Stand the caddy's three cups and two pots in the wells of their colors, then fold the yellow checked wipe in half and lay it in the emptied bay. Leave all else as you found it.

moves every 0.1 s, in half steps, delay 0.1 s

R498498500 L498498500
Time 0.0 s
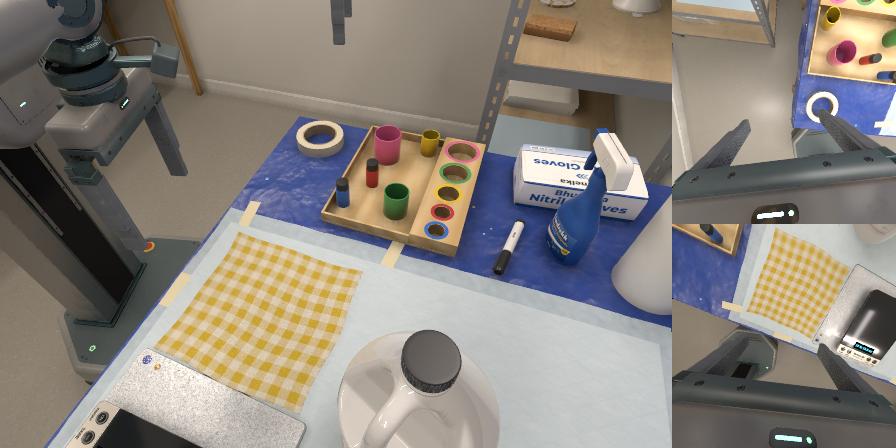C549 R432601350500600500486500401128e380545283 L497600483500600500487500401128e438545544

B503499497
B512498490
B523495480
B534493471
B542491464
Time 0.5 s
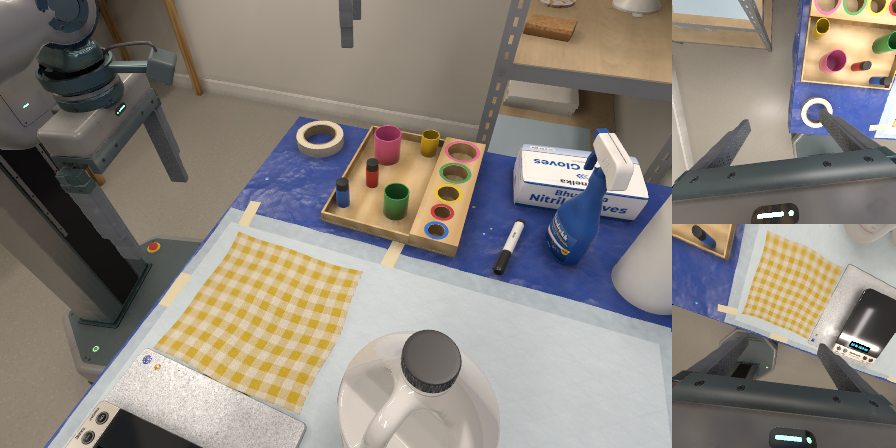C549 R434600344500600499482500402128e380545280 L504600475500600500483500402128e446545539

B548490460
R496498500 B549489458
B547489459
B543490463
B536492469
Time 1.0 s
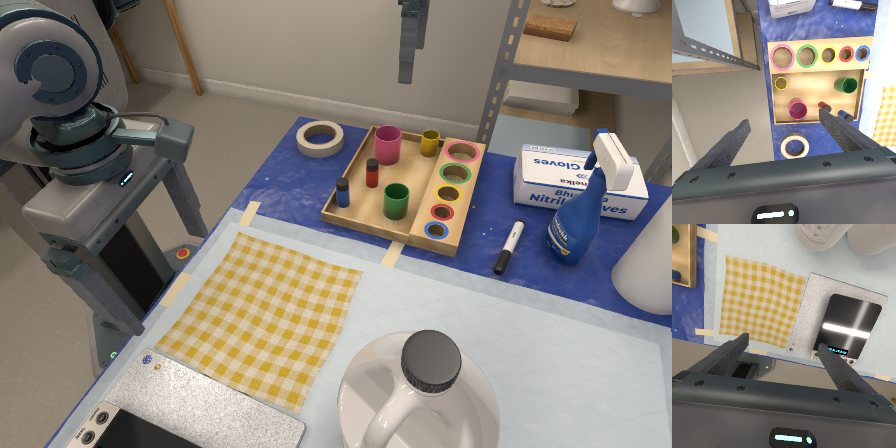C549 R443601318500600500468500405128e380545264 L532601437500600500469500405128e482545511

B526495477
B514497487
hold
hold
hold
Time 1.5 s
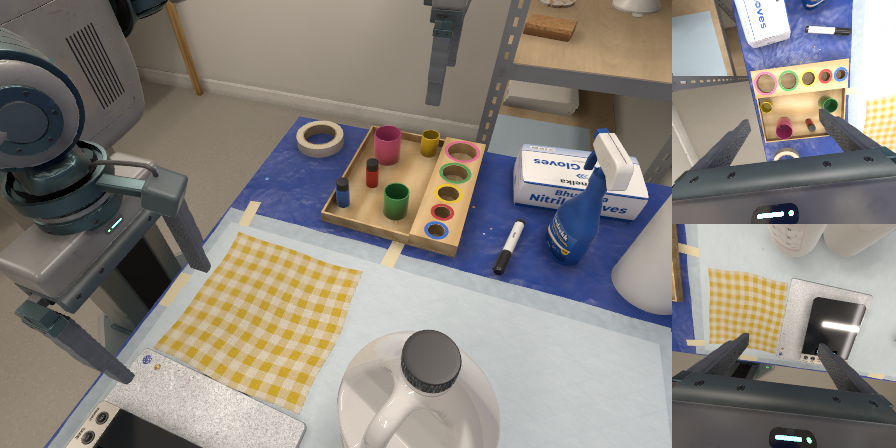C549 R445601308500600500463500407128e378545256 L540600422500600500463500407128e497545495

hold
hold
hold
hold
hold
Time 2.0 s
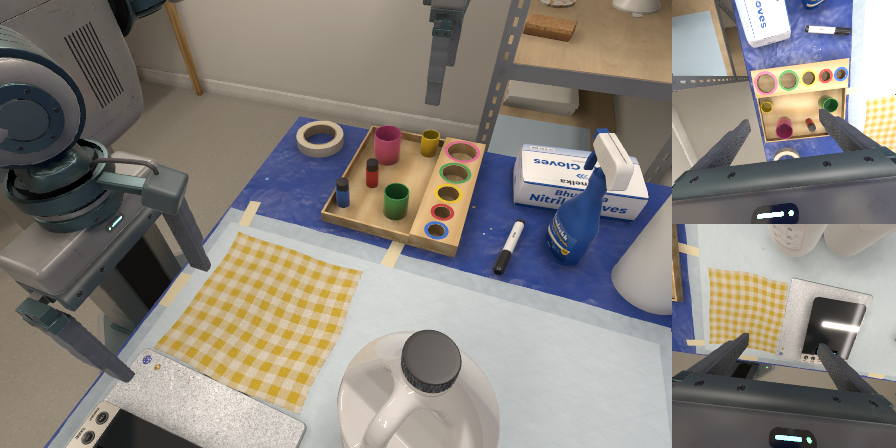C549 R445601308500600500463500407128e379545256 L540600422500600500463500407128e497545495

L481508494500486500500
L468520485500472500500
L455530479500460500500
L451532477500454500493
L449532477500454500500
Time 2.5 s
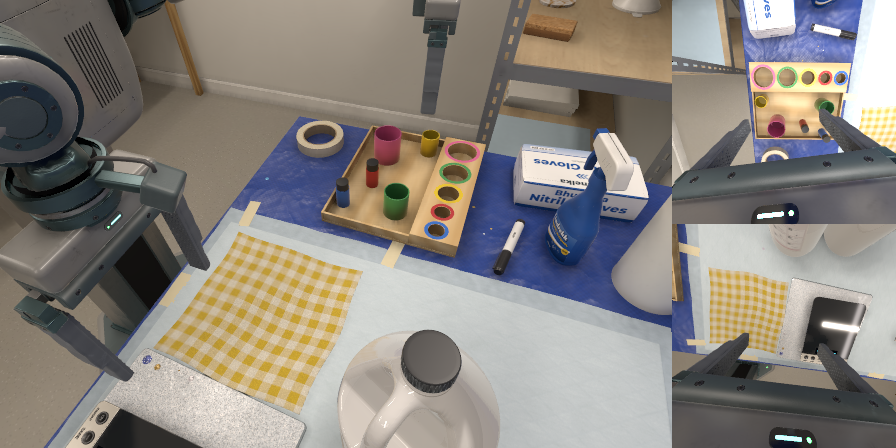C549 R445601309500600500463500407128e379545256 L535604419500600500479500402128e497546495

L449532477498454500489
L449532477498454500500
L449532477498454500493
L449532477500454500500
L449532477500454502492
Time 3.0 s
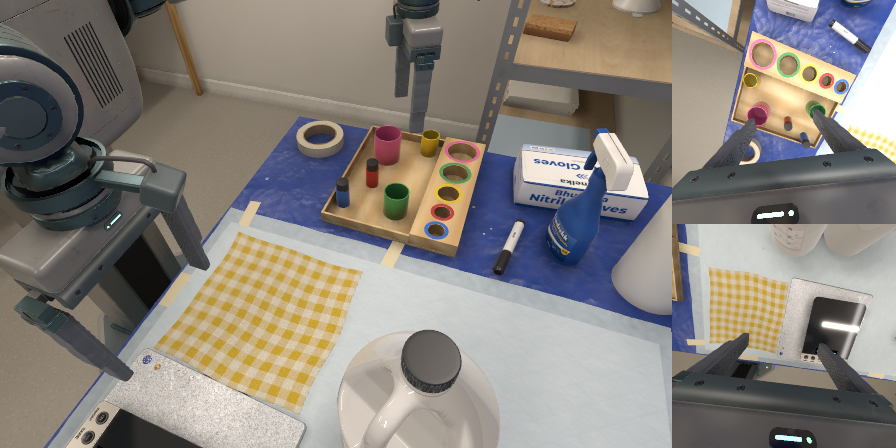C549 R445600309500600500463500407128e379545256 L524611414500600500514500401106e498549496

L449532477500454502500e504506485
L449532477498454500492
L449532477498454500500
L451532477498454500493
L451534477500454500500
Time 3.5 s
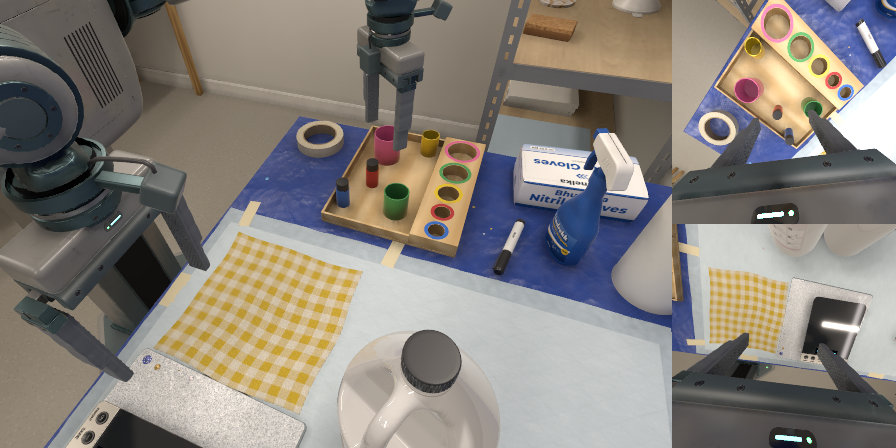C549 R445601309500600500463500407128e379545256 L514619409500600500547500412083e499550494

L451532477500454500492
L449532477500454500500
L449532477500454500492
L449532477500454500500
L449532477498454500492e505506475
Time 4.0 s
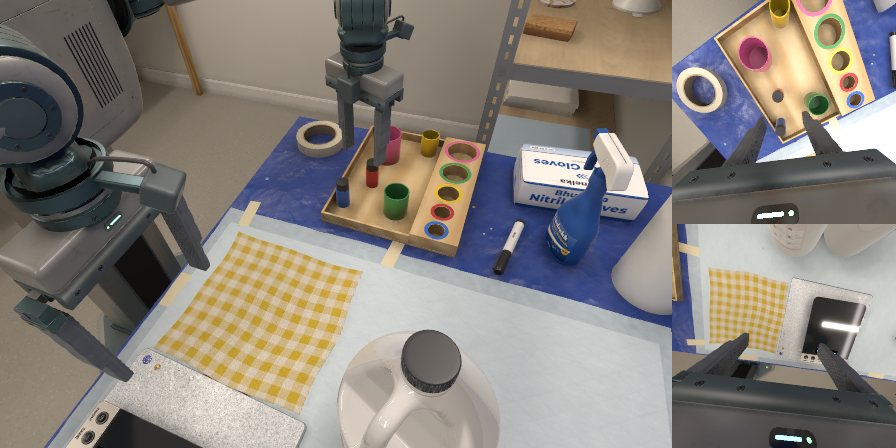C549 R445601309500600500463500407128e379545256 L503626404501600500574500433067e500553489

L453530479498456500500e505508473
L458526482498460500484
L466520485500470502500
L475514491500478502500
L485508496
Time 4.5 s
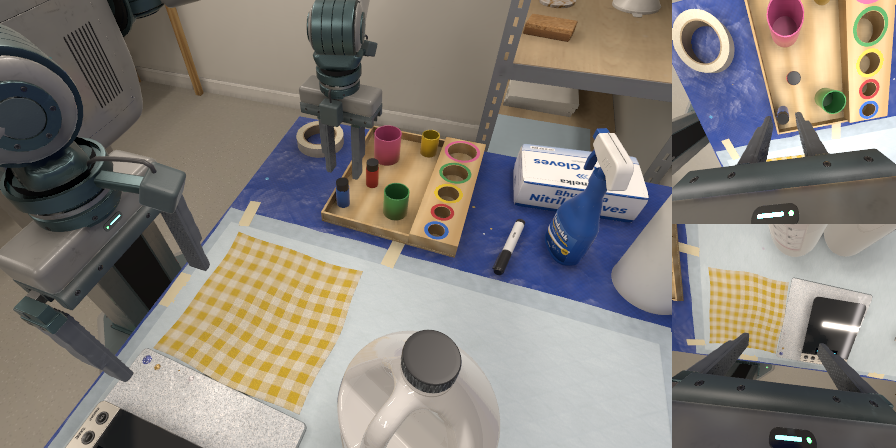C549 R445601309500600500463500407128e379545256 L494632399500600500590500457043e501554484

L492502499500494500500
hold
L498498502
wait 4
L498498504
hold
hold
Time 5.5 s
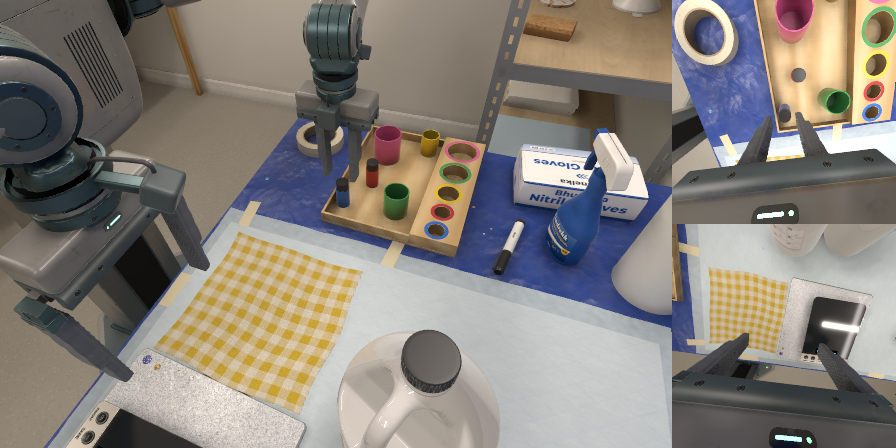C549 R445601308500600500463500407128e379545256 L493633399500600500592500461043e501555483

hold
L500522500
L502546500
L502560500498500500500
L502554500498500500491
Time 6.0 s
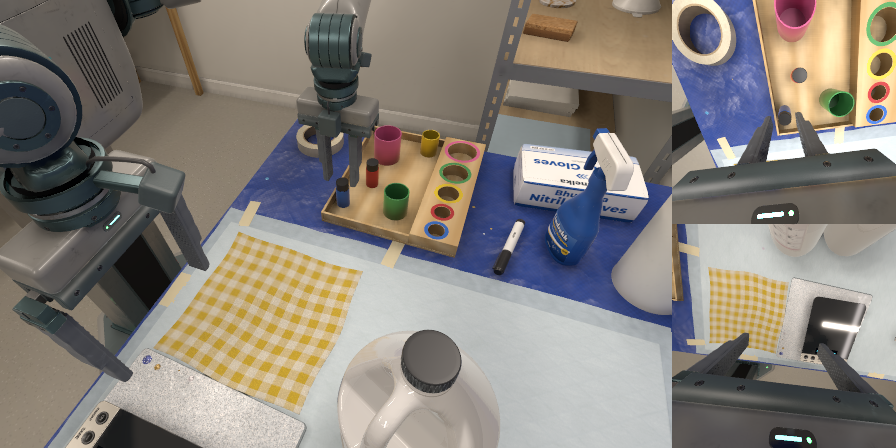C549 R445600308500600500463500407128e379545256 L493636399500600500592500461043e501557483

L500536500
R498498502 L500520502
hold
hold
L498498502
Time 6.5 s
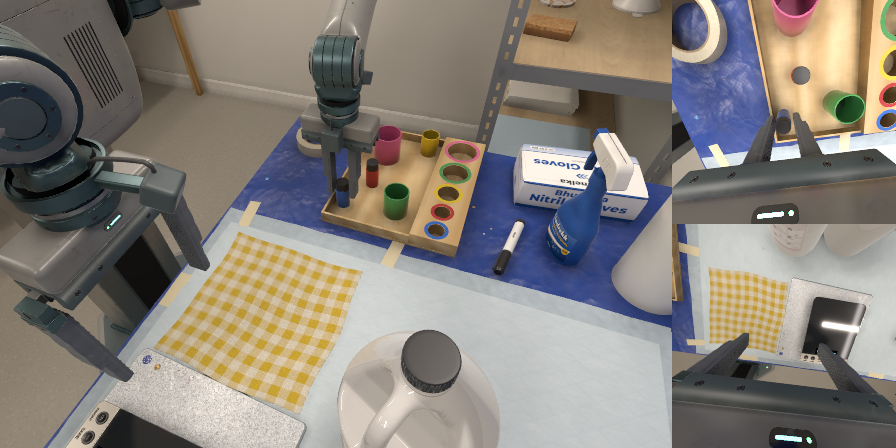C549 R445601308500600500463500407128e379545256 L494644399500600500592500461034e502562483

L498498502500500500490
hold
hold
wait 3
L498466502
L502436500e498462498
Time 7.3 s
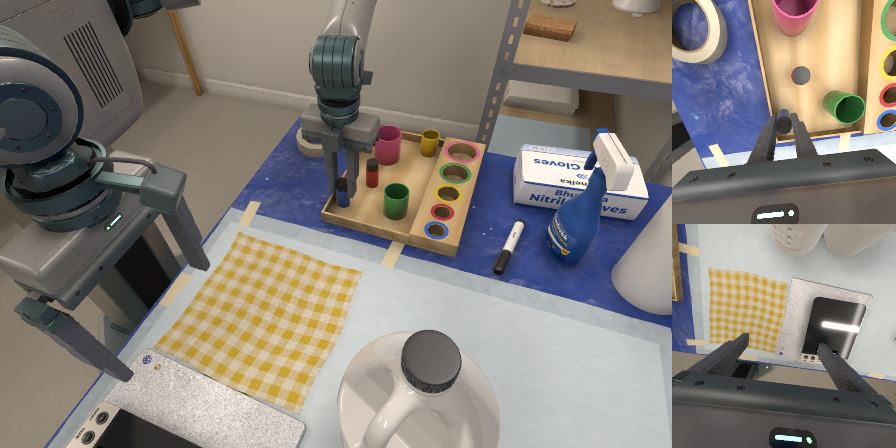C549 R445601308500600500463500407128e379545256 L494644399500600500592500461026e502562483

L517410490e497446492
L536410478
L564434461
L585462447
L598484439500500498500
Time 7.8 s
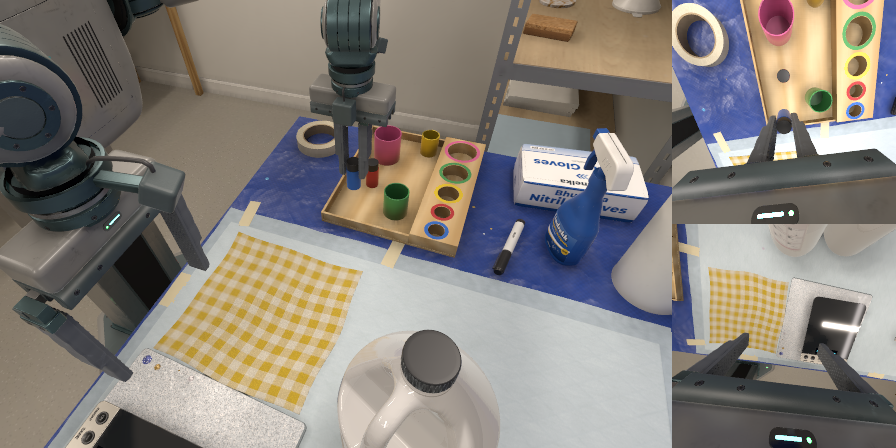C549 R445600308500600500463500407128e379545256 L501628394500600500592500461026e501553480

L604492437
L604494439
L604496439
L602504439
L597516443
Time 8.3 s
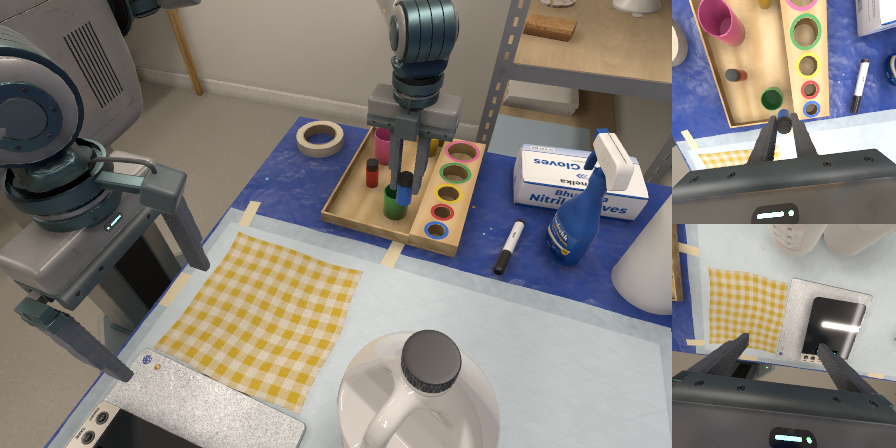C549 R445601308500600500463500407128e379545256 L524627380499600500592501461026e502554465

L574536456
L547552473
L521544490
L508524499
hold
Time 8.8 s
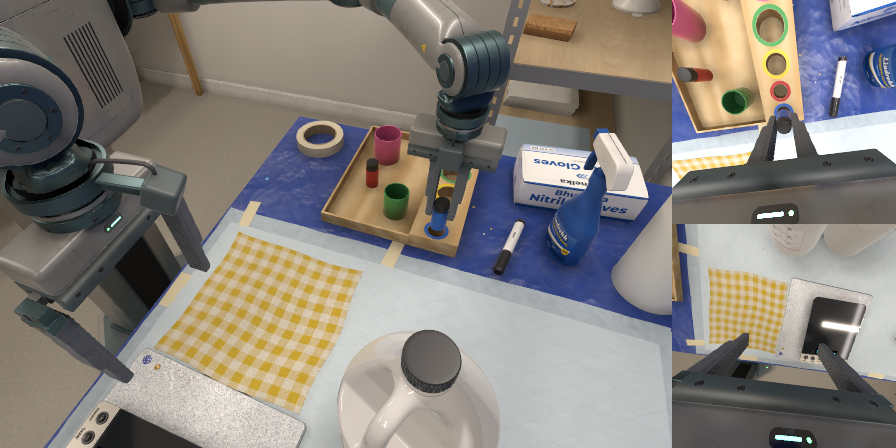C549 R445601308500600500463500407128e379545256 L536634373500600500592500461026e501560451

hold
hold
L498502502
L496504504
L496512504
L496516504
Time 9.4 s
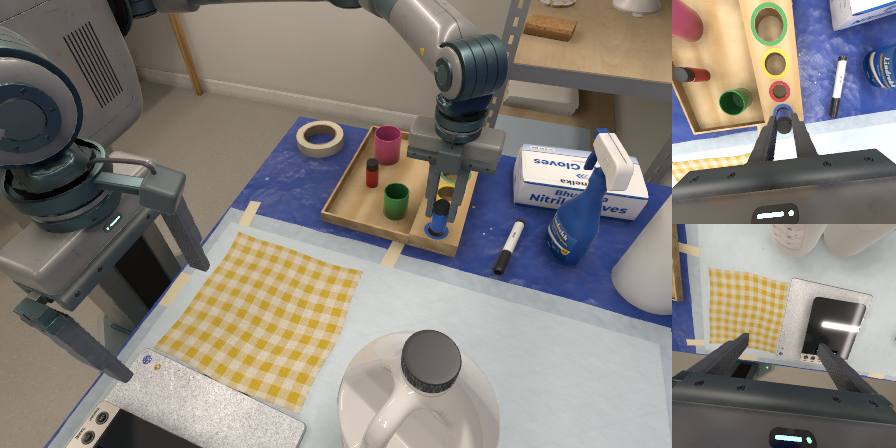C549 R445601308500600500463500407128e379545256 L536635373501600500592499461026e501561451

L496526504
L496532504
L498536504
L498532502
L498520502
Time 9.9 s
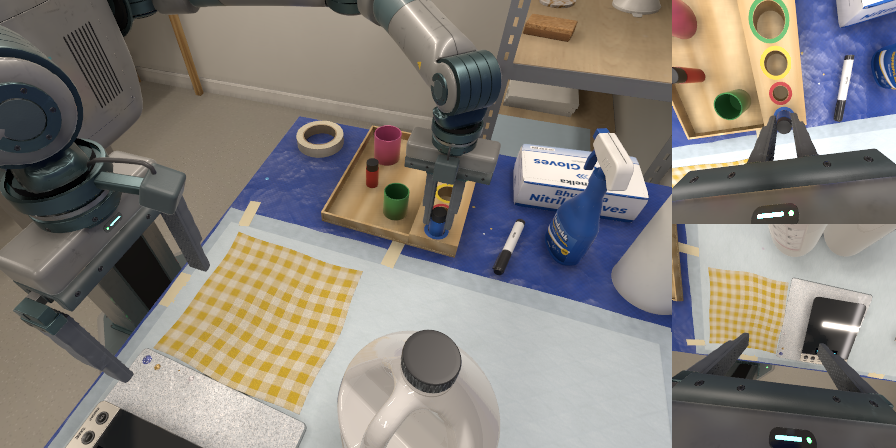C549 R445601308500600500463500407128e379545256 L536641373501600500592499461026e501564451

hold
hold
L498498502
hold
L498498502500500500513
hold
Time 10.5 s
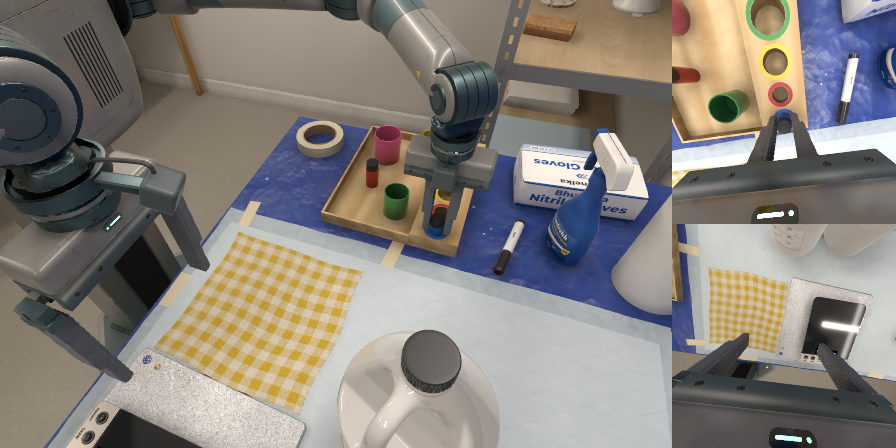C549 R445601308500600500463500407128e379545256 L536644373501600500592499461026e501566451

hold
hold
L498494502
L498472502e499484492
L498446504500500500504e498468500
L489424513e499454514
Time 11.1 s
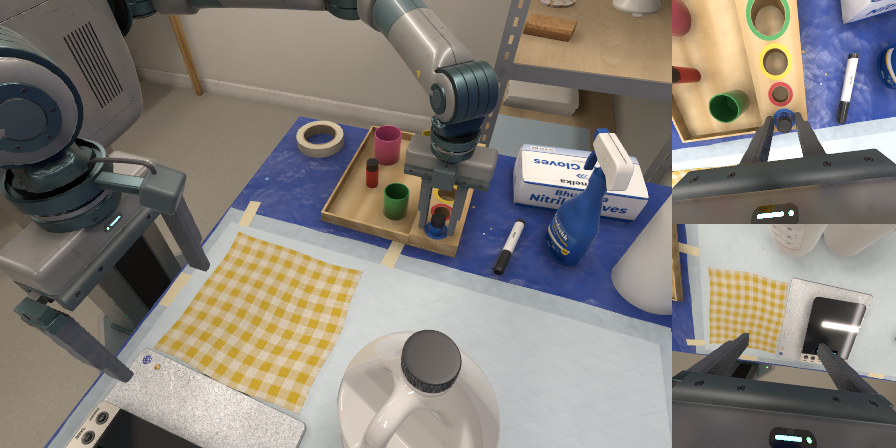C549 R445601308500600500463500407128e379545256 L536643373500600500592500461039e501565451

L477420527500500500509
L457446551
L441478569500500502509
L432504580
L434512575500500502503
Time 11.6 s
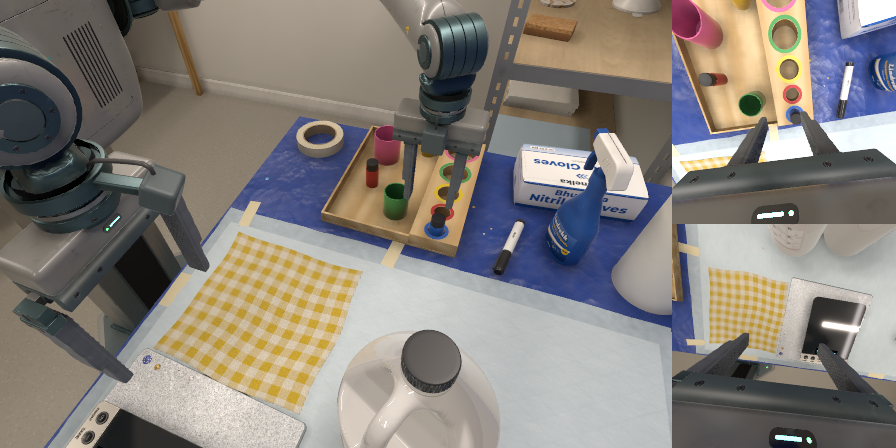C549 R445601308500600500463500407128e379545256 L530630380501600500592499461061e502556461

L446512562
L462508542
L480504524
hold
L496500504
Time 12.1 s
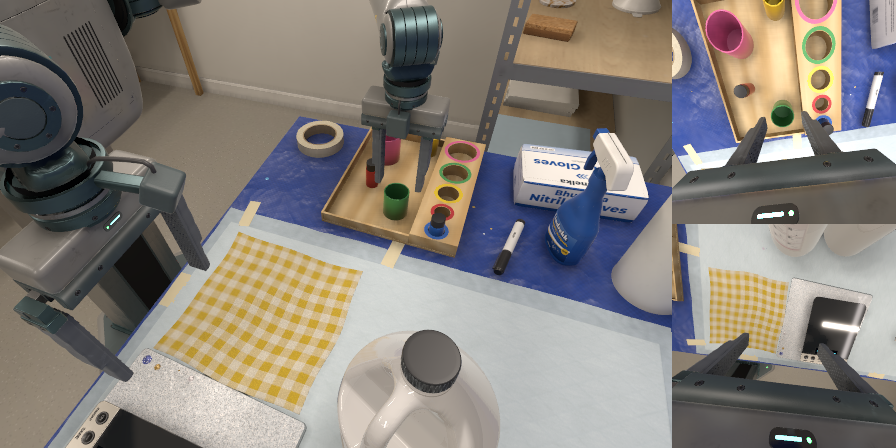C549 R445601309500600500463500407128e379545256 L520633391501600500592499461064e502557475

hold
hold
L498522500
L498546500
L498562500
L498554500500500500491
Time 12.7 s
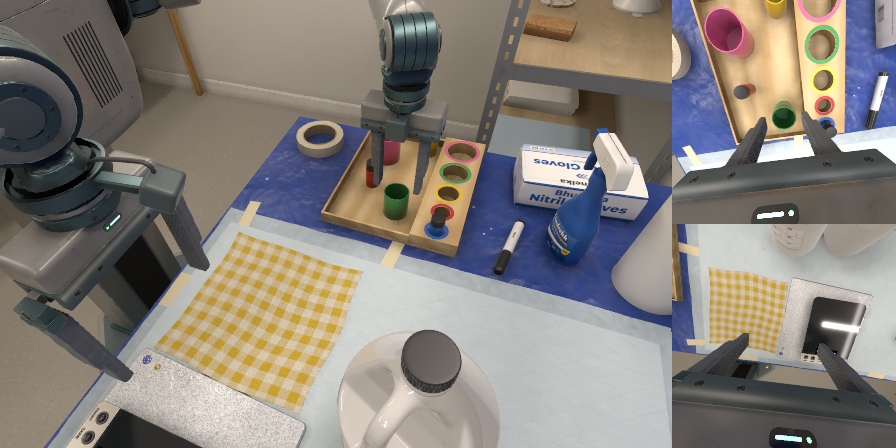C549 R445601308500600500463500407128e379545256 L519636392500600500592500461064e502559475

L498536502
L498518502
L498506502
hold
hold
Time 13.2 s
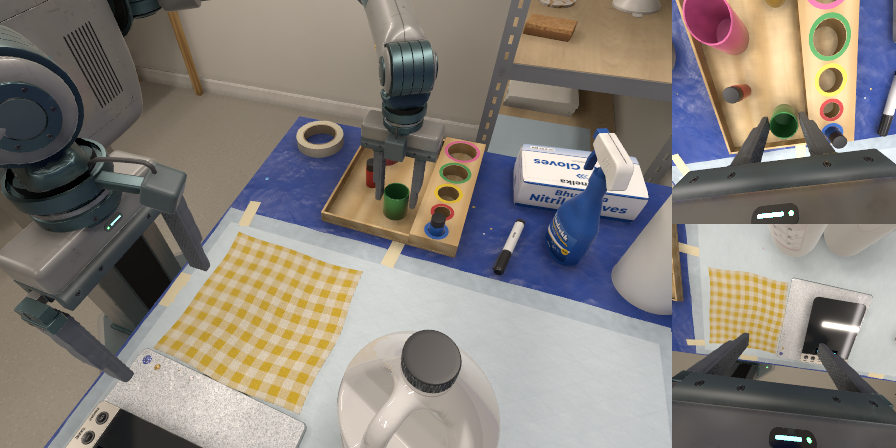C549 R445601308500600500463500407128e379545256 L519644391500600500592500461055e502563474

L498498502498500500490
hold
hold
hold
L498498500500500500497
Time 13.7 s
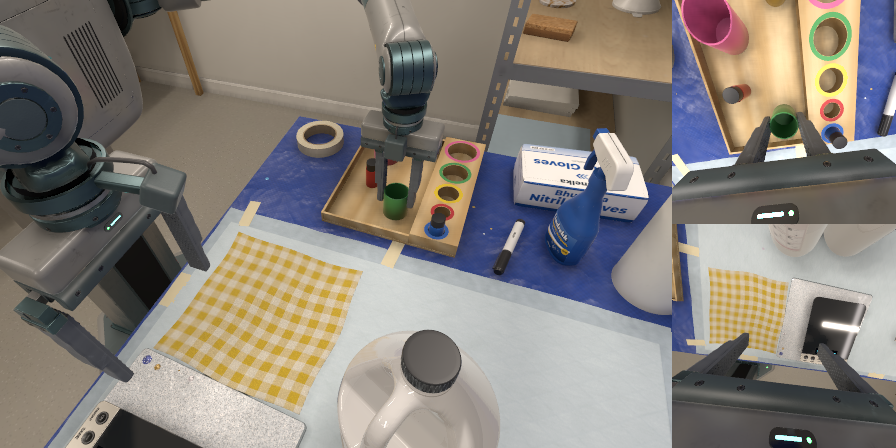C549 R445601308500600500463500407128e379545256 L519644391500600500592500461048e502563474

hold
hold
hold
L503466506
L513438511
L539428526500500500500
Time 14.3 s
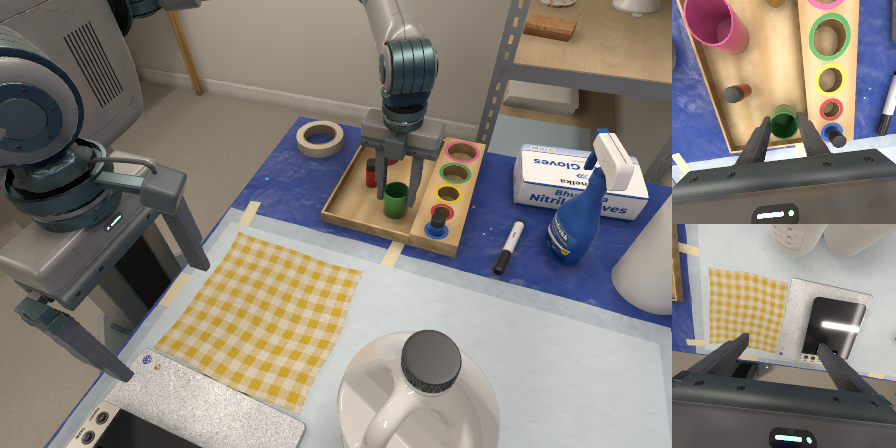C549 R445601308500600500463500407128e379545256 L520642392500600500592500461048e502563474

L567444543e498474516
L591470557e498488518
L603486563e498498518
L606498565e499504510
L601502564e502510500
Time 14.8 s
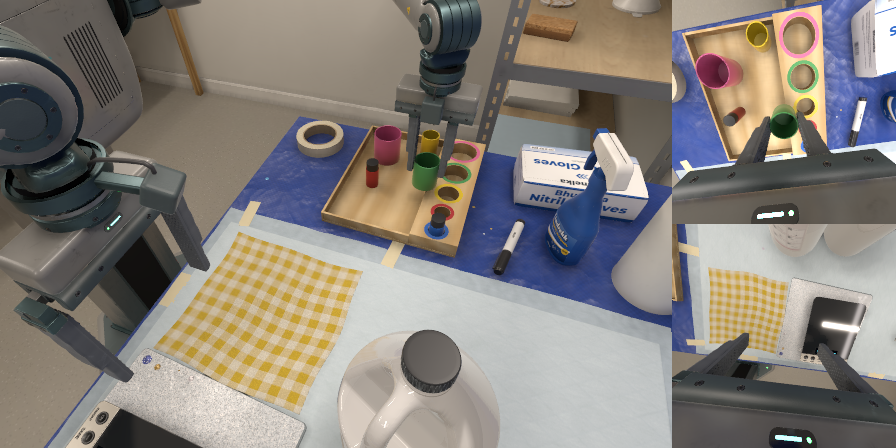C549 R445601308500600500463500407128e379545256 L534633400499600500592501461048e502558479

L586508555502500498500
L567512545
L541510528
hold
hold
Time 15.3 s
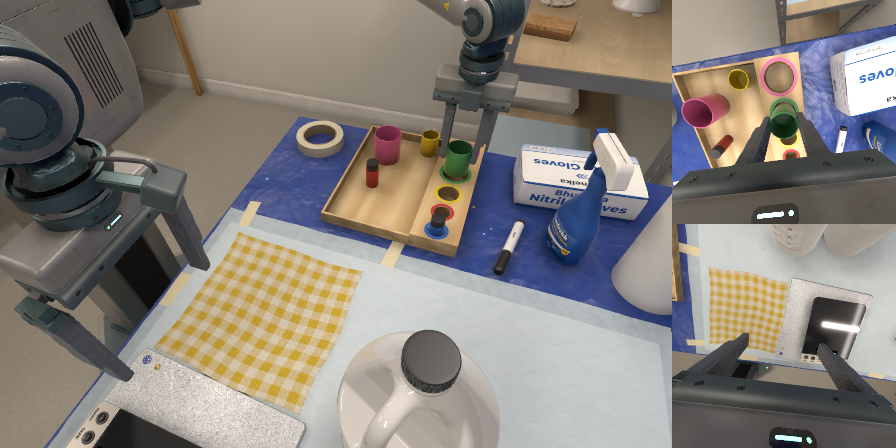C549 R445601309500600500463500407128e379545256 L552635411499600500592501461048e502560479

hold
hold
hold
L498502502
L496504500
L496514500
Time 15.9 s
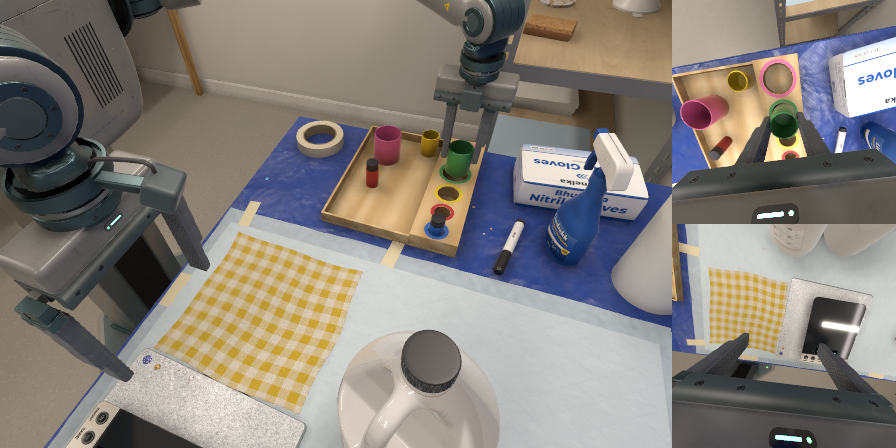C549 R445601308500600500463500407128e379545256 L552635411500600500592500461048e502560479

L496520500
L496528502
L498530502
L498530502
L498528500
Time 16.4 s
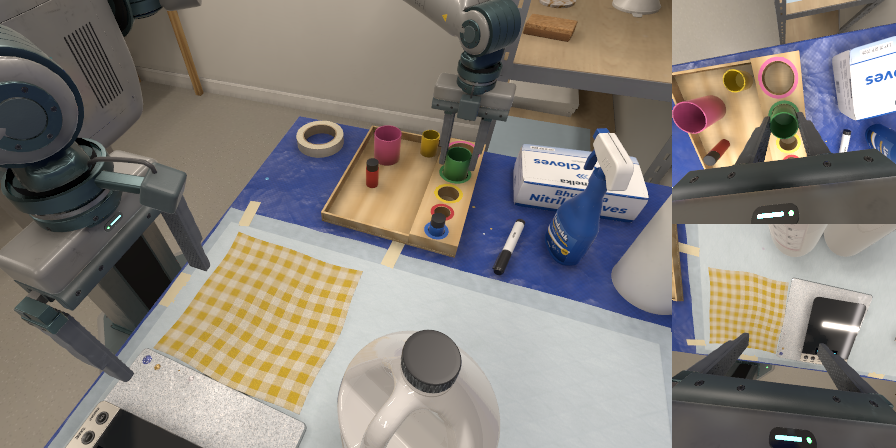C549 R445601308500600500463500407128e379545256 L552640411500600501592500461048e502563479

L498520500
hold
hold
hold
L498498502500500500513
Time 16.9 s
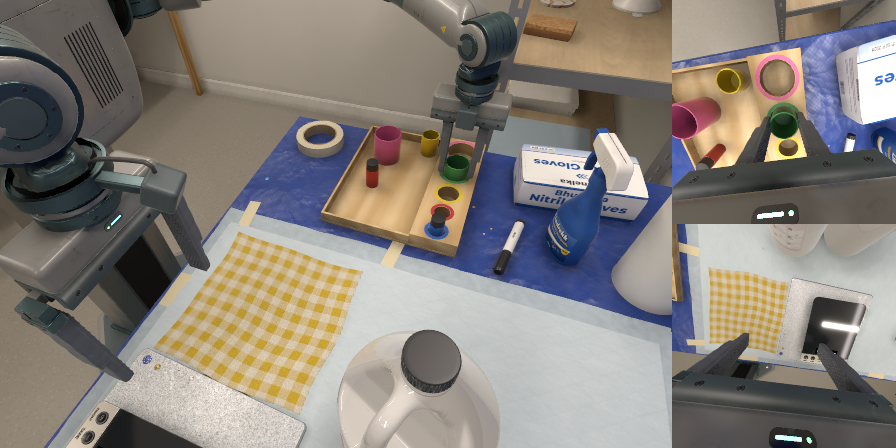C549 R445601308500600500463500407128e379545256 L552644411500600501592500461048e502565479

hold
hold
hold
L498482500
L498454500
L495428511
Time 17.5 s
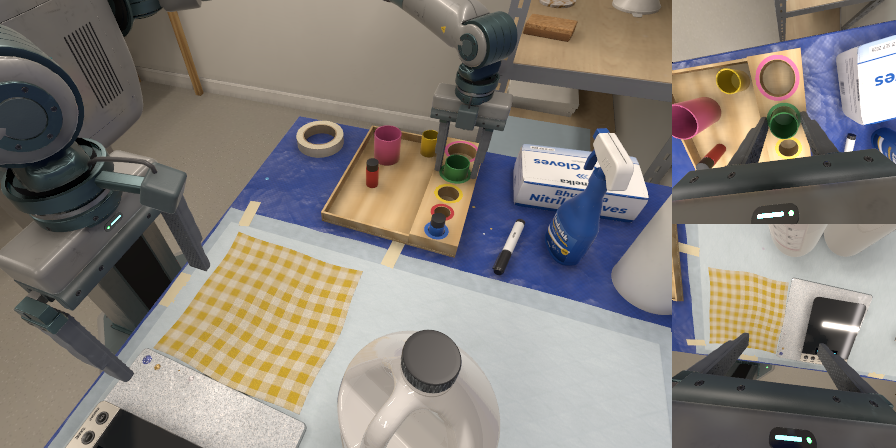C549 R445601308500600500463500407128e379545256 L552644411500600501592501461061e502565479

L487416530
L478434559
L469466586498500500500
L465496602
L463512607
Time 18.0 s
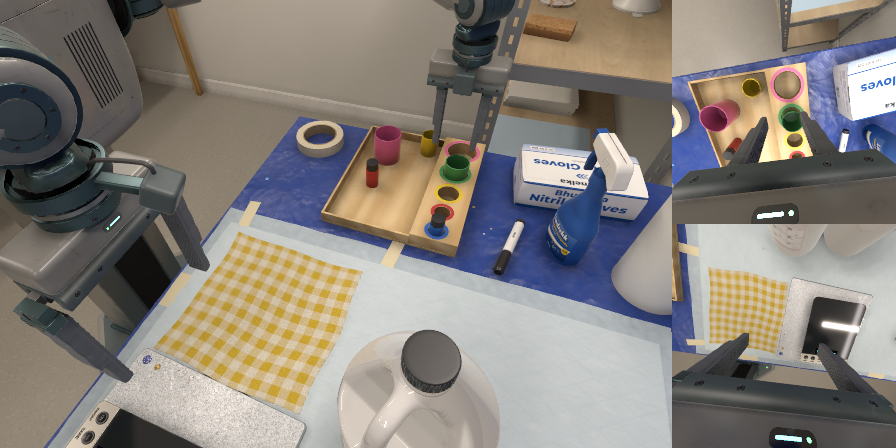C549 R445601308500600500463500407128e379545256 L549630418500600500592500461061e500558489

L467512590500500500494
L473508567
L482504540
L490502519500500502500
hold
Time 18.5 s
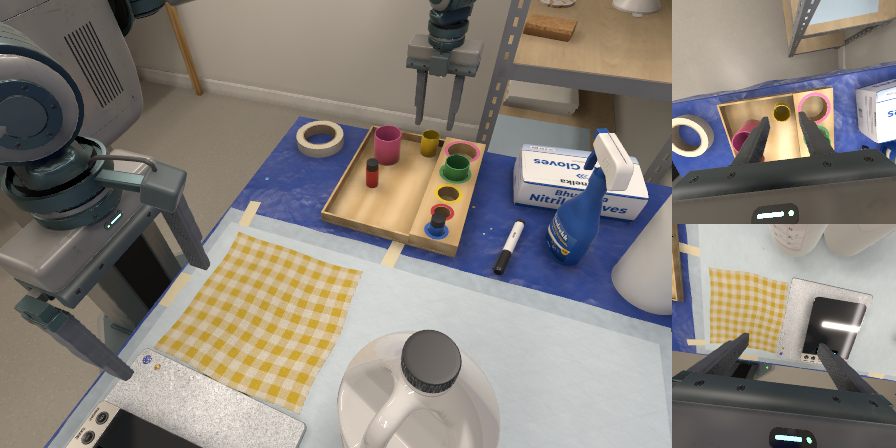C549 R445600309500600500463500407128e379545256 L544632435501600500592499461055e495559507

hold
hold
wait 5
L498496498
hold
hold
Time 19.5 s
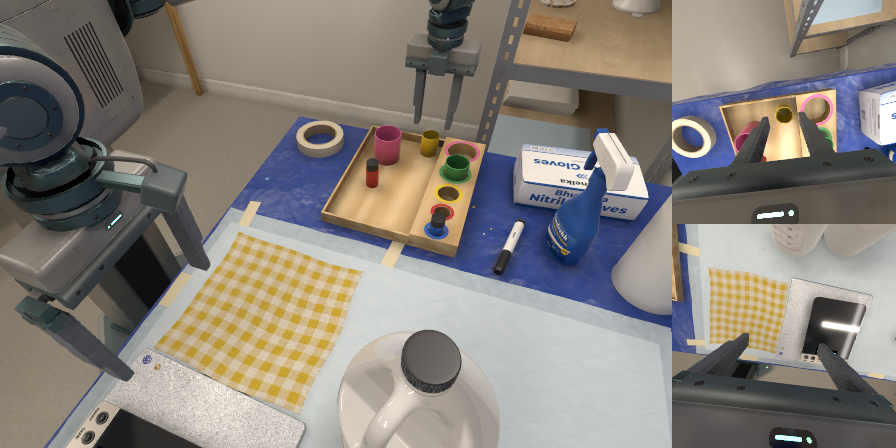C549 R445601309500600500463500407128e379545256 L543633437500600500592500461055e495559508

hold
L498524502e502506496
L500548502
L500562504
L500556502500500500491
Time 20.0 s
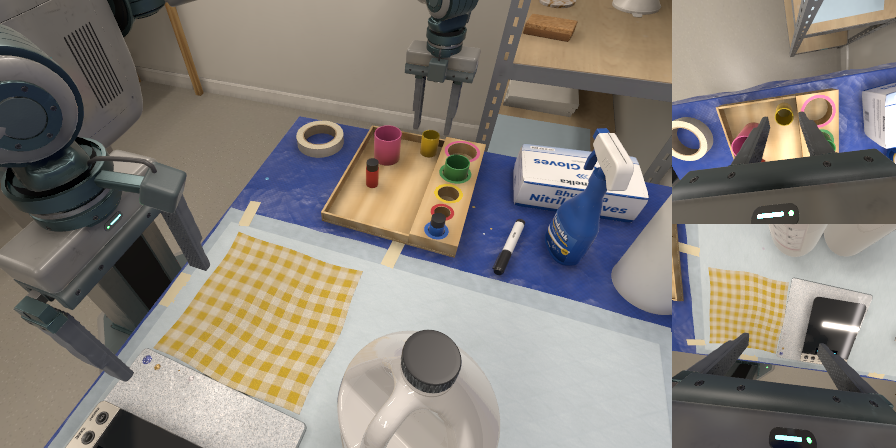C549 R445601309500600500463500407128e379545256 L543638437500600500592500461055e495560507

L500536502
L498520502
hold
hold
L498498500
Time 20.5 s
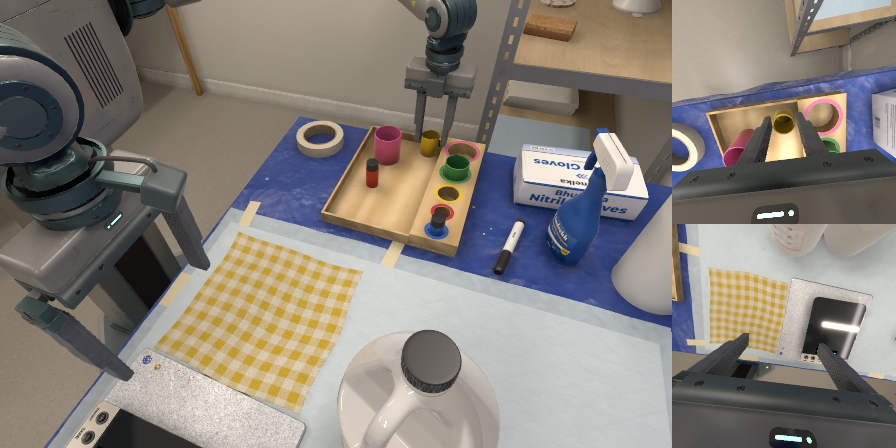C549 R445601309500600500463500407128e379545256 L543644437500600500592500461046e496564507

L498498500500500500489
hold
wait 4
L498464498
L499430492
L500408464
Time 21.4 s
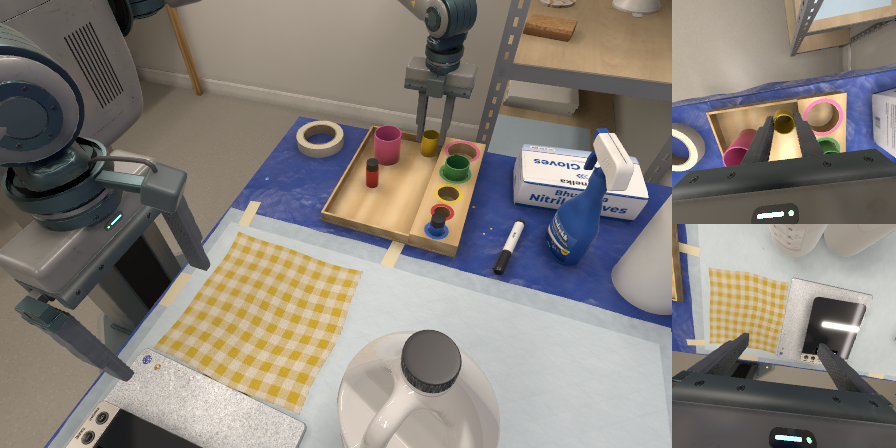C549 R445601309500600500463500407128e379545256 L543643437500600500592500461037e496563507

L503414431
L503436399
L507458381
L507470373e525482377
L507478373
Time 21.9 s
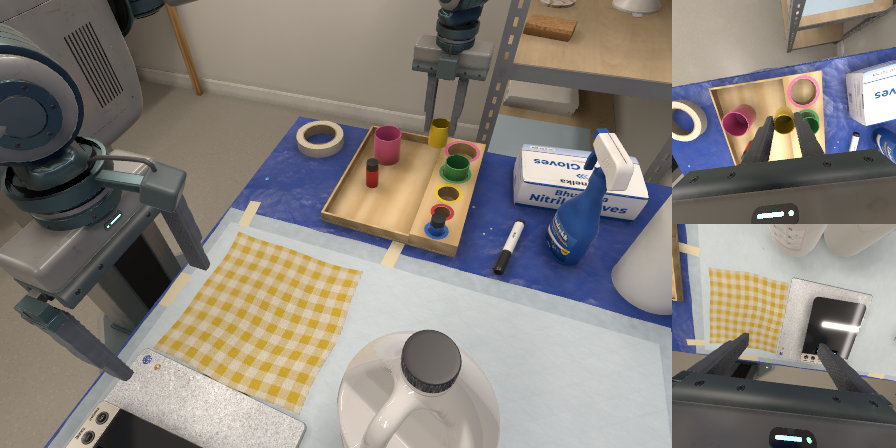C549 R445601309500600500463500407128e379545256 L544628422500600500592500461037e499556494

L507498381
L505524395500500498500
L503550429
L502558464
L501544492
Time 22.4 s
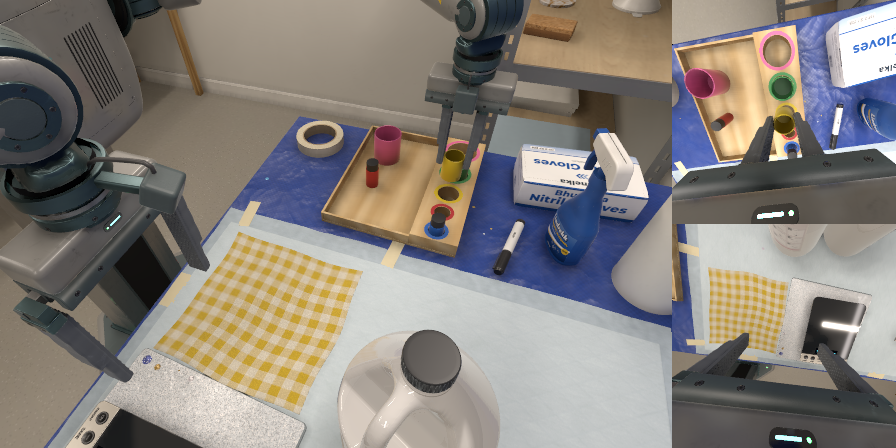C549 R445601308500600500463500407128e379545256 L546629397500600501592501461037e502557470

hold
hold
L496500502
hold
hold
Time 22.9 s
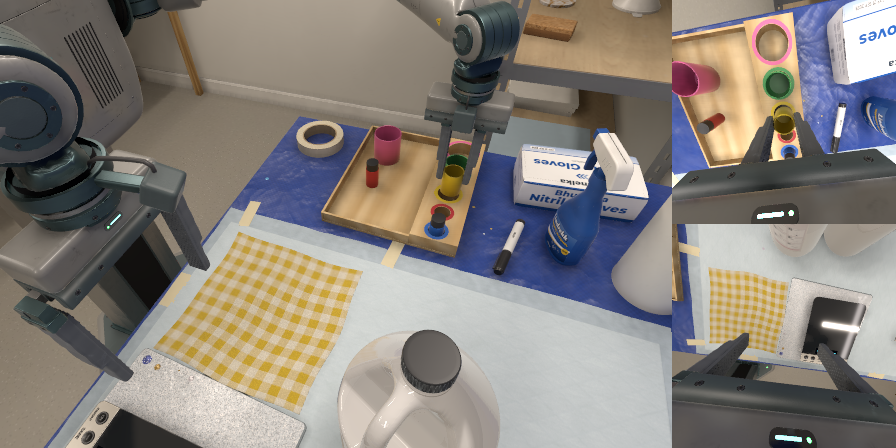C549 R445601309500600500463500407128e379545256 L546635396500600500592500461037e502560469

L498500502
L496504504
L496512504
L496520504
L496528502
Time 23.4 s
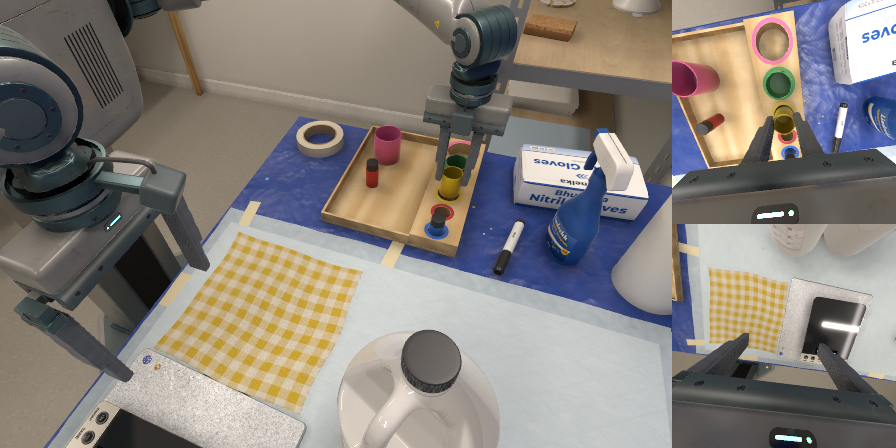C549 R445601308500600500463500407128e379545256 L546637396500600500592500461037e502561470

L498532502
L498532502
L498530502
L498520502
hold
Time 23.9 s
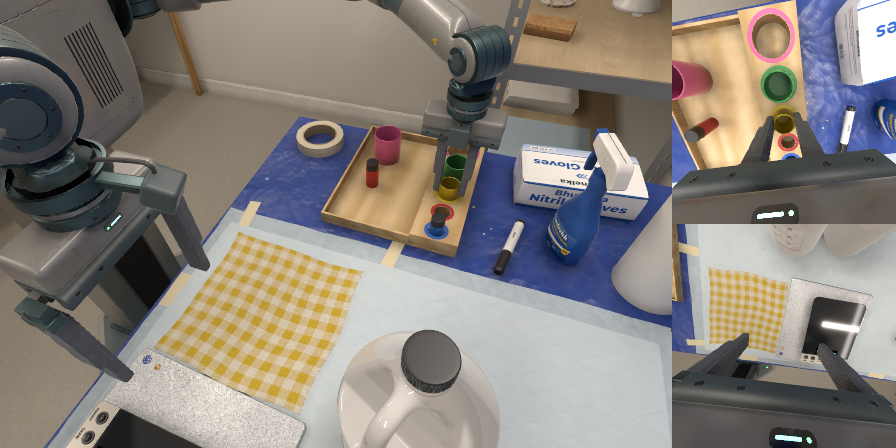C549 R445601308500600500463500407128e379545256 L546643396500600500592500461037e503564469

L498500500
hold
hold
L498498502500500500513
hold
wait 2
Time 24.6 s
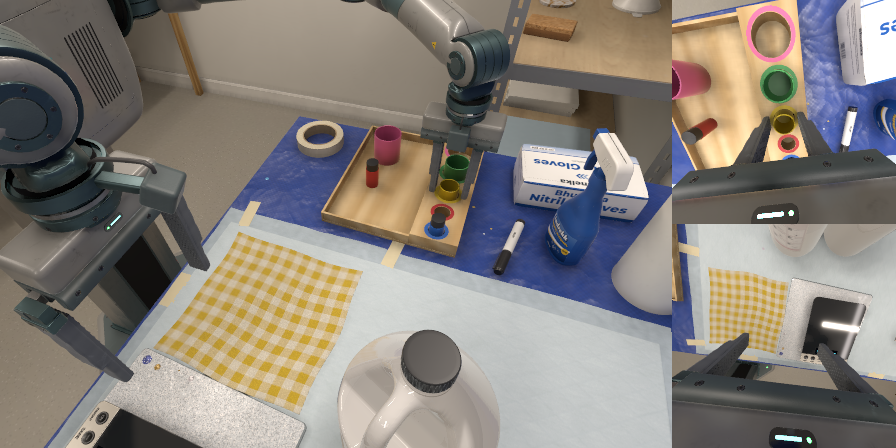C549 R445601308500600500463500407128e379545256 L546644396500600500592500461050e503565469

L498482502
L498454502
L493428511
L481416526500500500503
L463432550500498500508
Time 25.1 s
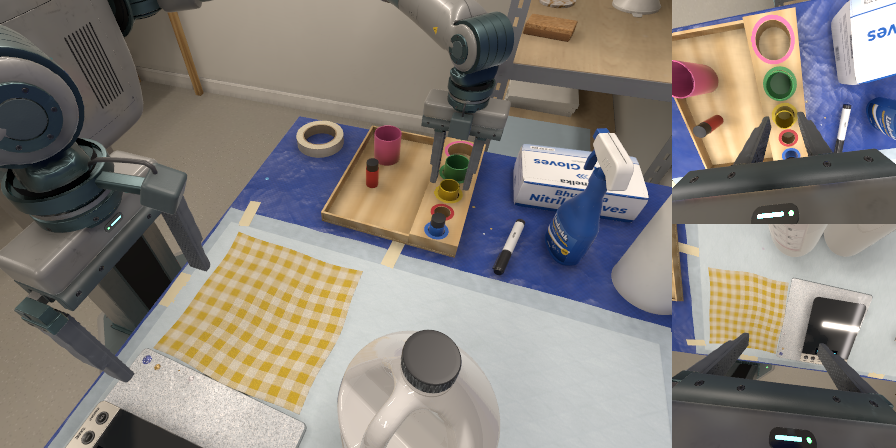C549 R445601308500600500463500407128e379545256 L545638396500600500592500461050e503562470

L446462574
L435490591498500500505e487490606
L430506600e482498613
L428510600500500502506e476498611
L426510600500500502500
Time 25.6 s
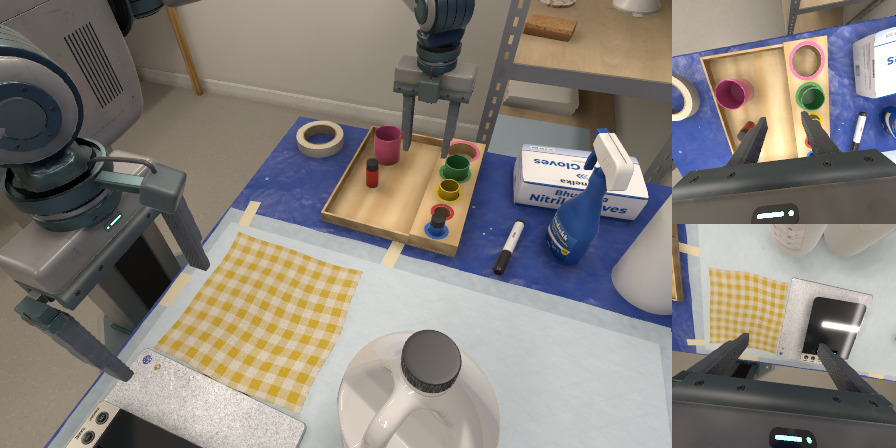C549 R445601309500600500463500407128e379545256 L535630411501600500592499461063e500557490

L430510596500500502504
L435508587
L449506570
L465504548
L481502526
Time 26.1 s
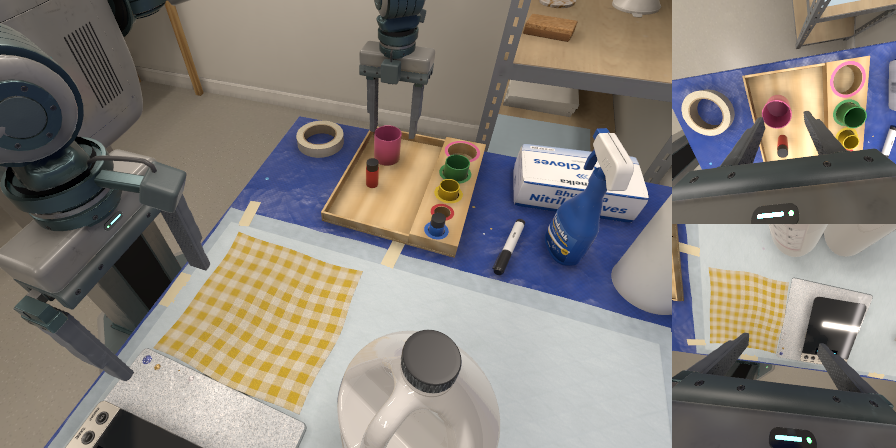C549 R445600309500600500463500407128e379545256 L520633432501600499592499461073e493557512

L489502511
hold
hold
hold
L500522502
L502544502
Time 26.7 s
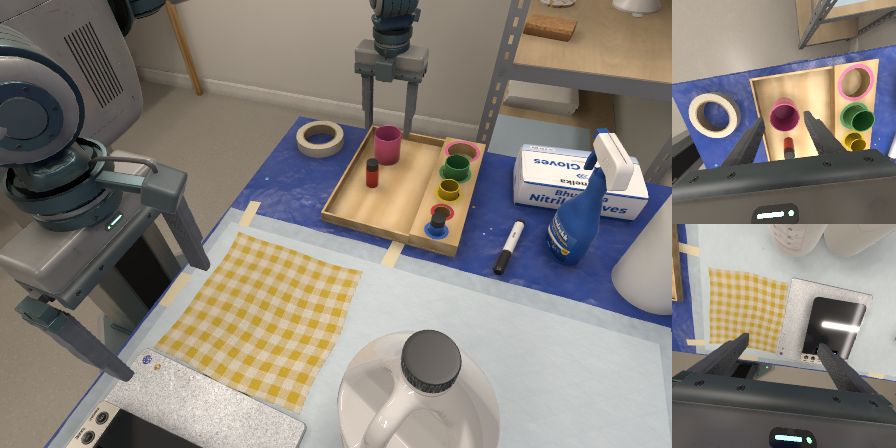C549 R445601309500600500463500407128e379545256 L519633434500600499592500461073e492558515

L502558502
L502552500500500500492
L500536500
L498520500
hold
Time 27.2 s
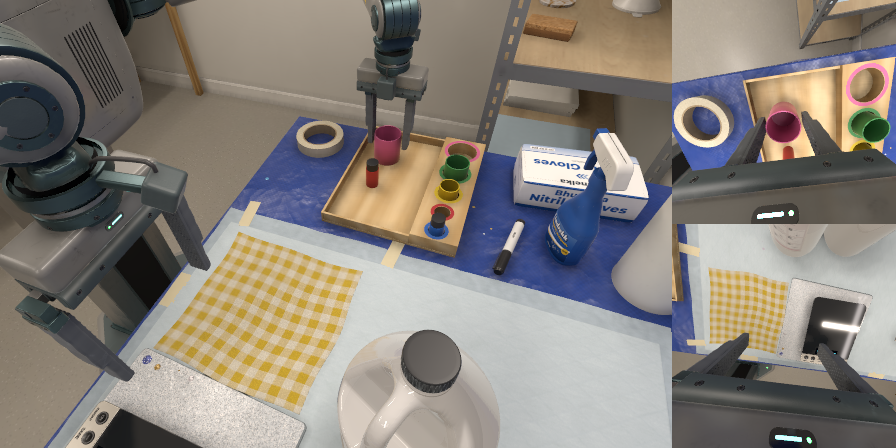C549 R445601309500600500463500407128e379545256 L519642434500600500592500461065e493563514

hold
hold
L498498500500500500490
hold
hold
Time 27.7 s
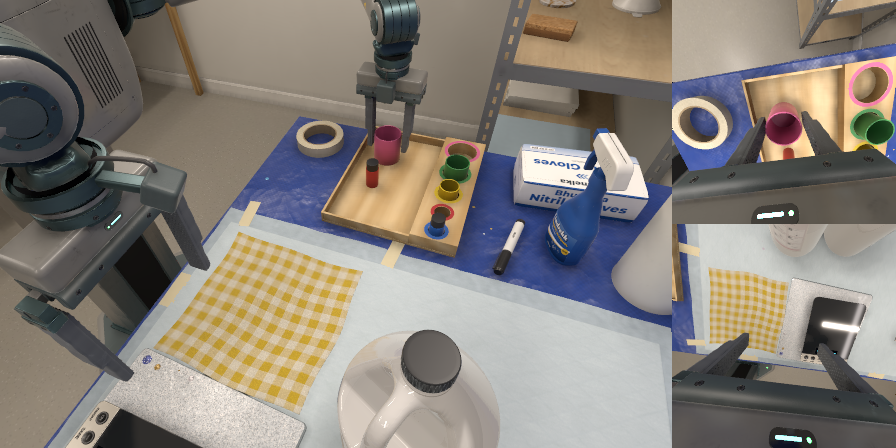C549 R445601309500600500463500407128e379545256 L519644434500600500592500461057e493563514

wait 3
L504464500e501476494
L516434498
L550426493
L583444487
L611472484
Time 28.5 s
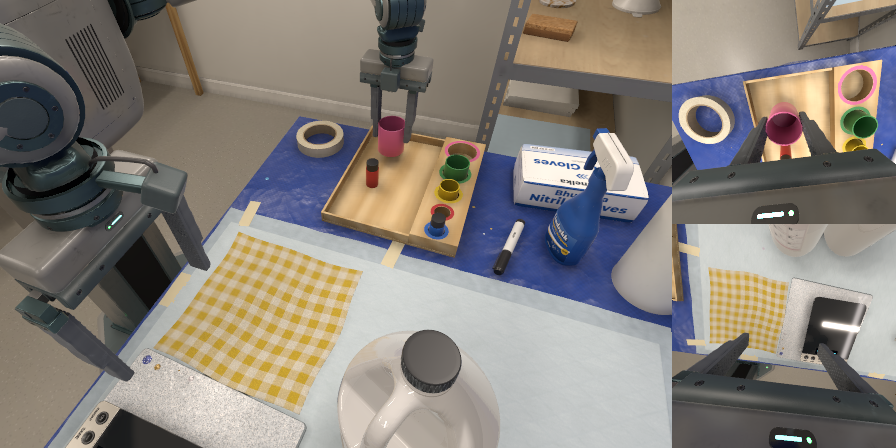C549 R445601309500600500463500407128e379545256 L522636433500600500592500461057e493559513

L623490483502500500500
L627500484
L625502483
L609506486
L585512489
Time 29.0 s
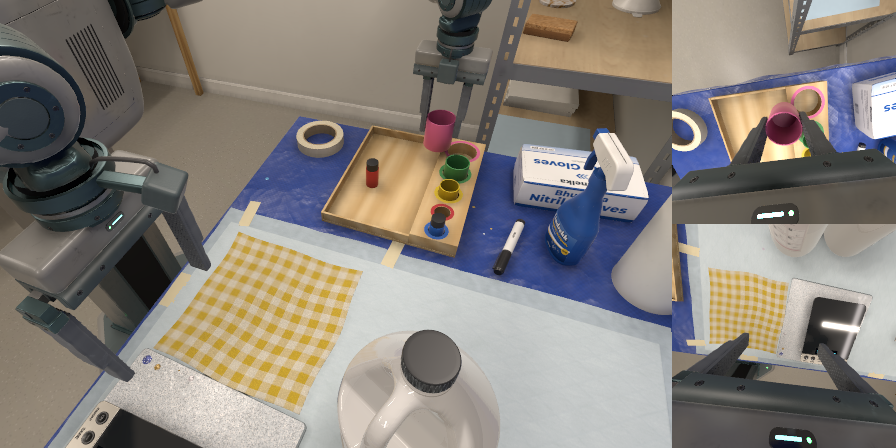C549 R445601309500600500463500407128e379545256 L548633429499600500592501461057e498559498

L552512494
hold
hold
hold
hold
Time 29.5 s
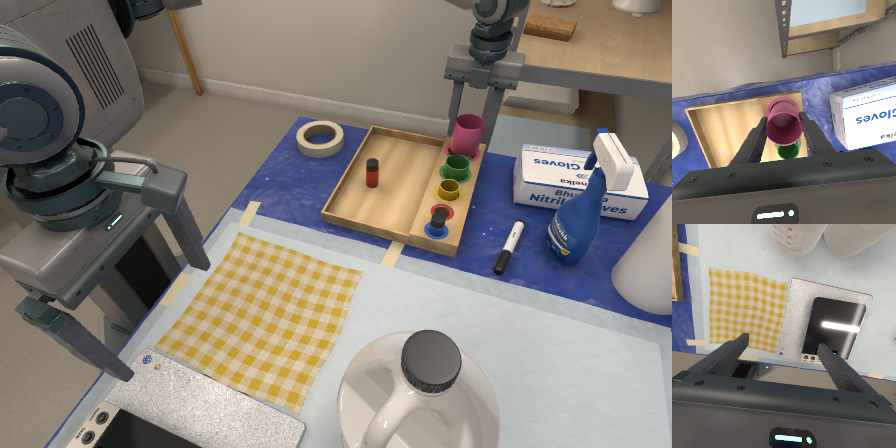C549 R445601309500600500463500407128e379545256 L560635428499600501592501461057e501561489

L498502502
L496506502
L496514502
L496520502
L496526502e501510494
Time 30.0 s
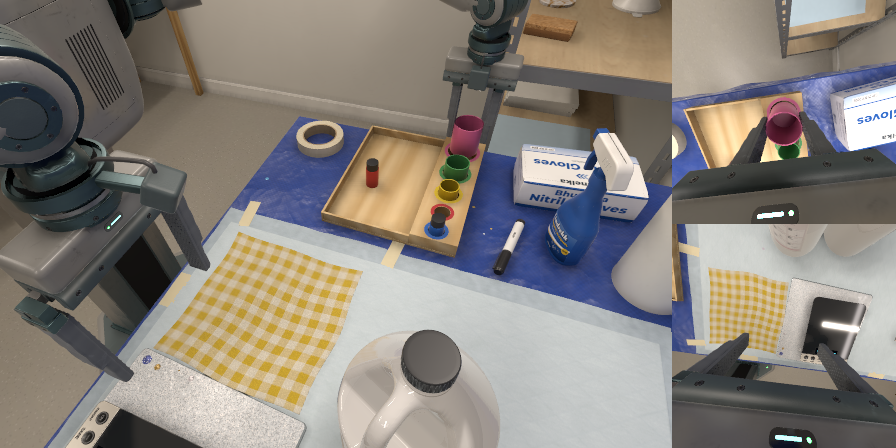C549 R445601309500600500463500407128e379545256 L559636428500600501592500461057e501562489

L498530500
L498532500
L498530500
L498520502
hold
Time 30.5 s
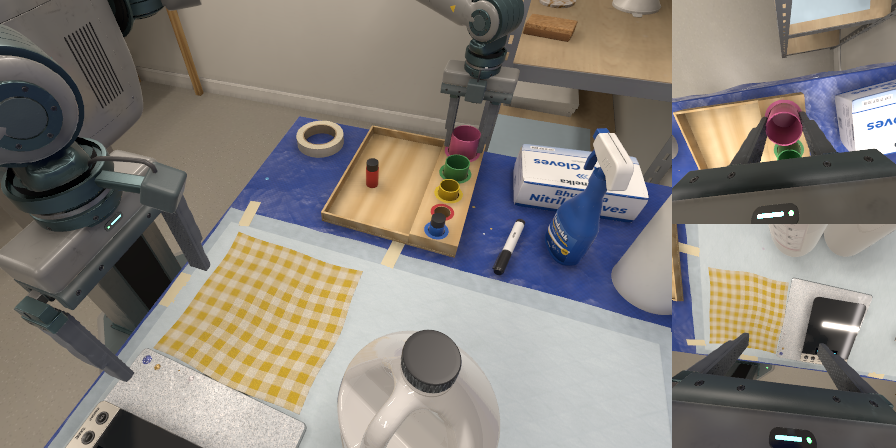C549 R445601309500600500463500407128e379545256 L559643428500600501592500461057e501564489

hold
L498498500
hold
L498498500500500500513
hold
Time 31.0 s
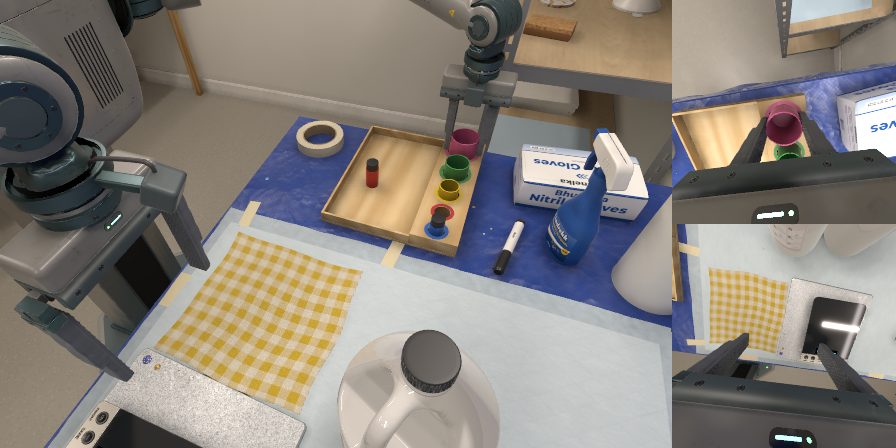C549 R445601309500600500463500407128e379545256 L559644428500600501592500461057e501565489

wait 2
L498492500
L498464500
L494434499
L471416493
L442424484
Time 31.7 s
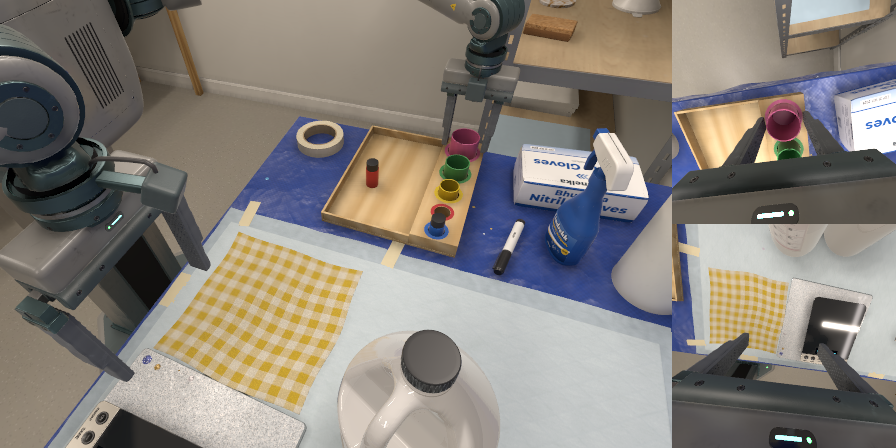C549 R445601309500600500463500407128e379545256 L559640428500600501592500461070e501563489

L409452476
L388480468498500500497
L373502463
L371508461498500502494e494496521
L369508460e498494504
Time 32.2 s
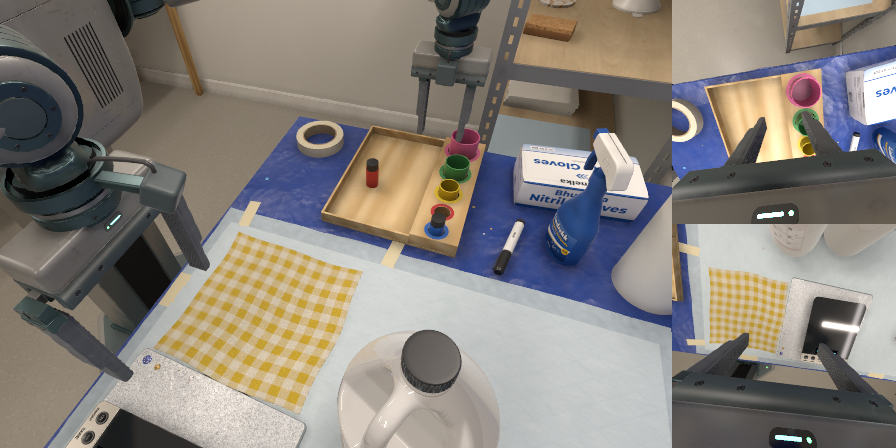C549 R445601309500600500463500407128e379545256 L541630422501600500592499461067e499557497

L371508461500500502494
L380508465
L394508469498500502488
L423506476498500502500
L450504485
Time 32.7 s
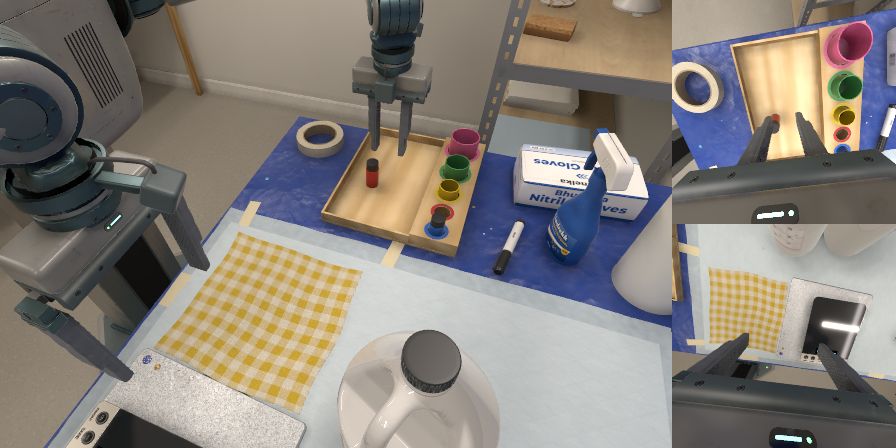C549 R445601308500600500463500407128e379545256 L515632414501600500592499461043e498556498

hold
L490500499
hold
hold
hold
L500522502
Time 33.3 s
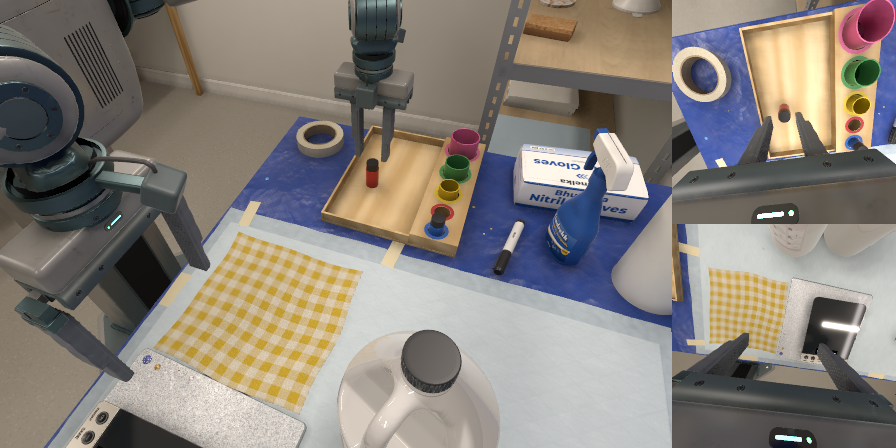C549 R445601309500600500463500407128e379545256 L509633412500600500592500461043e499556497

L500546502
L500560502
L500554502500500500491
L500536502
L498520500
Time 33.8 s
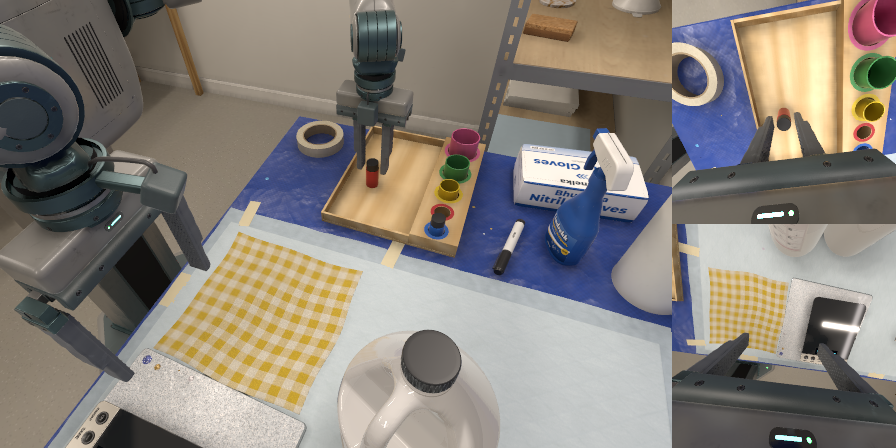C549 R445601308500600500463500407128e379545256 L510642413500600500592500461034e499561496

hold
hold
hold
L498498502500500500490
hold
hold
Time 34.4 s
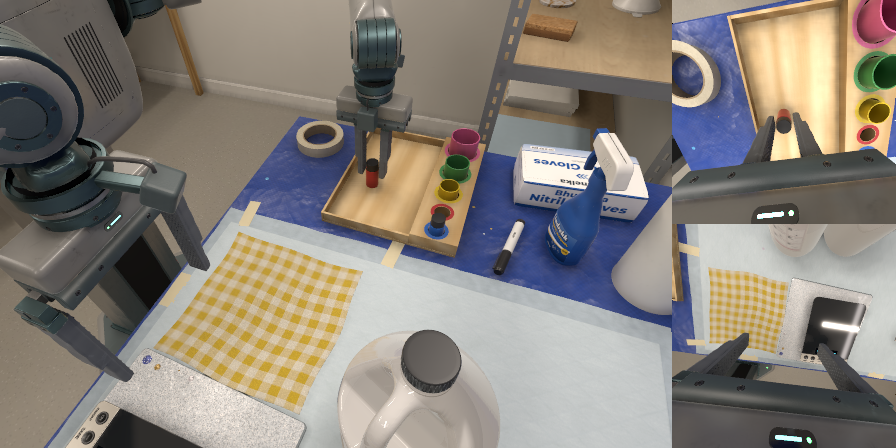C549 R445601308500600500463500407128e379545256 L509644412500600500592500461026e499563496

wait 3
L502470500e501482492
L507444493e501466490
L527430475
L546442457
L566464439
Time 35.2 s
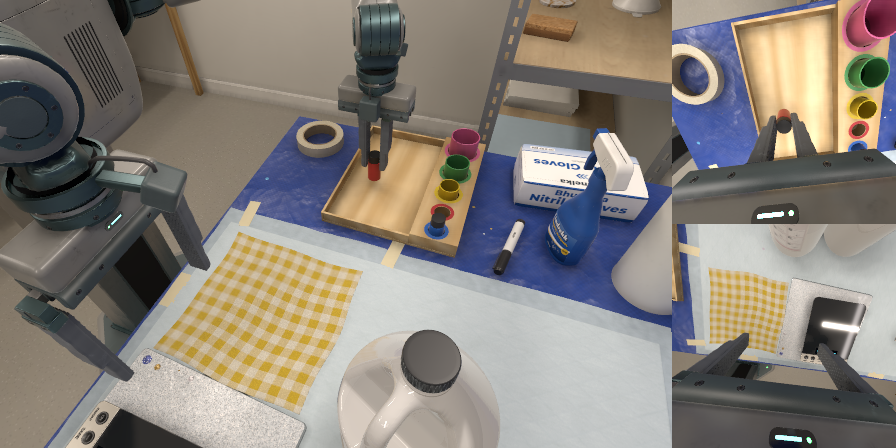C549 R445601309500600500463500407128e379545256 L511637411500600500592500461026e499558495

L577482429
L581496425
L581500427
L581502427
L577502429
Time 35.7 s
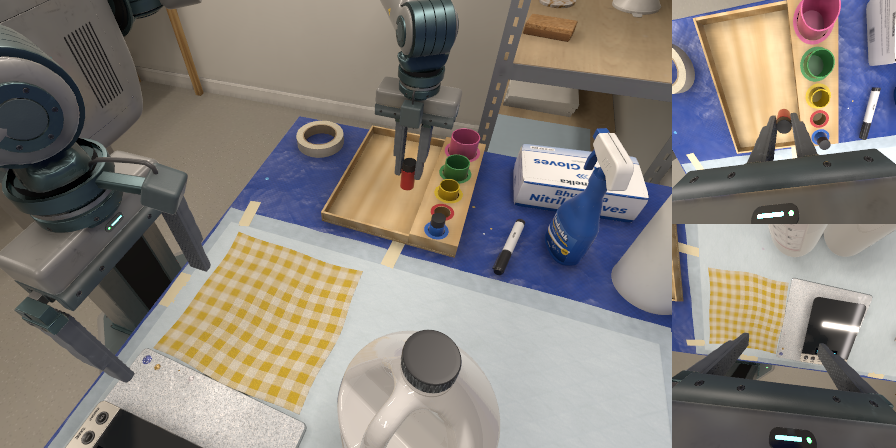C549 R445601308500600500463500407128e379545256 L525633398499600500592501461026e502558477

L566506439
L551512454
L529512475
L513506491
hold
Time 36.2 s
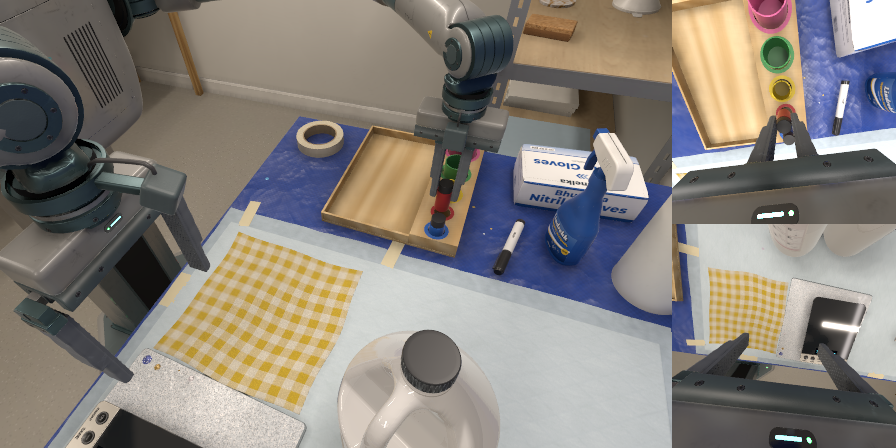C549 R445601308500600500463500407128e379545256 L540635384499600500592501461026e502560460

hold
hold
hold
hold
L498502502
L498506504
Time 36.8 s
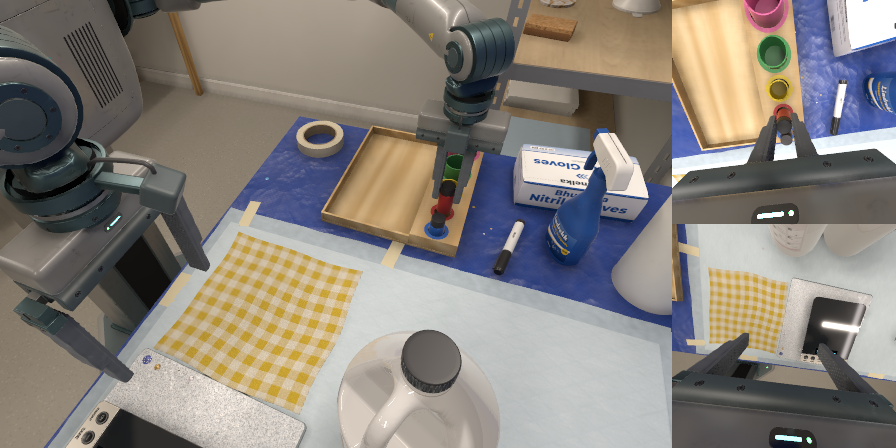C549 R445601308500600500463500407128e379545256 L541635383500600500592500461026e502561460

L496514504
L496520504
L498526502
L498530502
L498532502
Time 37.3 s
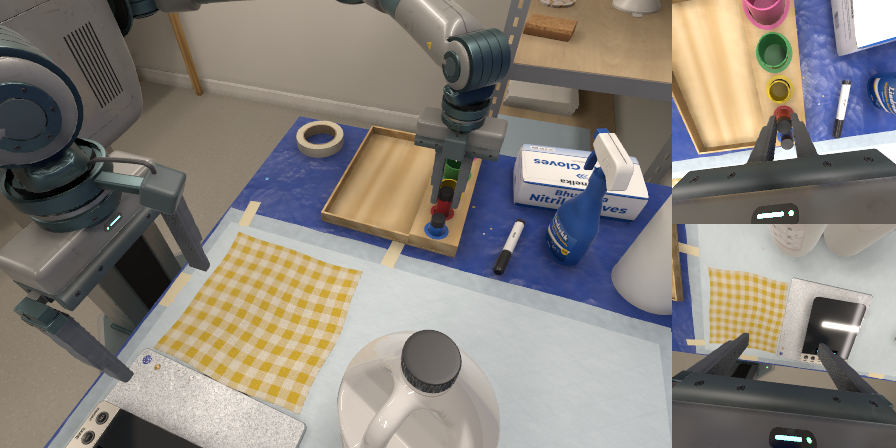C549 R445601308500600500463500407128e379545256 L541639384500600500592500461026e502562460

L498530502
L498518502
L498508502
hold
hold
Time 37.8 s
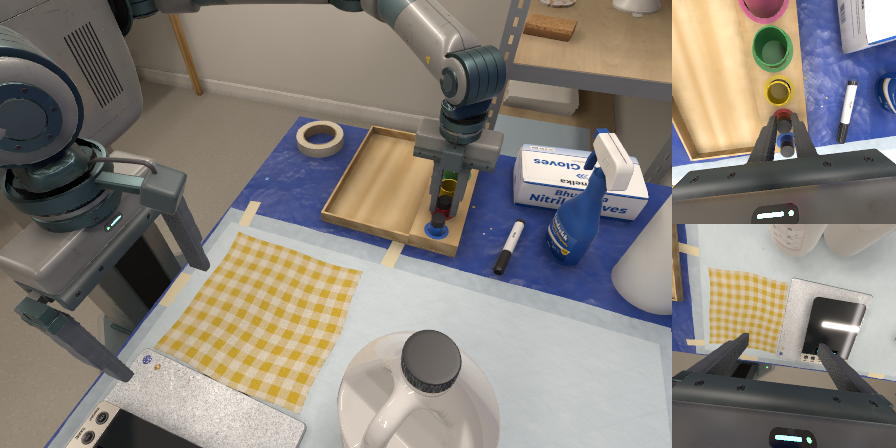C549 R445601308500600500463500407128e379545256 L541644384500600500592500461026e502566460

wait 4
L498498504
hold
hold
hold
L498498502500500500513
hold
hold
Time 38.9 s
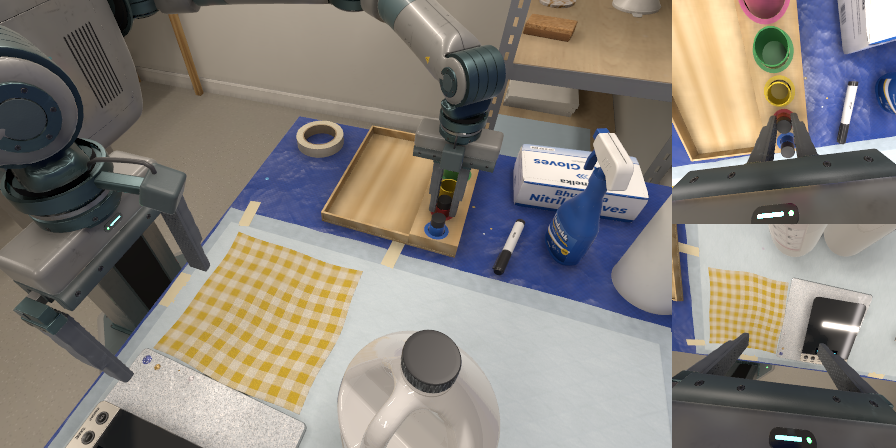C549 R445601308500600500463500407128e379545256 L541644384500600500592500461037e502566460

hold
R498500502500502500500 L498494502
R498510504500514500500 L498472502
R501522506500530502500 L496446500e499470494
R501530508500540502500 L484430498e498456500
R501532508502544502492 L467430493
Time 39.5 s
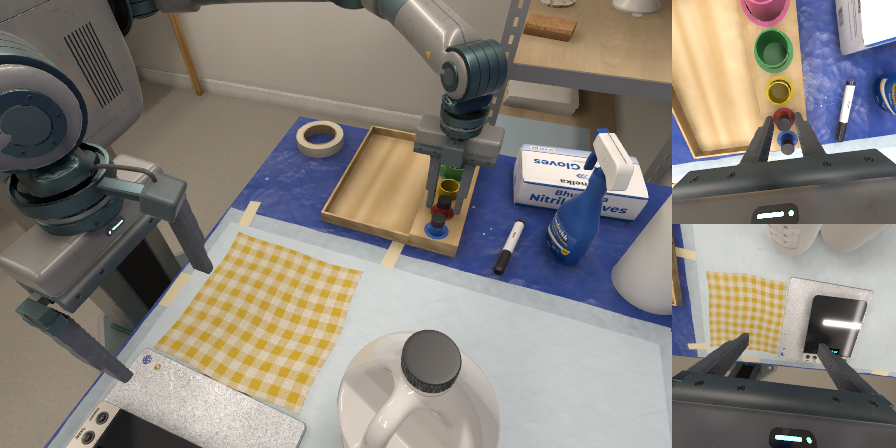C549 R445602309500600500457500410128e379545256 L541641384500600500592500461039e502564460

R499532508502544502500 L447444490498500500500
R499532508502544502492 L432456483
R501532510500544502500 L415474479496502502500
R501532510500544502492 L405490476
R501532508502544502500 L399500475496500502500
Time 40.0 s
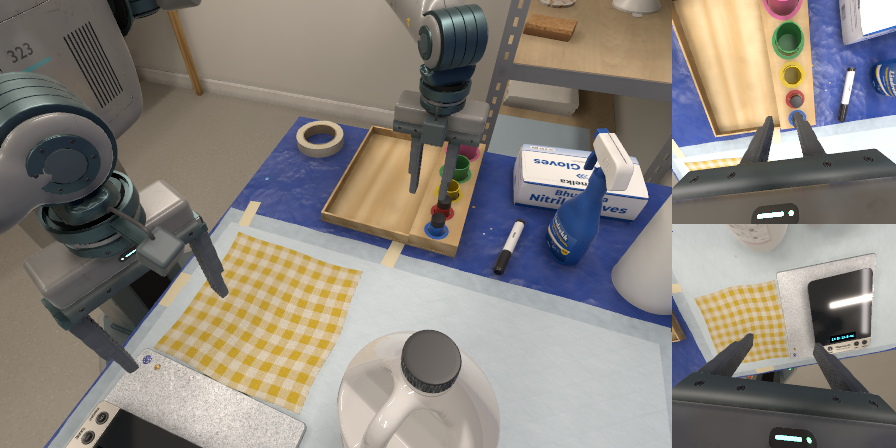C549 R445609310498600502432500427112e380548256 L531630381500600499592499461039e502556462

R501532508502546502492e504510500 L397502475496500502500
R501532508502546500500e502508500 L395502475496500502500
R501532510502544500493 L395502475496500502497
R501532510502544500500 L397502475496500502497
R503534508502544502492 L397502473496500502500
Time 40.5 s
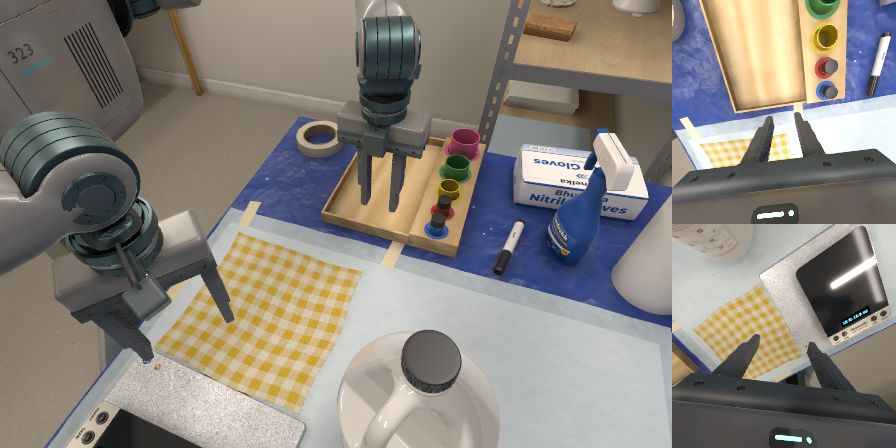C549 R446617311498600504410500457089e380550256 L508630375499600496592499460036e502555462

R503534508502544500500 L397502473496500504500
R503534508502544500492 L395504473496500504500
R501536510502544500500 L397508475496500504500e496500462
R501538508502544500492 L399514477496502502500
R501542508504544500500 L413526479
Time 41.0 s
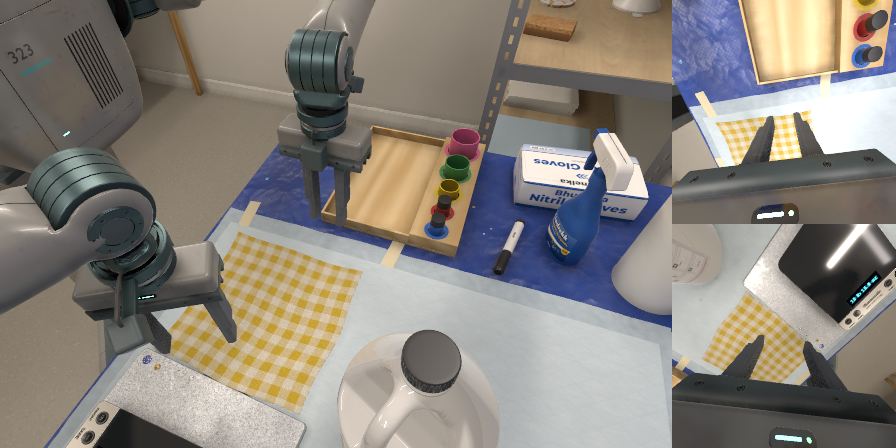C549 R446625313499600506401500489073e381554255 L485631369497600494592500461036e501555457

R503546508504544500492 L430540483
R503552508502544500500 L449552489498500502500
R503560508502544500492e502526498 L463558492
R503568508502540498500e506530501 L475560497
R501574508502536498485e504532500 L486560499498500500497
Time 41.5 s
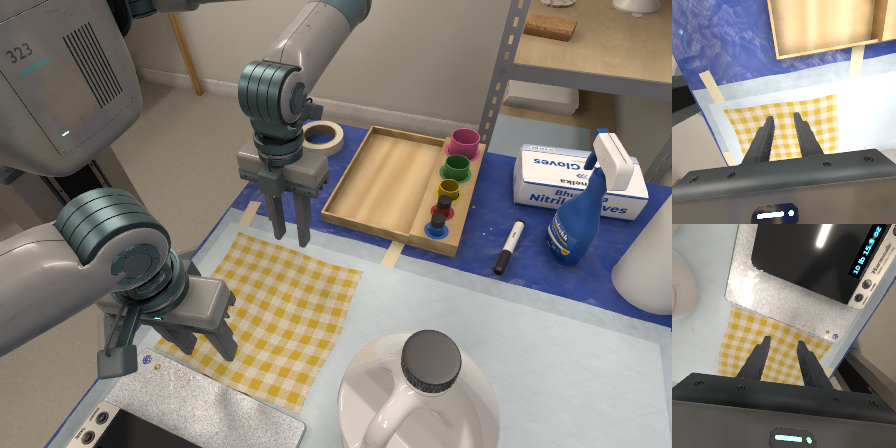C549 R447636314501600508402500522049e381559255 L471640365497600493592500460036e501560449

R501574506502526498500 L492556501
R498568504500516500500 L496550502
R498546504 L498532502
hold
hold
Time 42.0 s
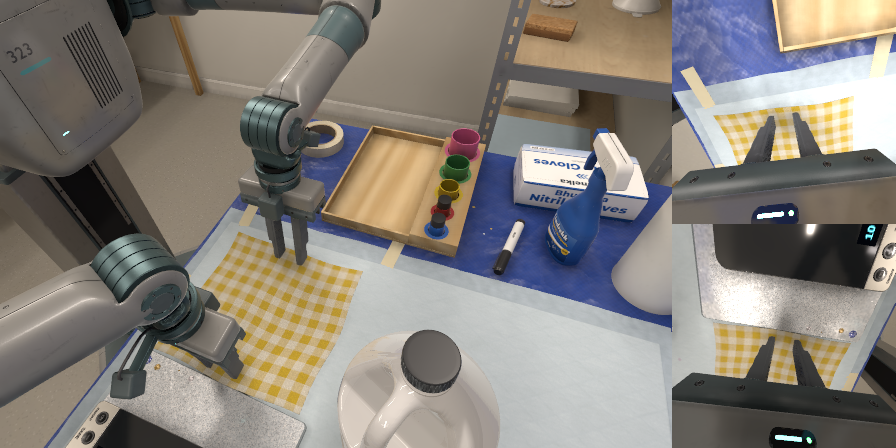C549 R447651314503600508408500539034e382566255 L469651365496600492592500460033e500567448

hold
hold
L500498502
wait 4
R500498502
R503498508504500498500 L500498500496500502500
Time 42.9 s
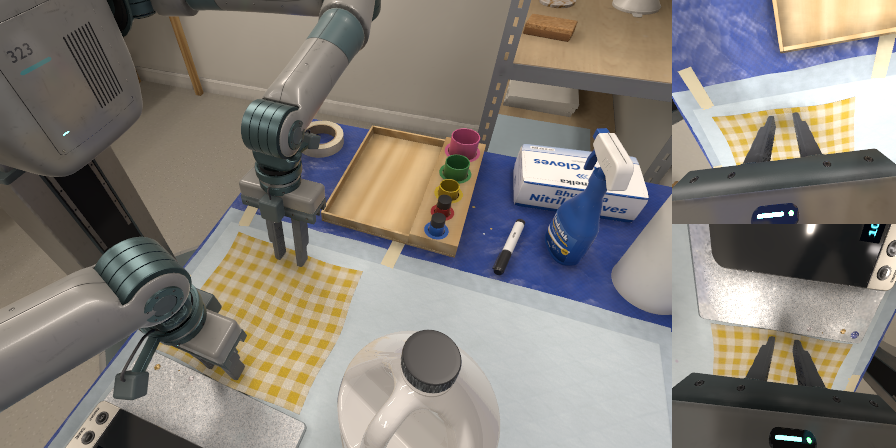C549 R447652315503600508408500539034e382567255 L469652365497600492592500460033e500568448

R510496517508500495500 L500498498492498503500
R512496519510500495500 L502498500490498503500
R510496515 L500496500
L500498502496500502500
hold
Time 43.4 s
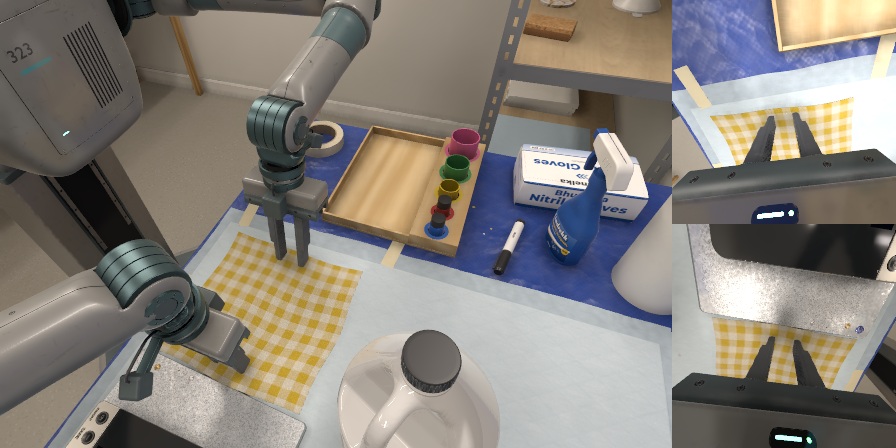C549 R449652317506599513408500539034e382567255 L470652364495599487592500461033e501569451

hold
L498498502
hold
hold
R496498504
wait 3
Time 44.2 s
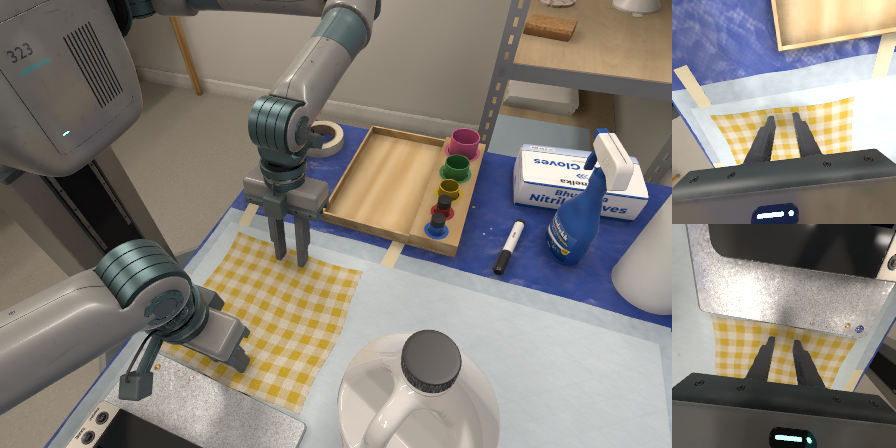C549 R449652317506599513408500539034e382567255 L469652364494599487592500461033e501569452

R495498494496500502500 L498498502504500498500
R492498485492500503500 L498498502506500495500
L498498502506500495500
R495498492 L498498502504500498500
hold
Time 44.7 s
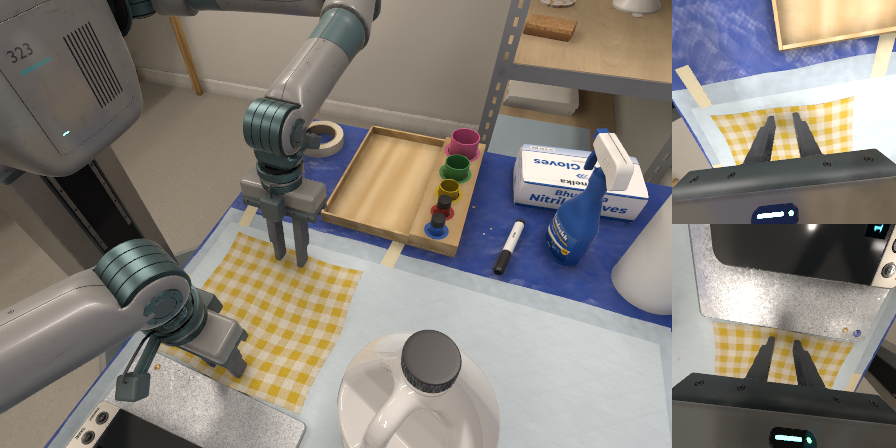C549 R448652315504599510408500539034e382567255 L469652364496599490592499461033e501568449

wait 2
R498500502 L498500502
R498502502 L498502502
R498504502
R500506502 L500502502
R500506504
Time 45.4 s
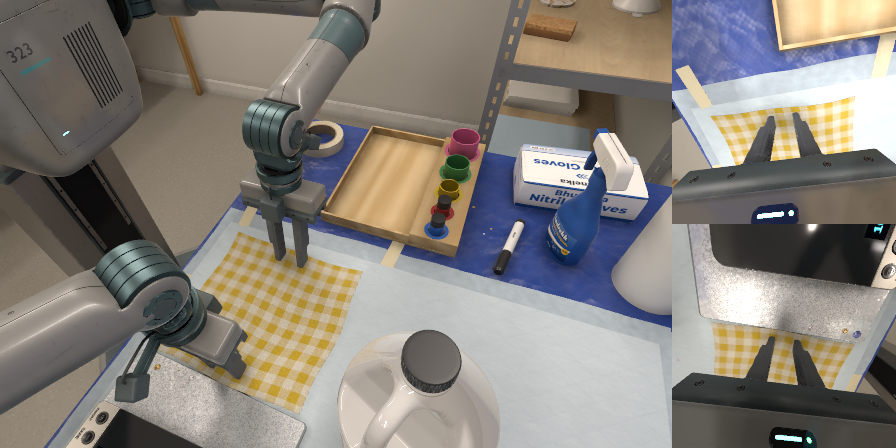C549 R448652315504599510408500539034e382567255 L469652364496599491592500461033e501568449

R500506504 L498502502
L498502502
R500504504500500500490 L498504500500500500492
hold
R500504504500500500490 L498504500500500500490
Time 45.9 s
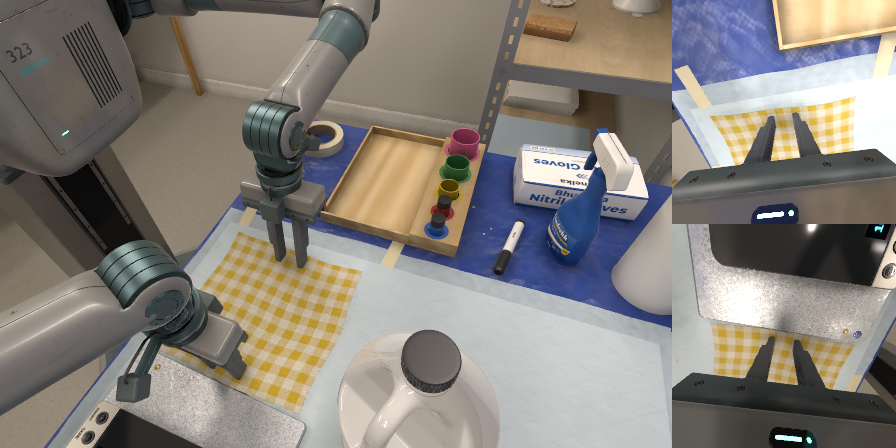C549 R448653315504599509408500539025e382567255 L469653364496599490592500461025e501569449

R500504504500500500490 L500504500500500500490
R498504502500500500493 L500504502500500500493
hold
R498504502500500500495 L498504500498500500495
L498502502
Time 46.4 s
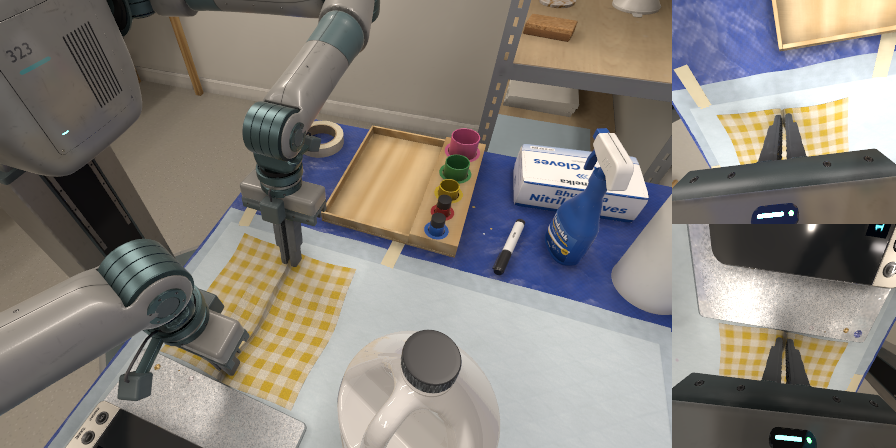C549 R448653315504599509408500539007e382568255 L469653364496600491592500461007e500569448

hold
L498504502
L498504500
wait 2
R498474504 L498474502
R498444504 L498444502
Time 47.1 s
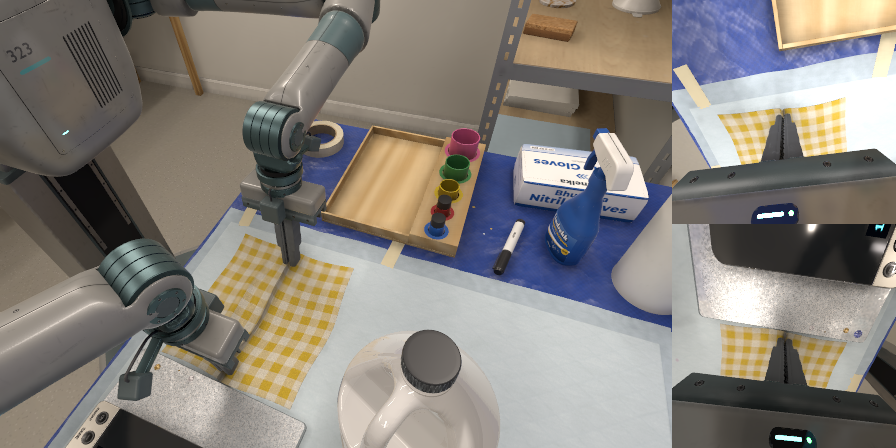C549 R448653315504599509408500539003e382568255 L469653364496599490592500461003e500569448

R500406502 L498406502
R498386502 L498386502
R498374502502500500500e488440499 L498374502
R498374504 L500374504500500502500
R505376510 L505376510e494424515
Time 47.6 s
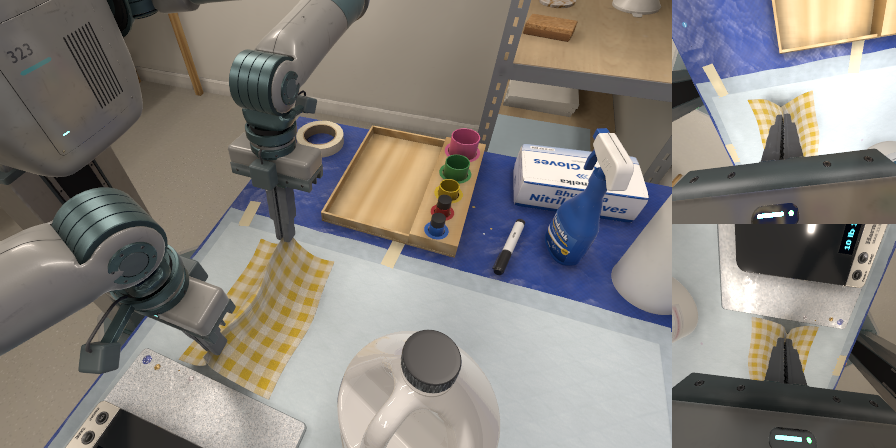C549 R448632315505599510408500540003e380560255 L469632364496599490592499461003e501558450

R516384518500500500500 L516384518
R541414542 L541412542
R563448564 L563446564
R583478582 L583478582
R592492587 L590494587
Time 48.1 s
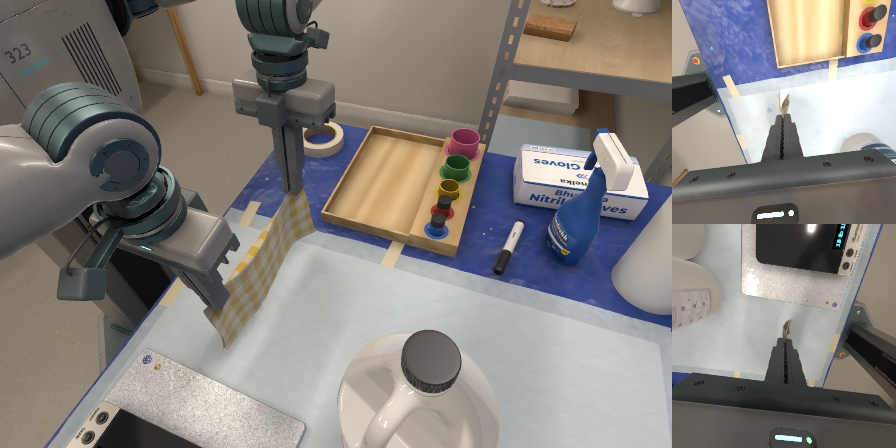C549 R456613322504599510408500540003e387548258 L477613371495599490592500461003e500545458

R592498589e613490560 L590500587
R590498587e607490565 L588500587
R588498587e604490571 L588500587
R588500587e601496576 L590500589
R590500587e595498578 L590500587
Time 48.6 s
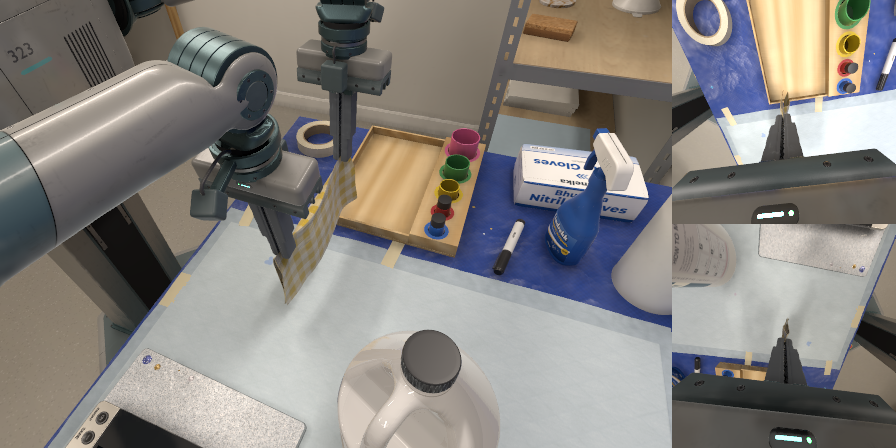C549 R476612341504599510408500540003e412545271 L497613389495599490592501461003e501548479

R590500587e591502583 L590500587
R590500587e588500589 L590500587
R590500585 L590500587
R590500585 L588500585
R590500585 L588500585
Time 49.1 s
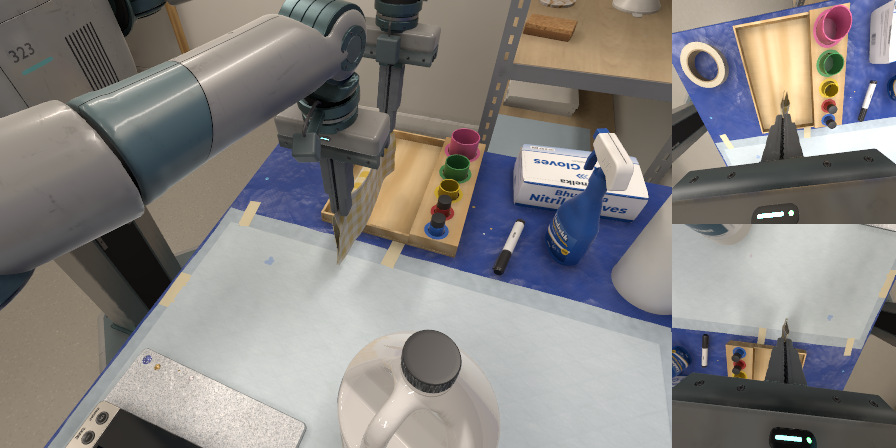C549 R494613358504599510408499540003e431544290 L515613406495599490592501461003e498551496

R590500585 L588500585
R587498583 L587500583e489506533
R583498580 L583500580e491506527
R576498570 L576498572e494500517
R556500550 L554498553
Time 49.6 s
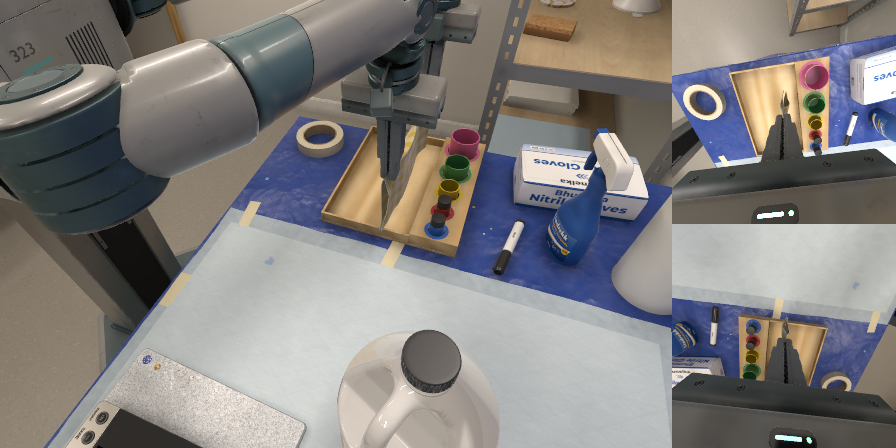C549 R514613376503599510408499540003e447546313 L534613424495599489592501461003e496553505

R533500531 L534498533
R518498516 L518498518
R511496511 L511496511
R507496507 L507496507
R502498504
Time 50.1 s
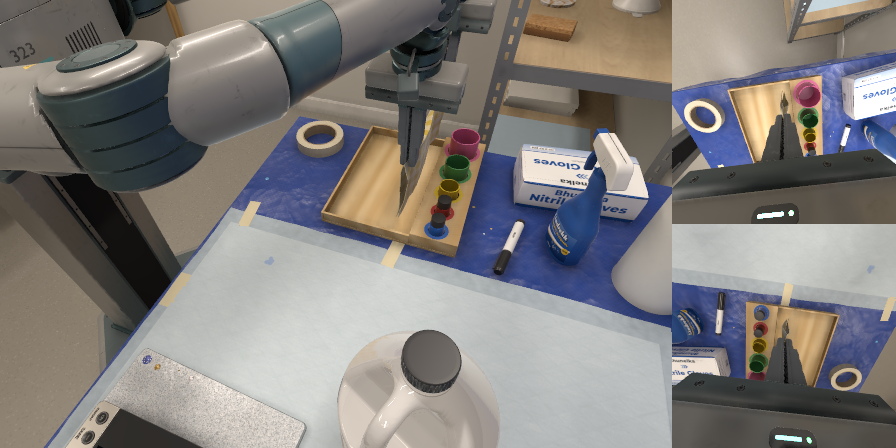C549 R522613384504599510408500540003e452547324 L543613432495599490592500461003e495553507

hold
hold
hold
hold
hold
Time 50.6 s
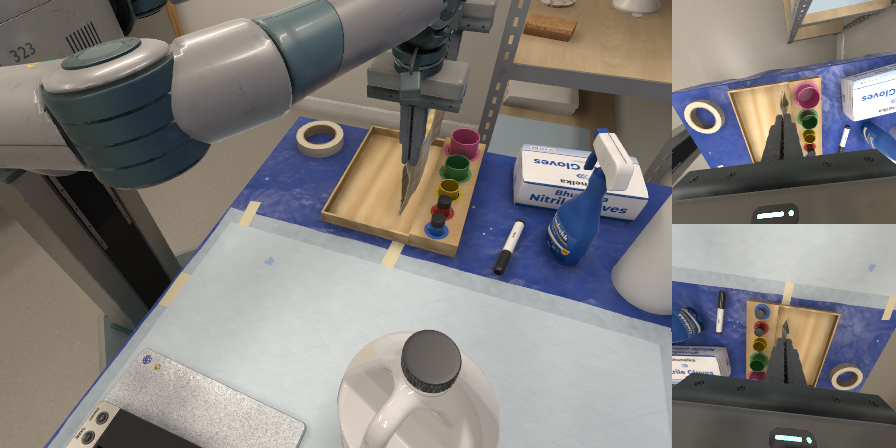C549 R523613385505599510408500540003e452548325 L544613433495599490592500461003e495553507

R498498496 L496498496
R495498494
L495496494
hold
hold
hold
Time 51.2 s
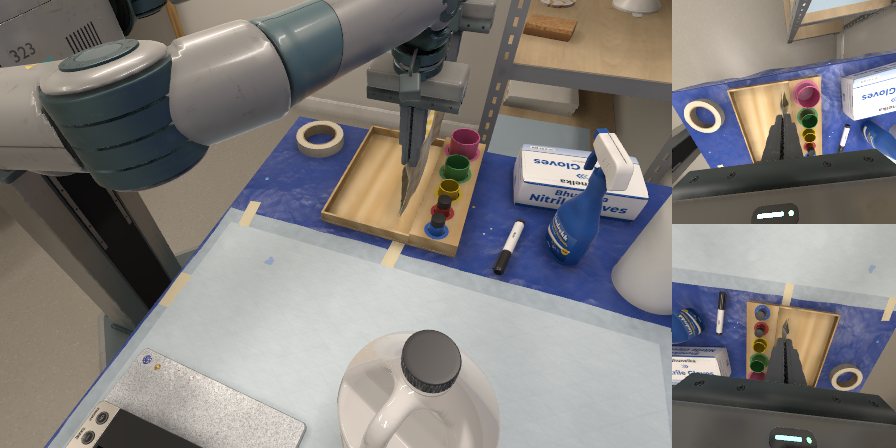C549 R523613384505599510408500540003e452548325 L543613432495599490592500461003e495553507

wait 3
R498522500500500496500 L496522500498500496500
R494548501499500490500 L494548503495498490500
R483568508496500484500 L483568508492498485500
R467570514494502481500 L469570513490496479500
R452566519491502477500 L454566517490496477500
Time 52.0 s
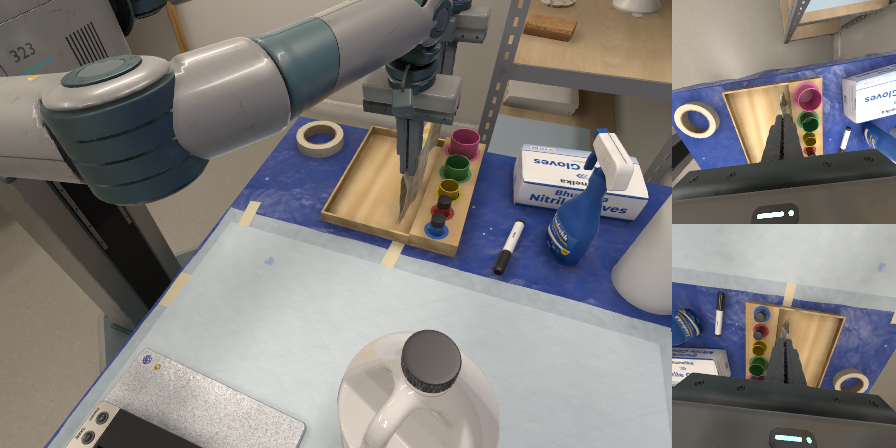C549 R522620384509599509408505540003e451550322 L543620433500599488592496461003e494557511

R444562522489504475500 L446562522487496475500
R440560522489504475500 L442560520487498475500
R440562522489504475500 L442562522489498475500
R442562522491502475500 L440562522489498475500
R442562522491502477500 L442562522490496477500
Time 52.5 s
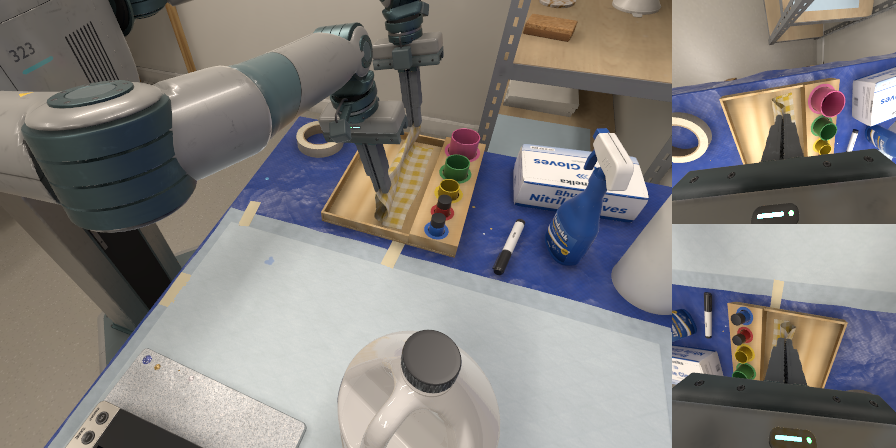C549 R512634389527596501412525541003e450552317 L533634438518596480590475465003e485565528

R446554520492502479500 L446554520490498479500
R452546519492502483500e513520527 L452546517492498483500
R459538514493502487500e510514523 L459536514493498487500
R467532514495502490500 L465530510495498488500
R477520507497502494500 L477520507
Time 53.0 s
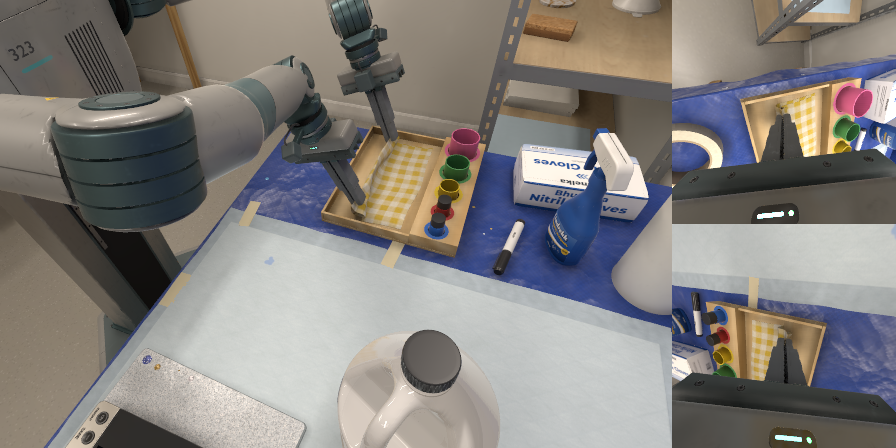C549 R502645393541591495417539540003e451555320 L523645442532591474586461468003e476571540

hold
R496500498500500498500
hold
hold
hold
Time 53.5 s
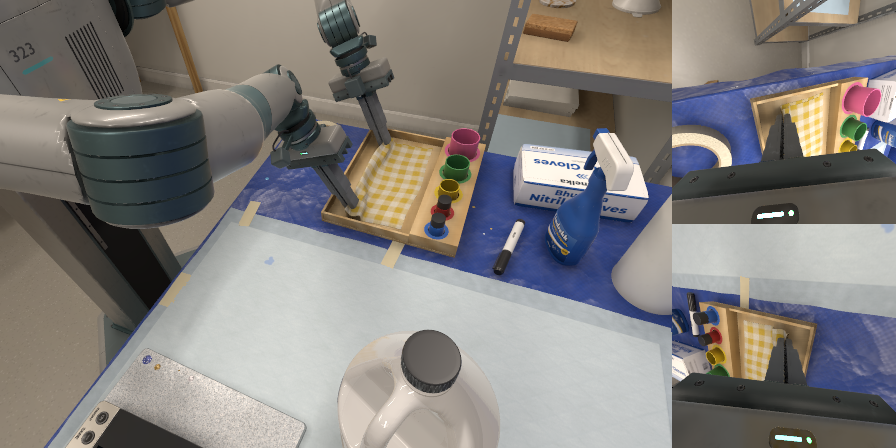C549 R498649394544589493419543540003e452557322 L519649443536589473585457470003e474573542

hold
R498498500
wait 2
R498496500500500500524 L498496498500500500524
R496492500 L496492500
R488476501 L488476505e495482509
R476456503 L479456512e487478513
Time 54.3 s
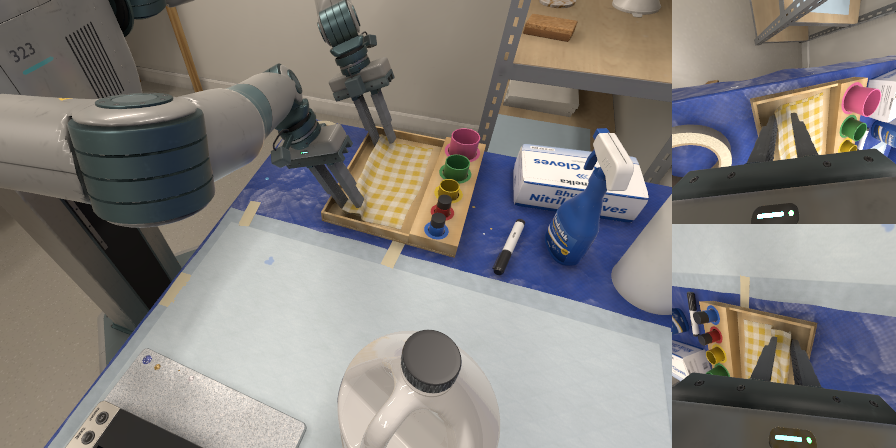C549 R498648395544590493419543540027e452557322 L519648443536589473585457470027e474573542

R464436504502500502500 L472436517502500502500e484470520
R456426507503500508500 L464424522503502508500
R450414507506498515500 L459414527506502515500
R447406510508498521508 L455404529508504521508
R445402510510496523500 L451402529510504523500
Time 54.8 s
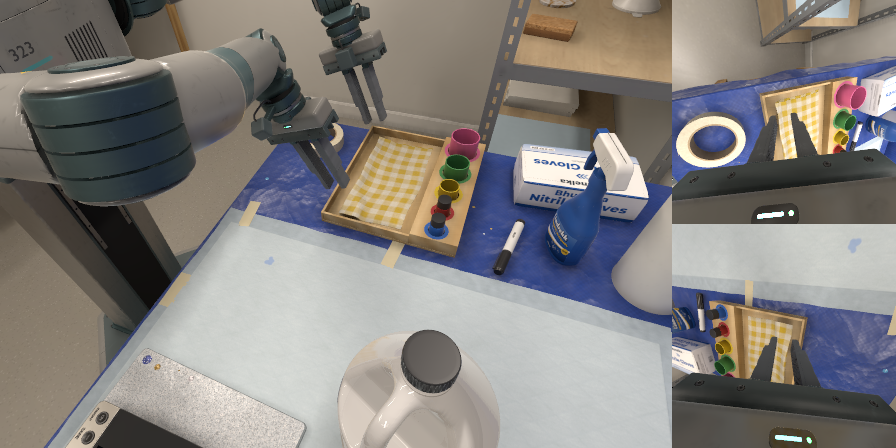C549 R492636396541591495417539540027e450548320 L514636447532591474586460469027e470567546

R445408510510496523540 L453406527510504523540
R456426507508498519540 L460424520510502519540
R468448505505498513516 L473446515508502515516
R482472504 L485472508
R492488501
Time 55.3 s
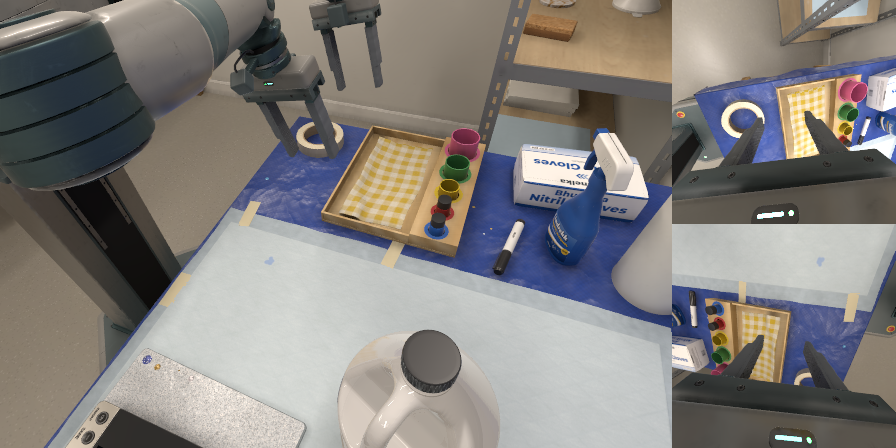C549 R481618398526596502412523540075e446538315 L505618453517596480590477464080e469560547

hold
hold
hold
hold
hold
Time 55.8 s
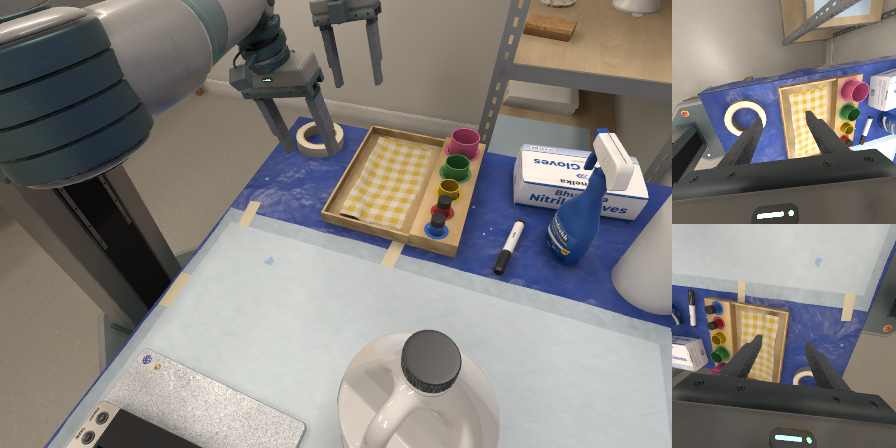C549 R481617398526597502411523540080e446538315 L504617453516597480591478464080e469560547

hold
hold
hold
hold
hold
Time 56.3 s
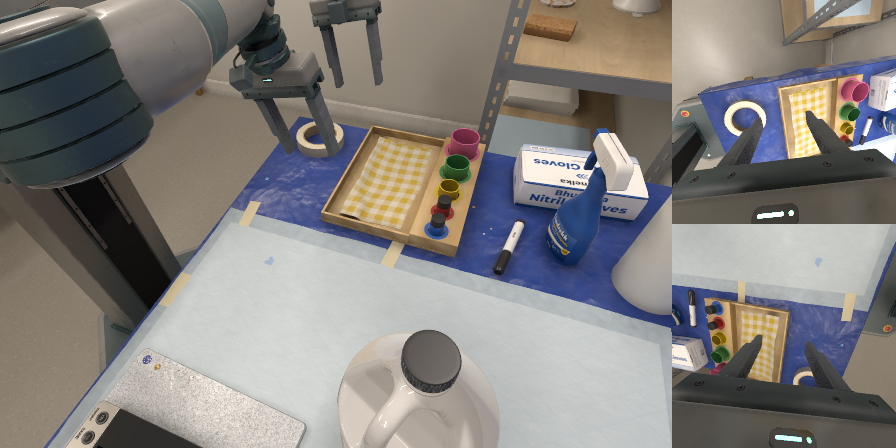C549 R481617398526597502411523540080e446538315 L505617453516597480591478464080e469560547

done
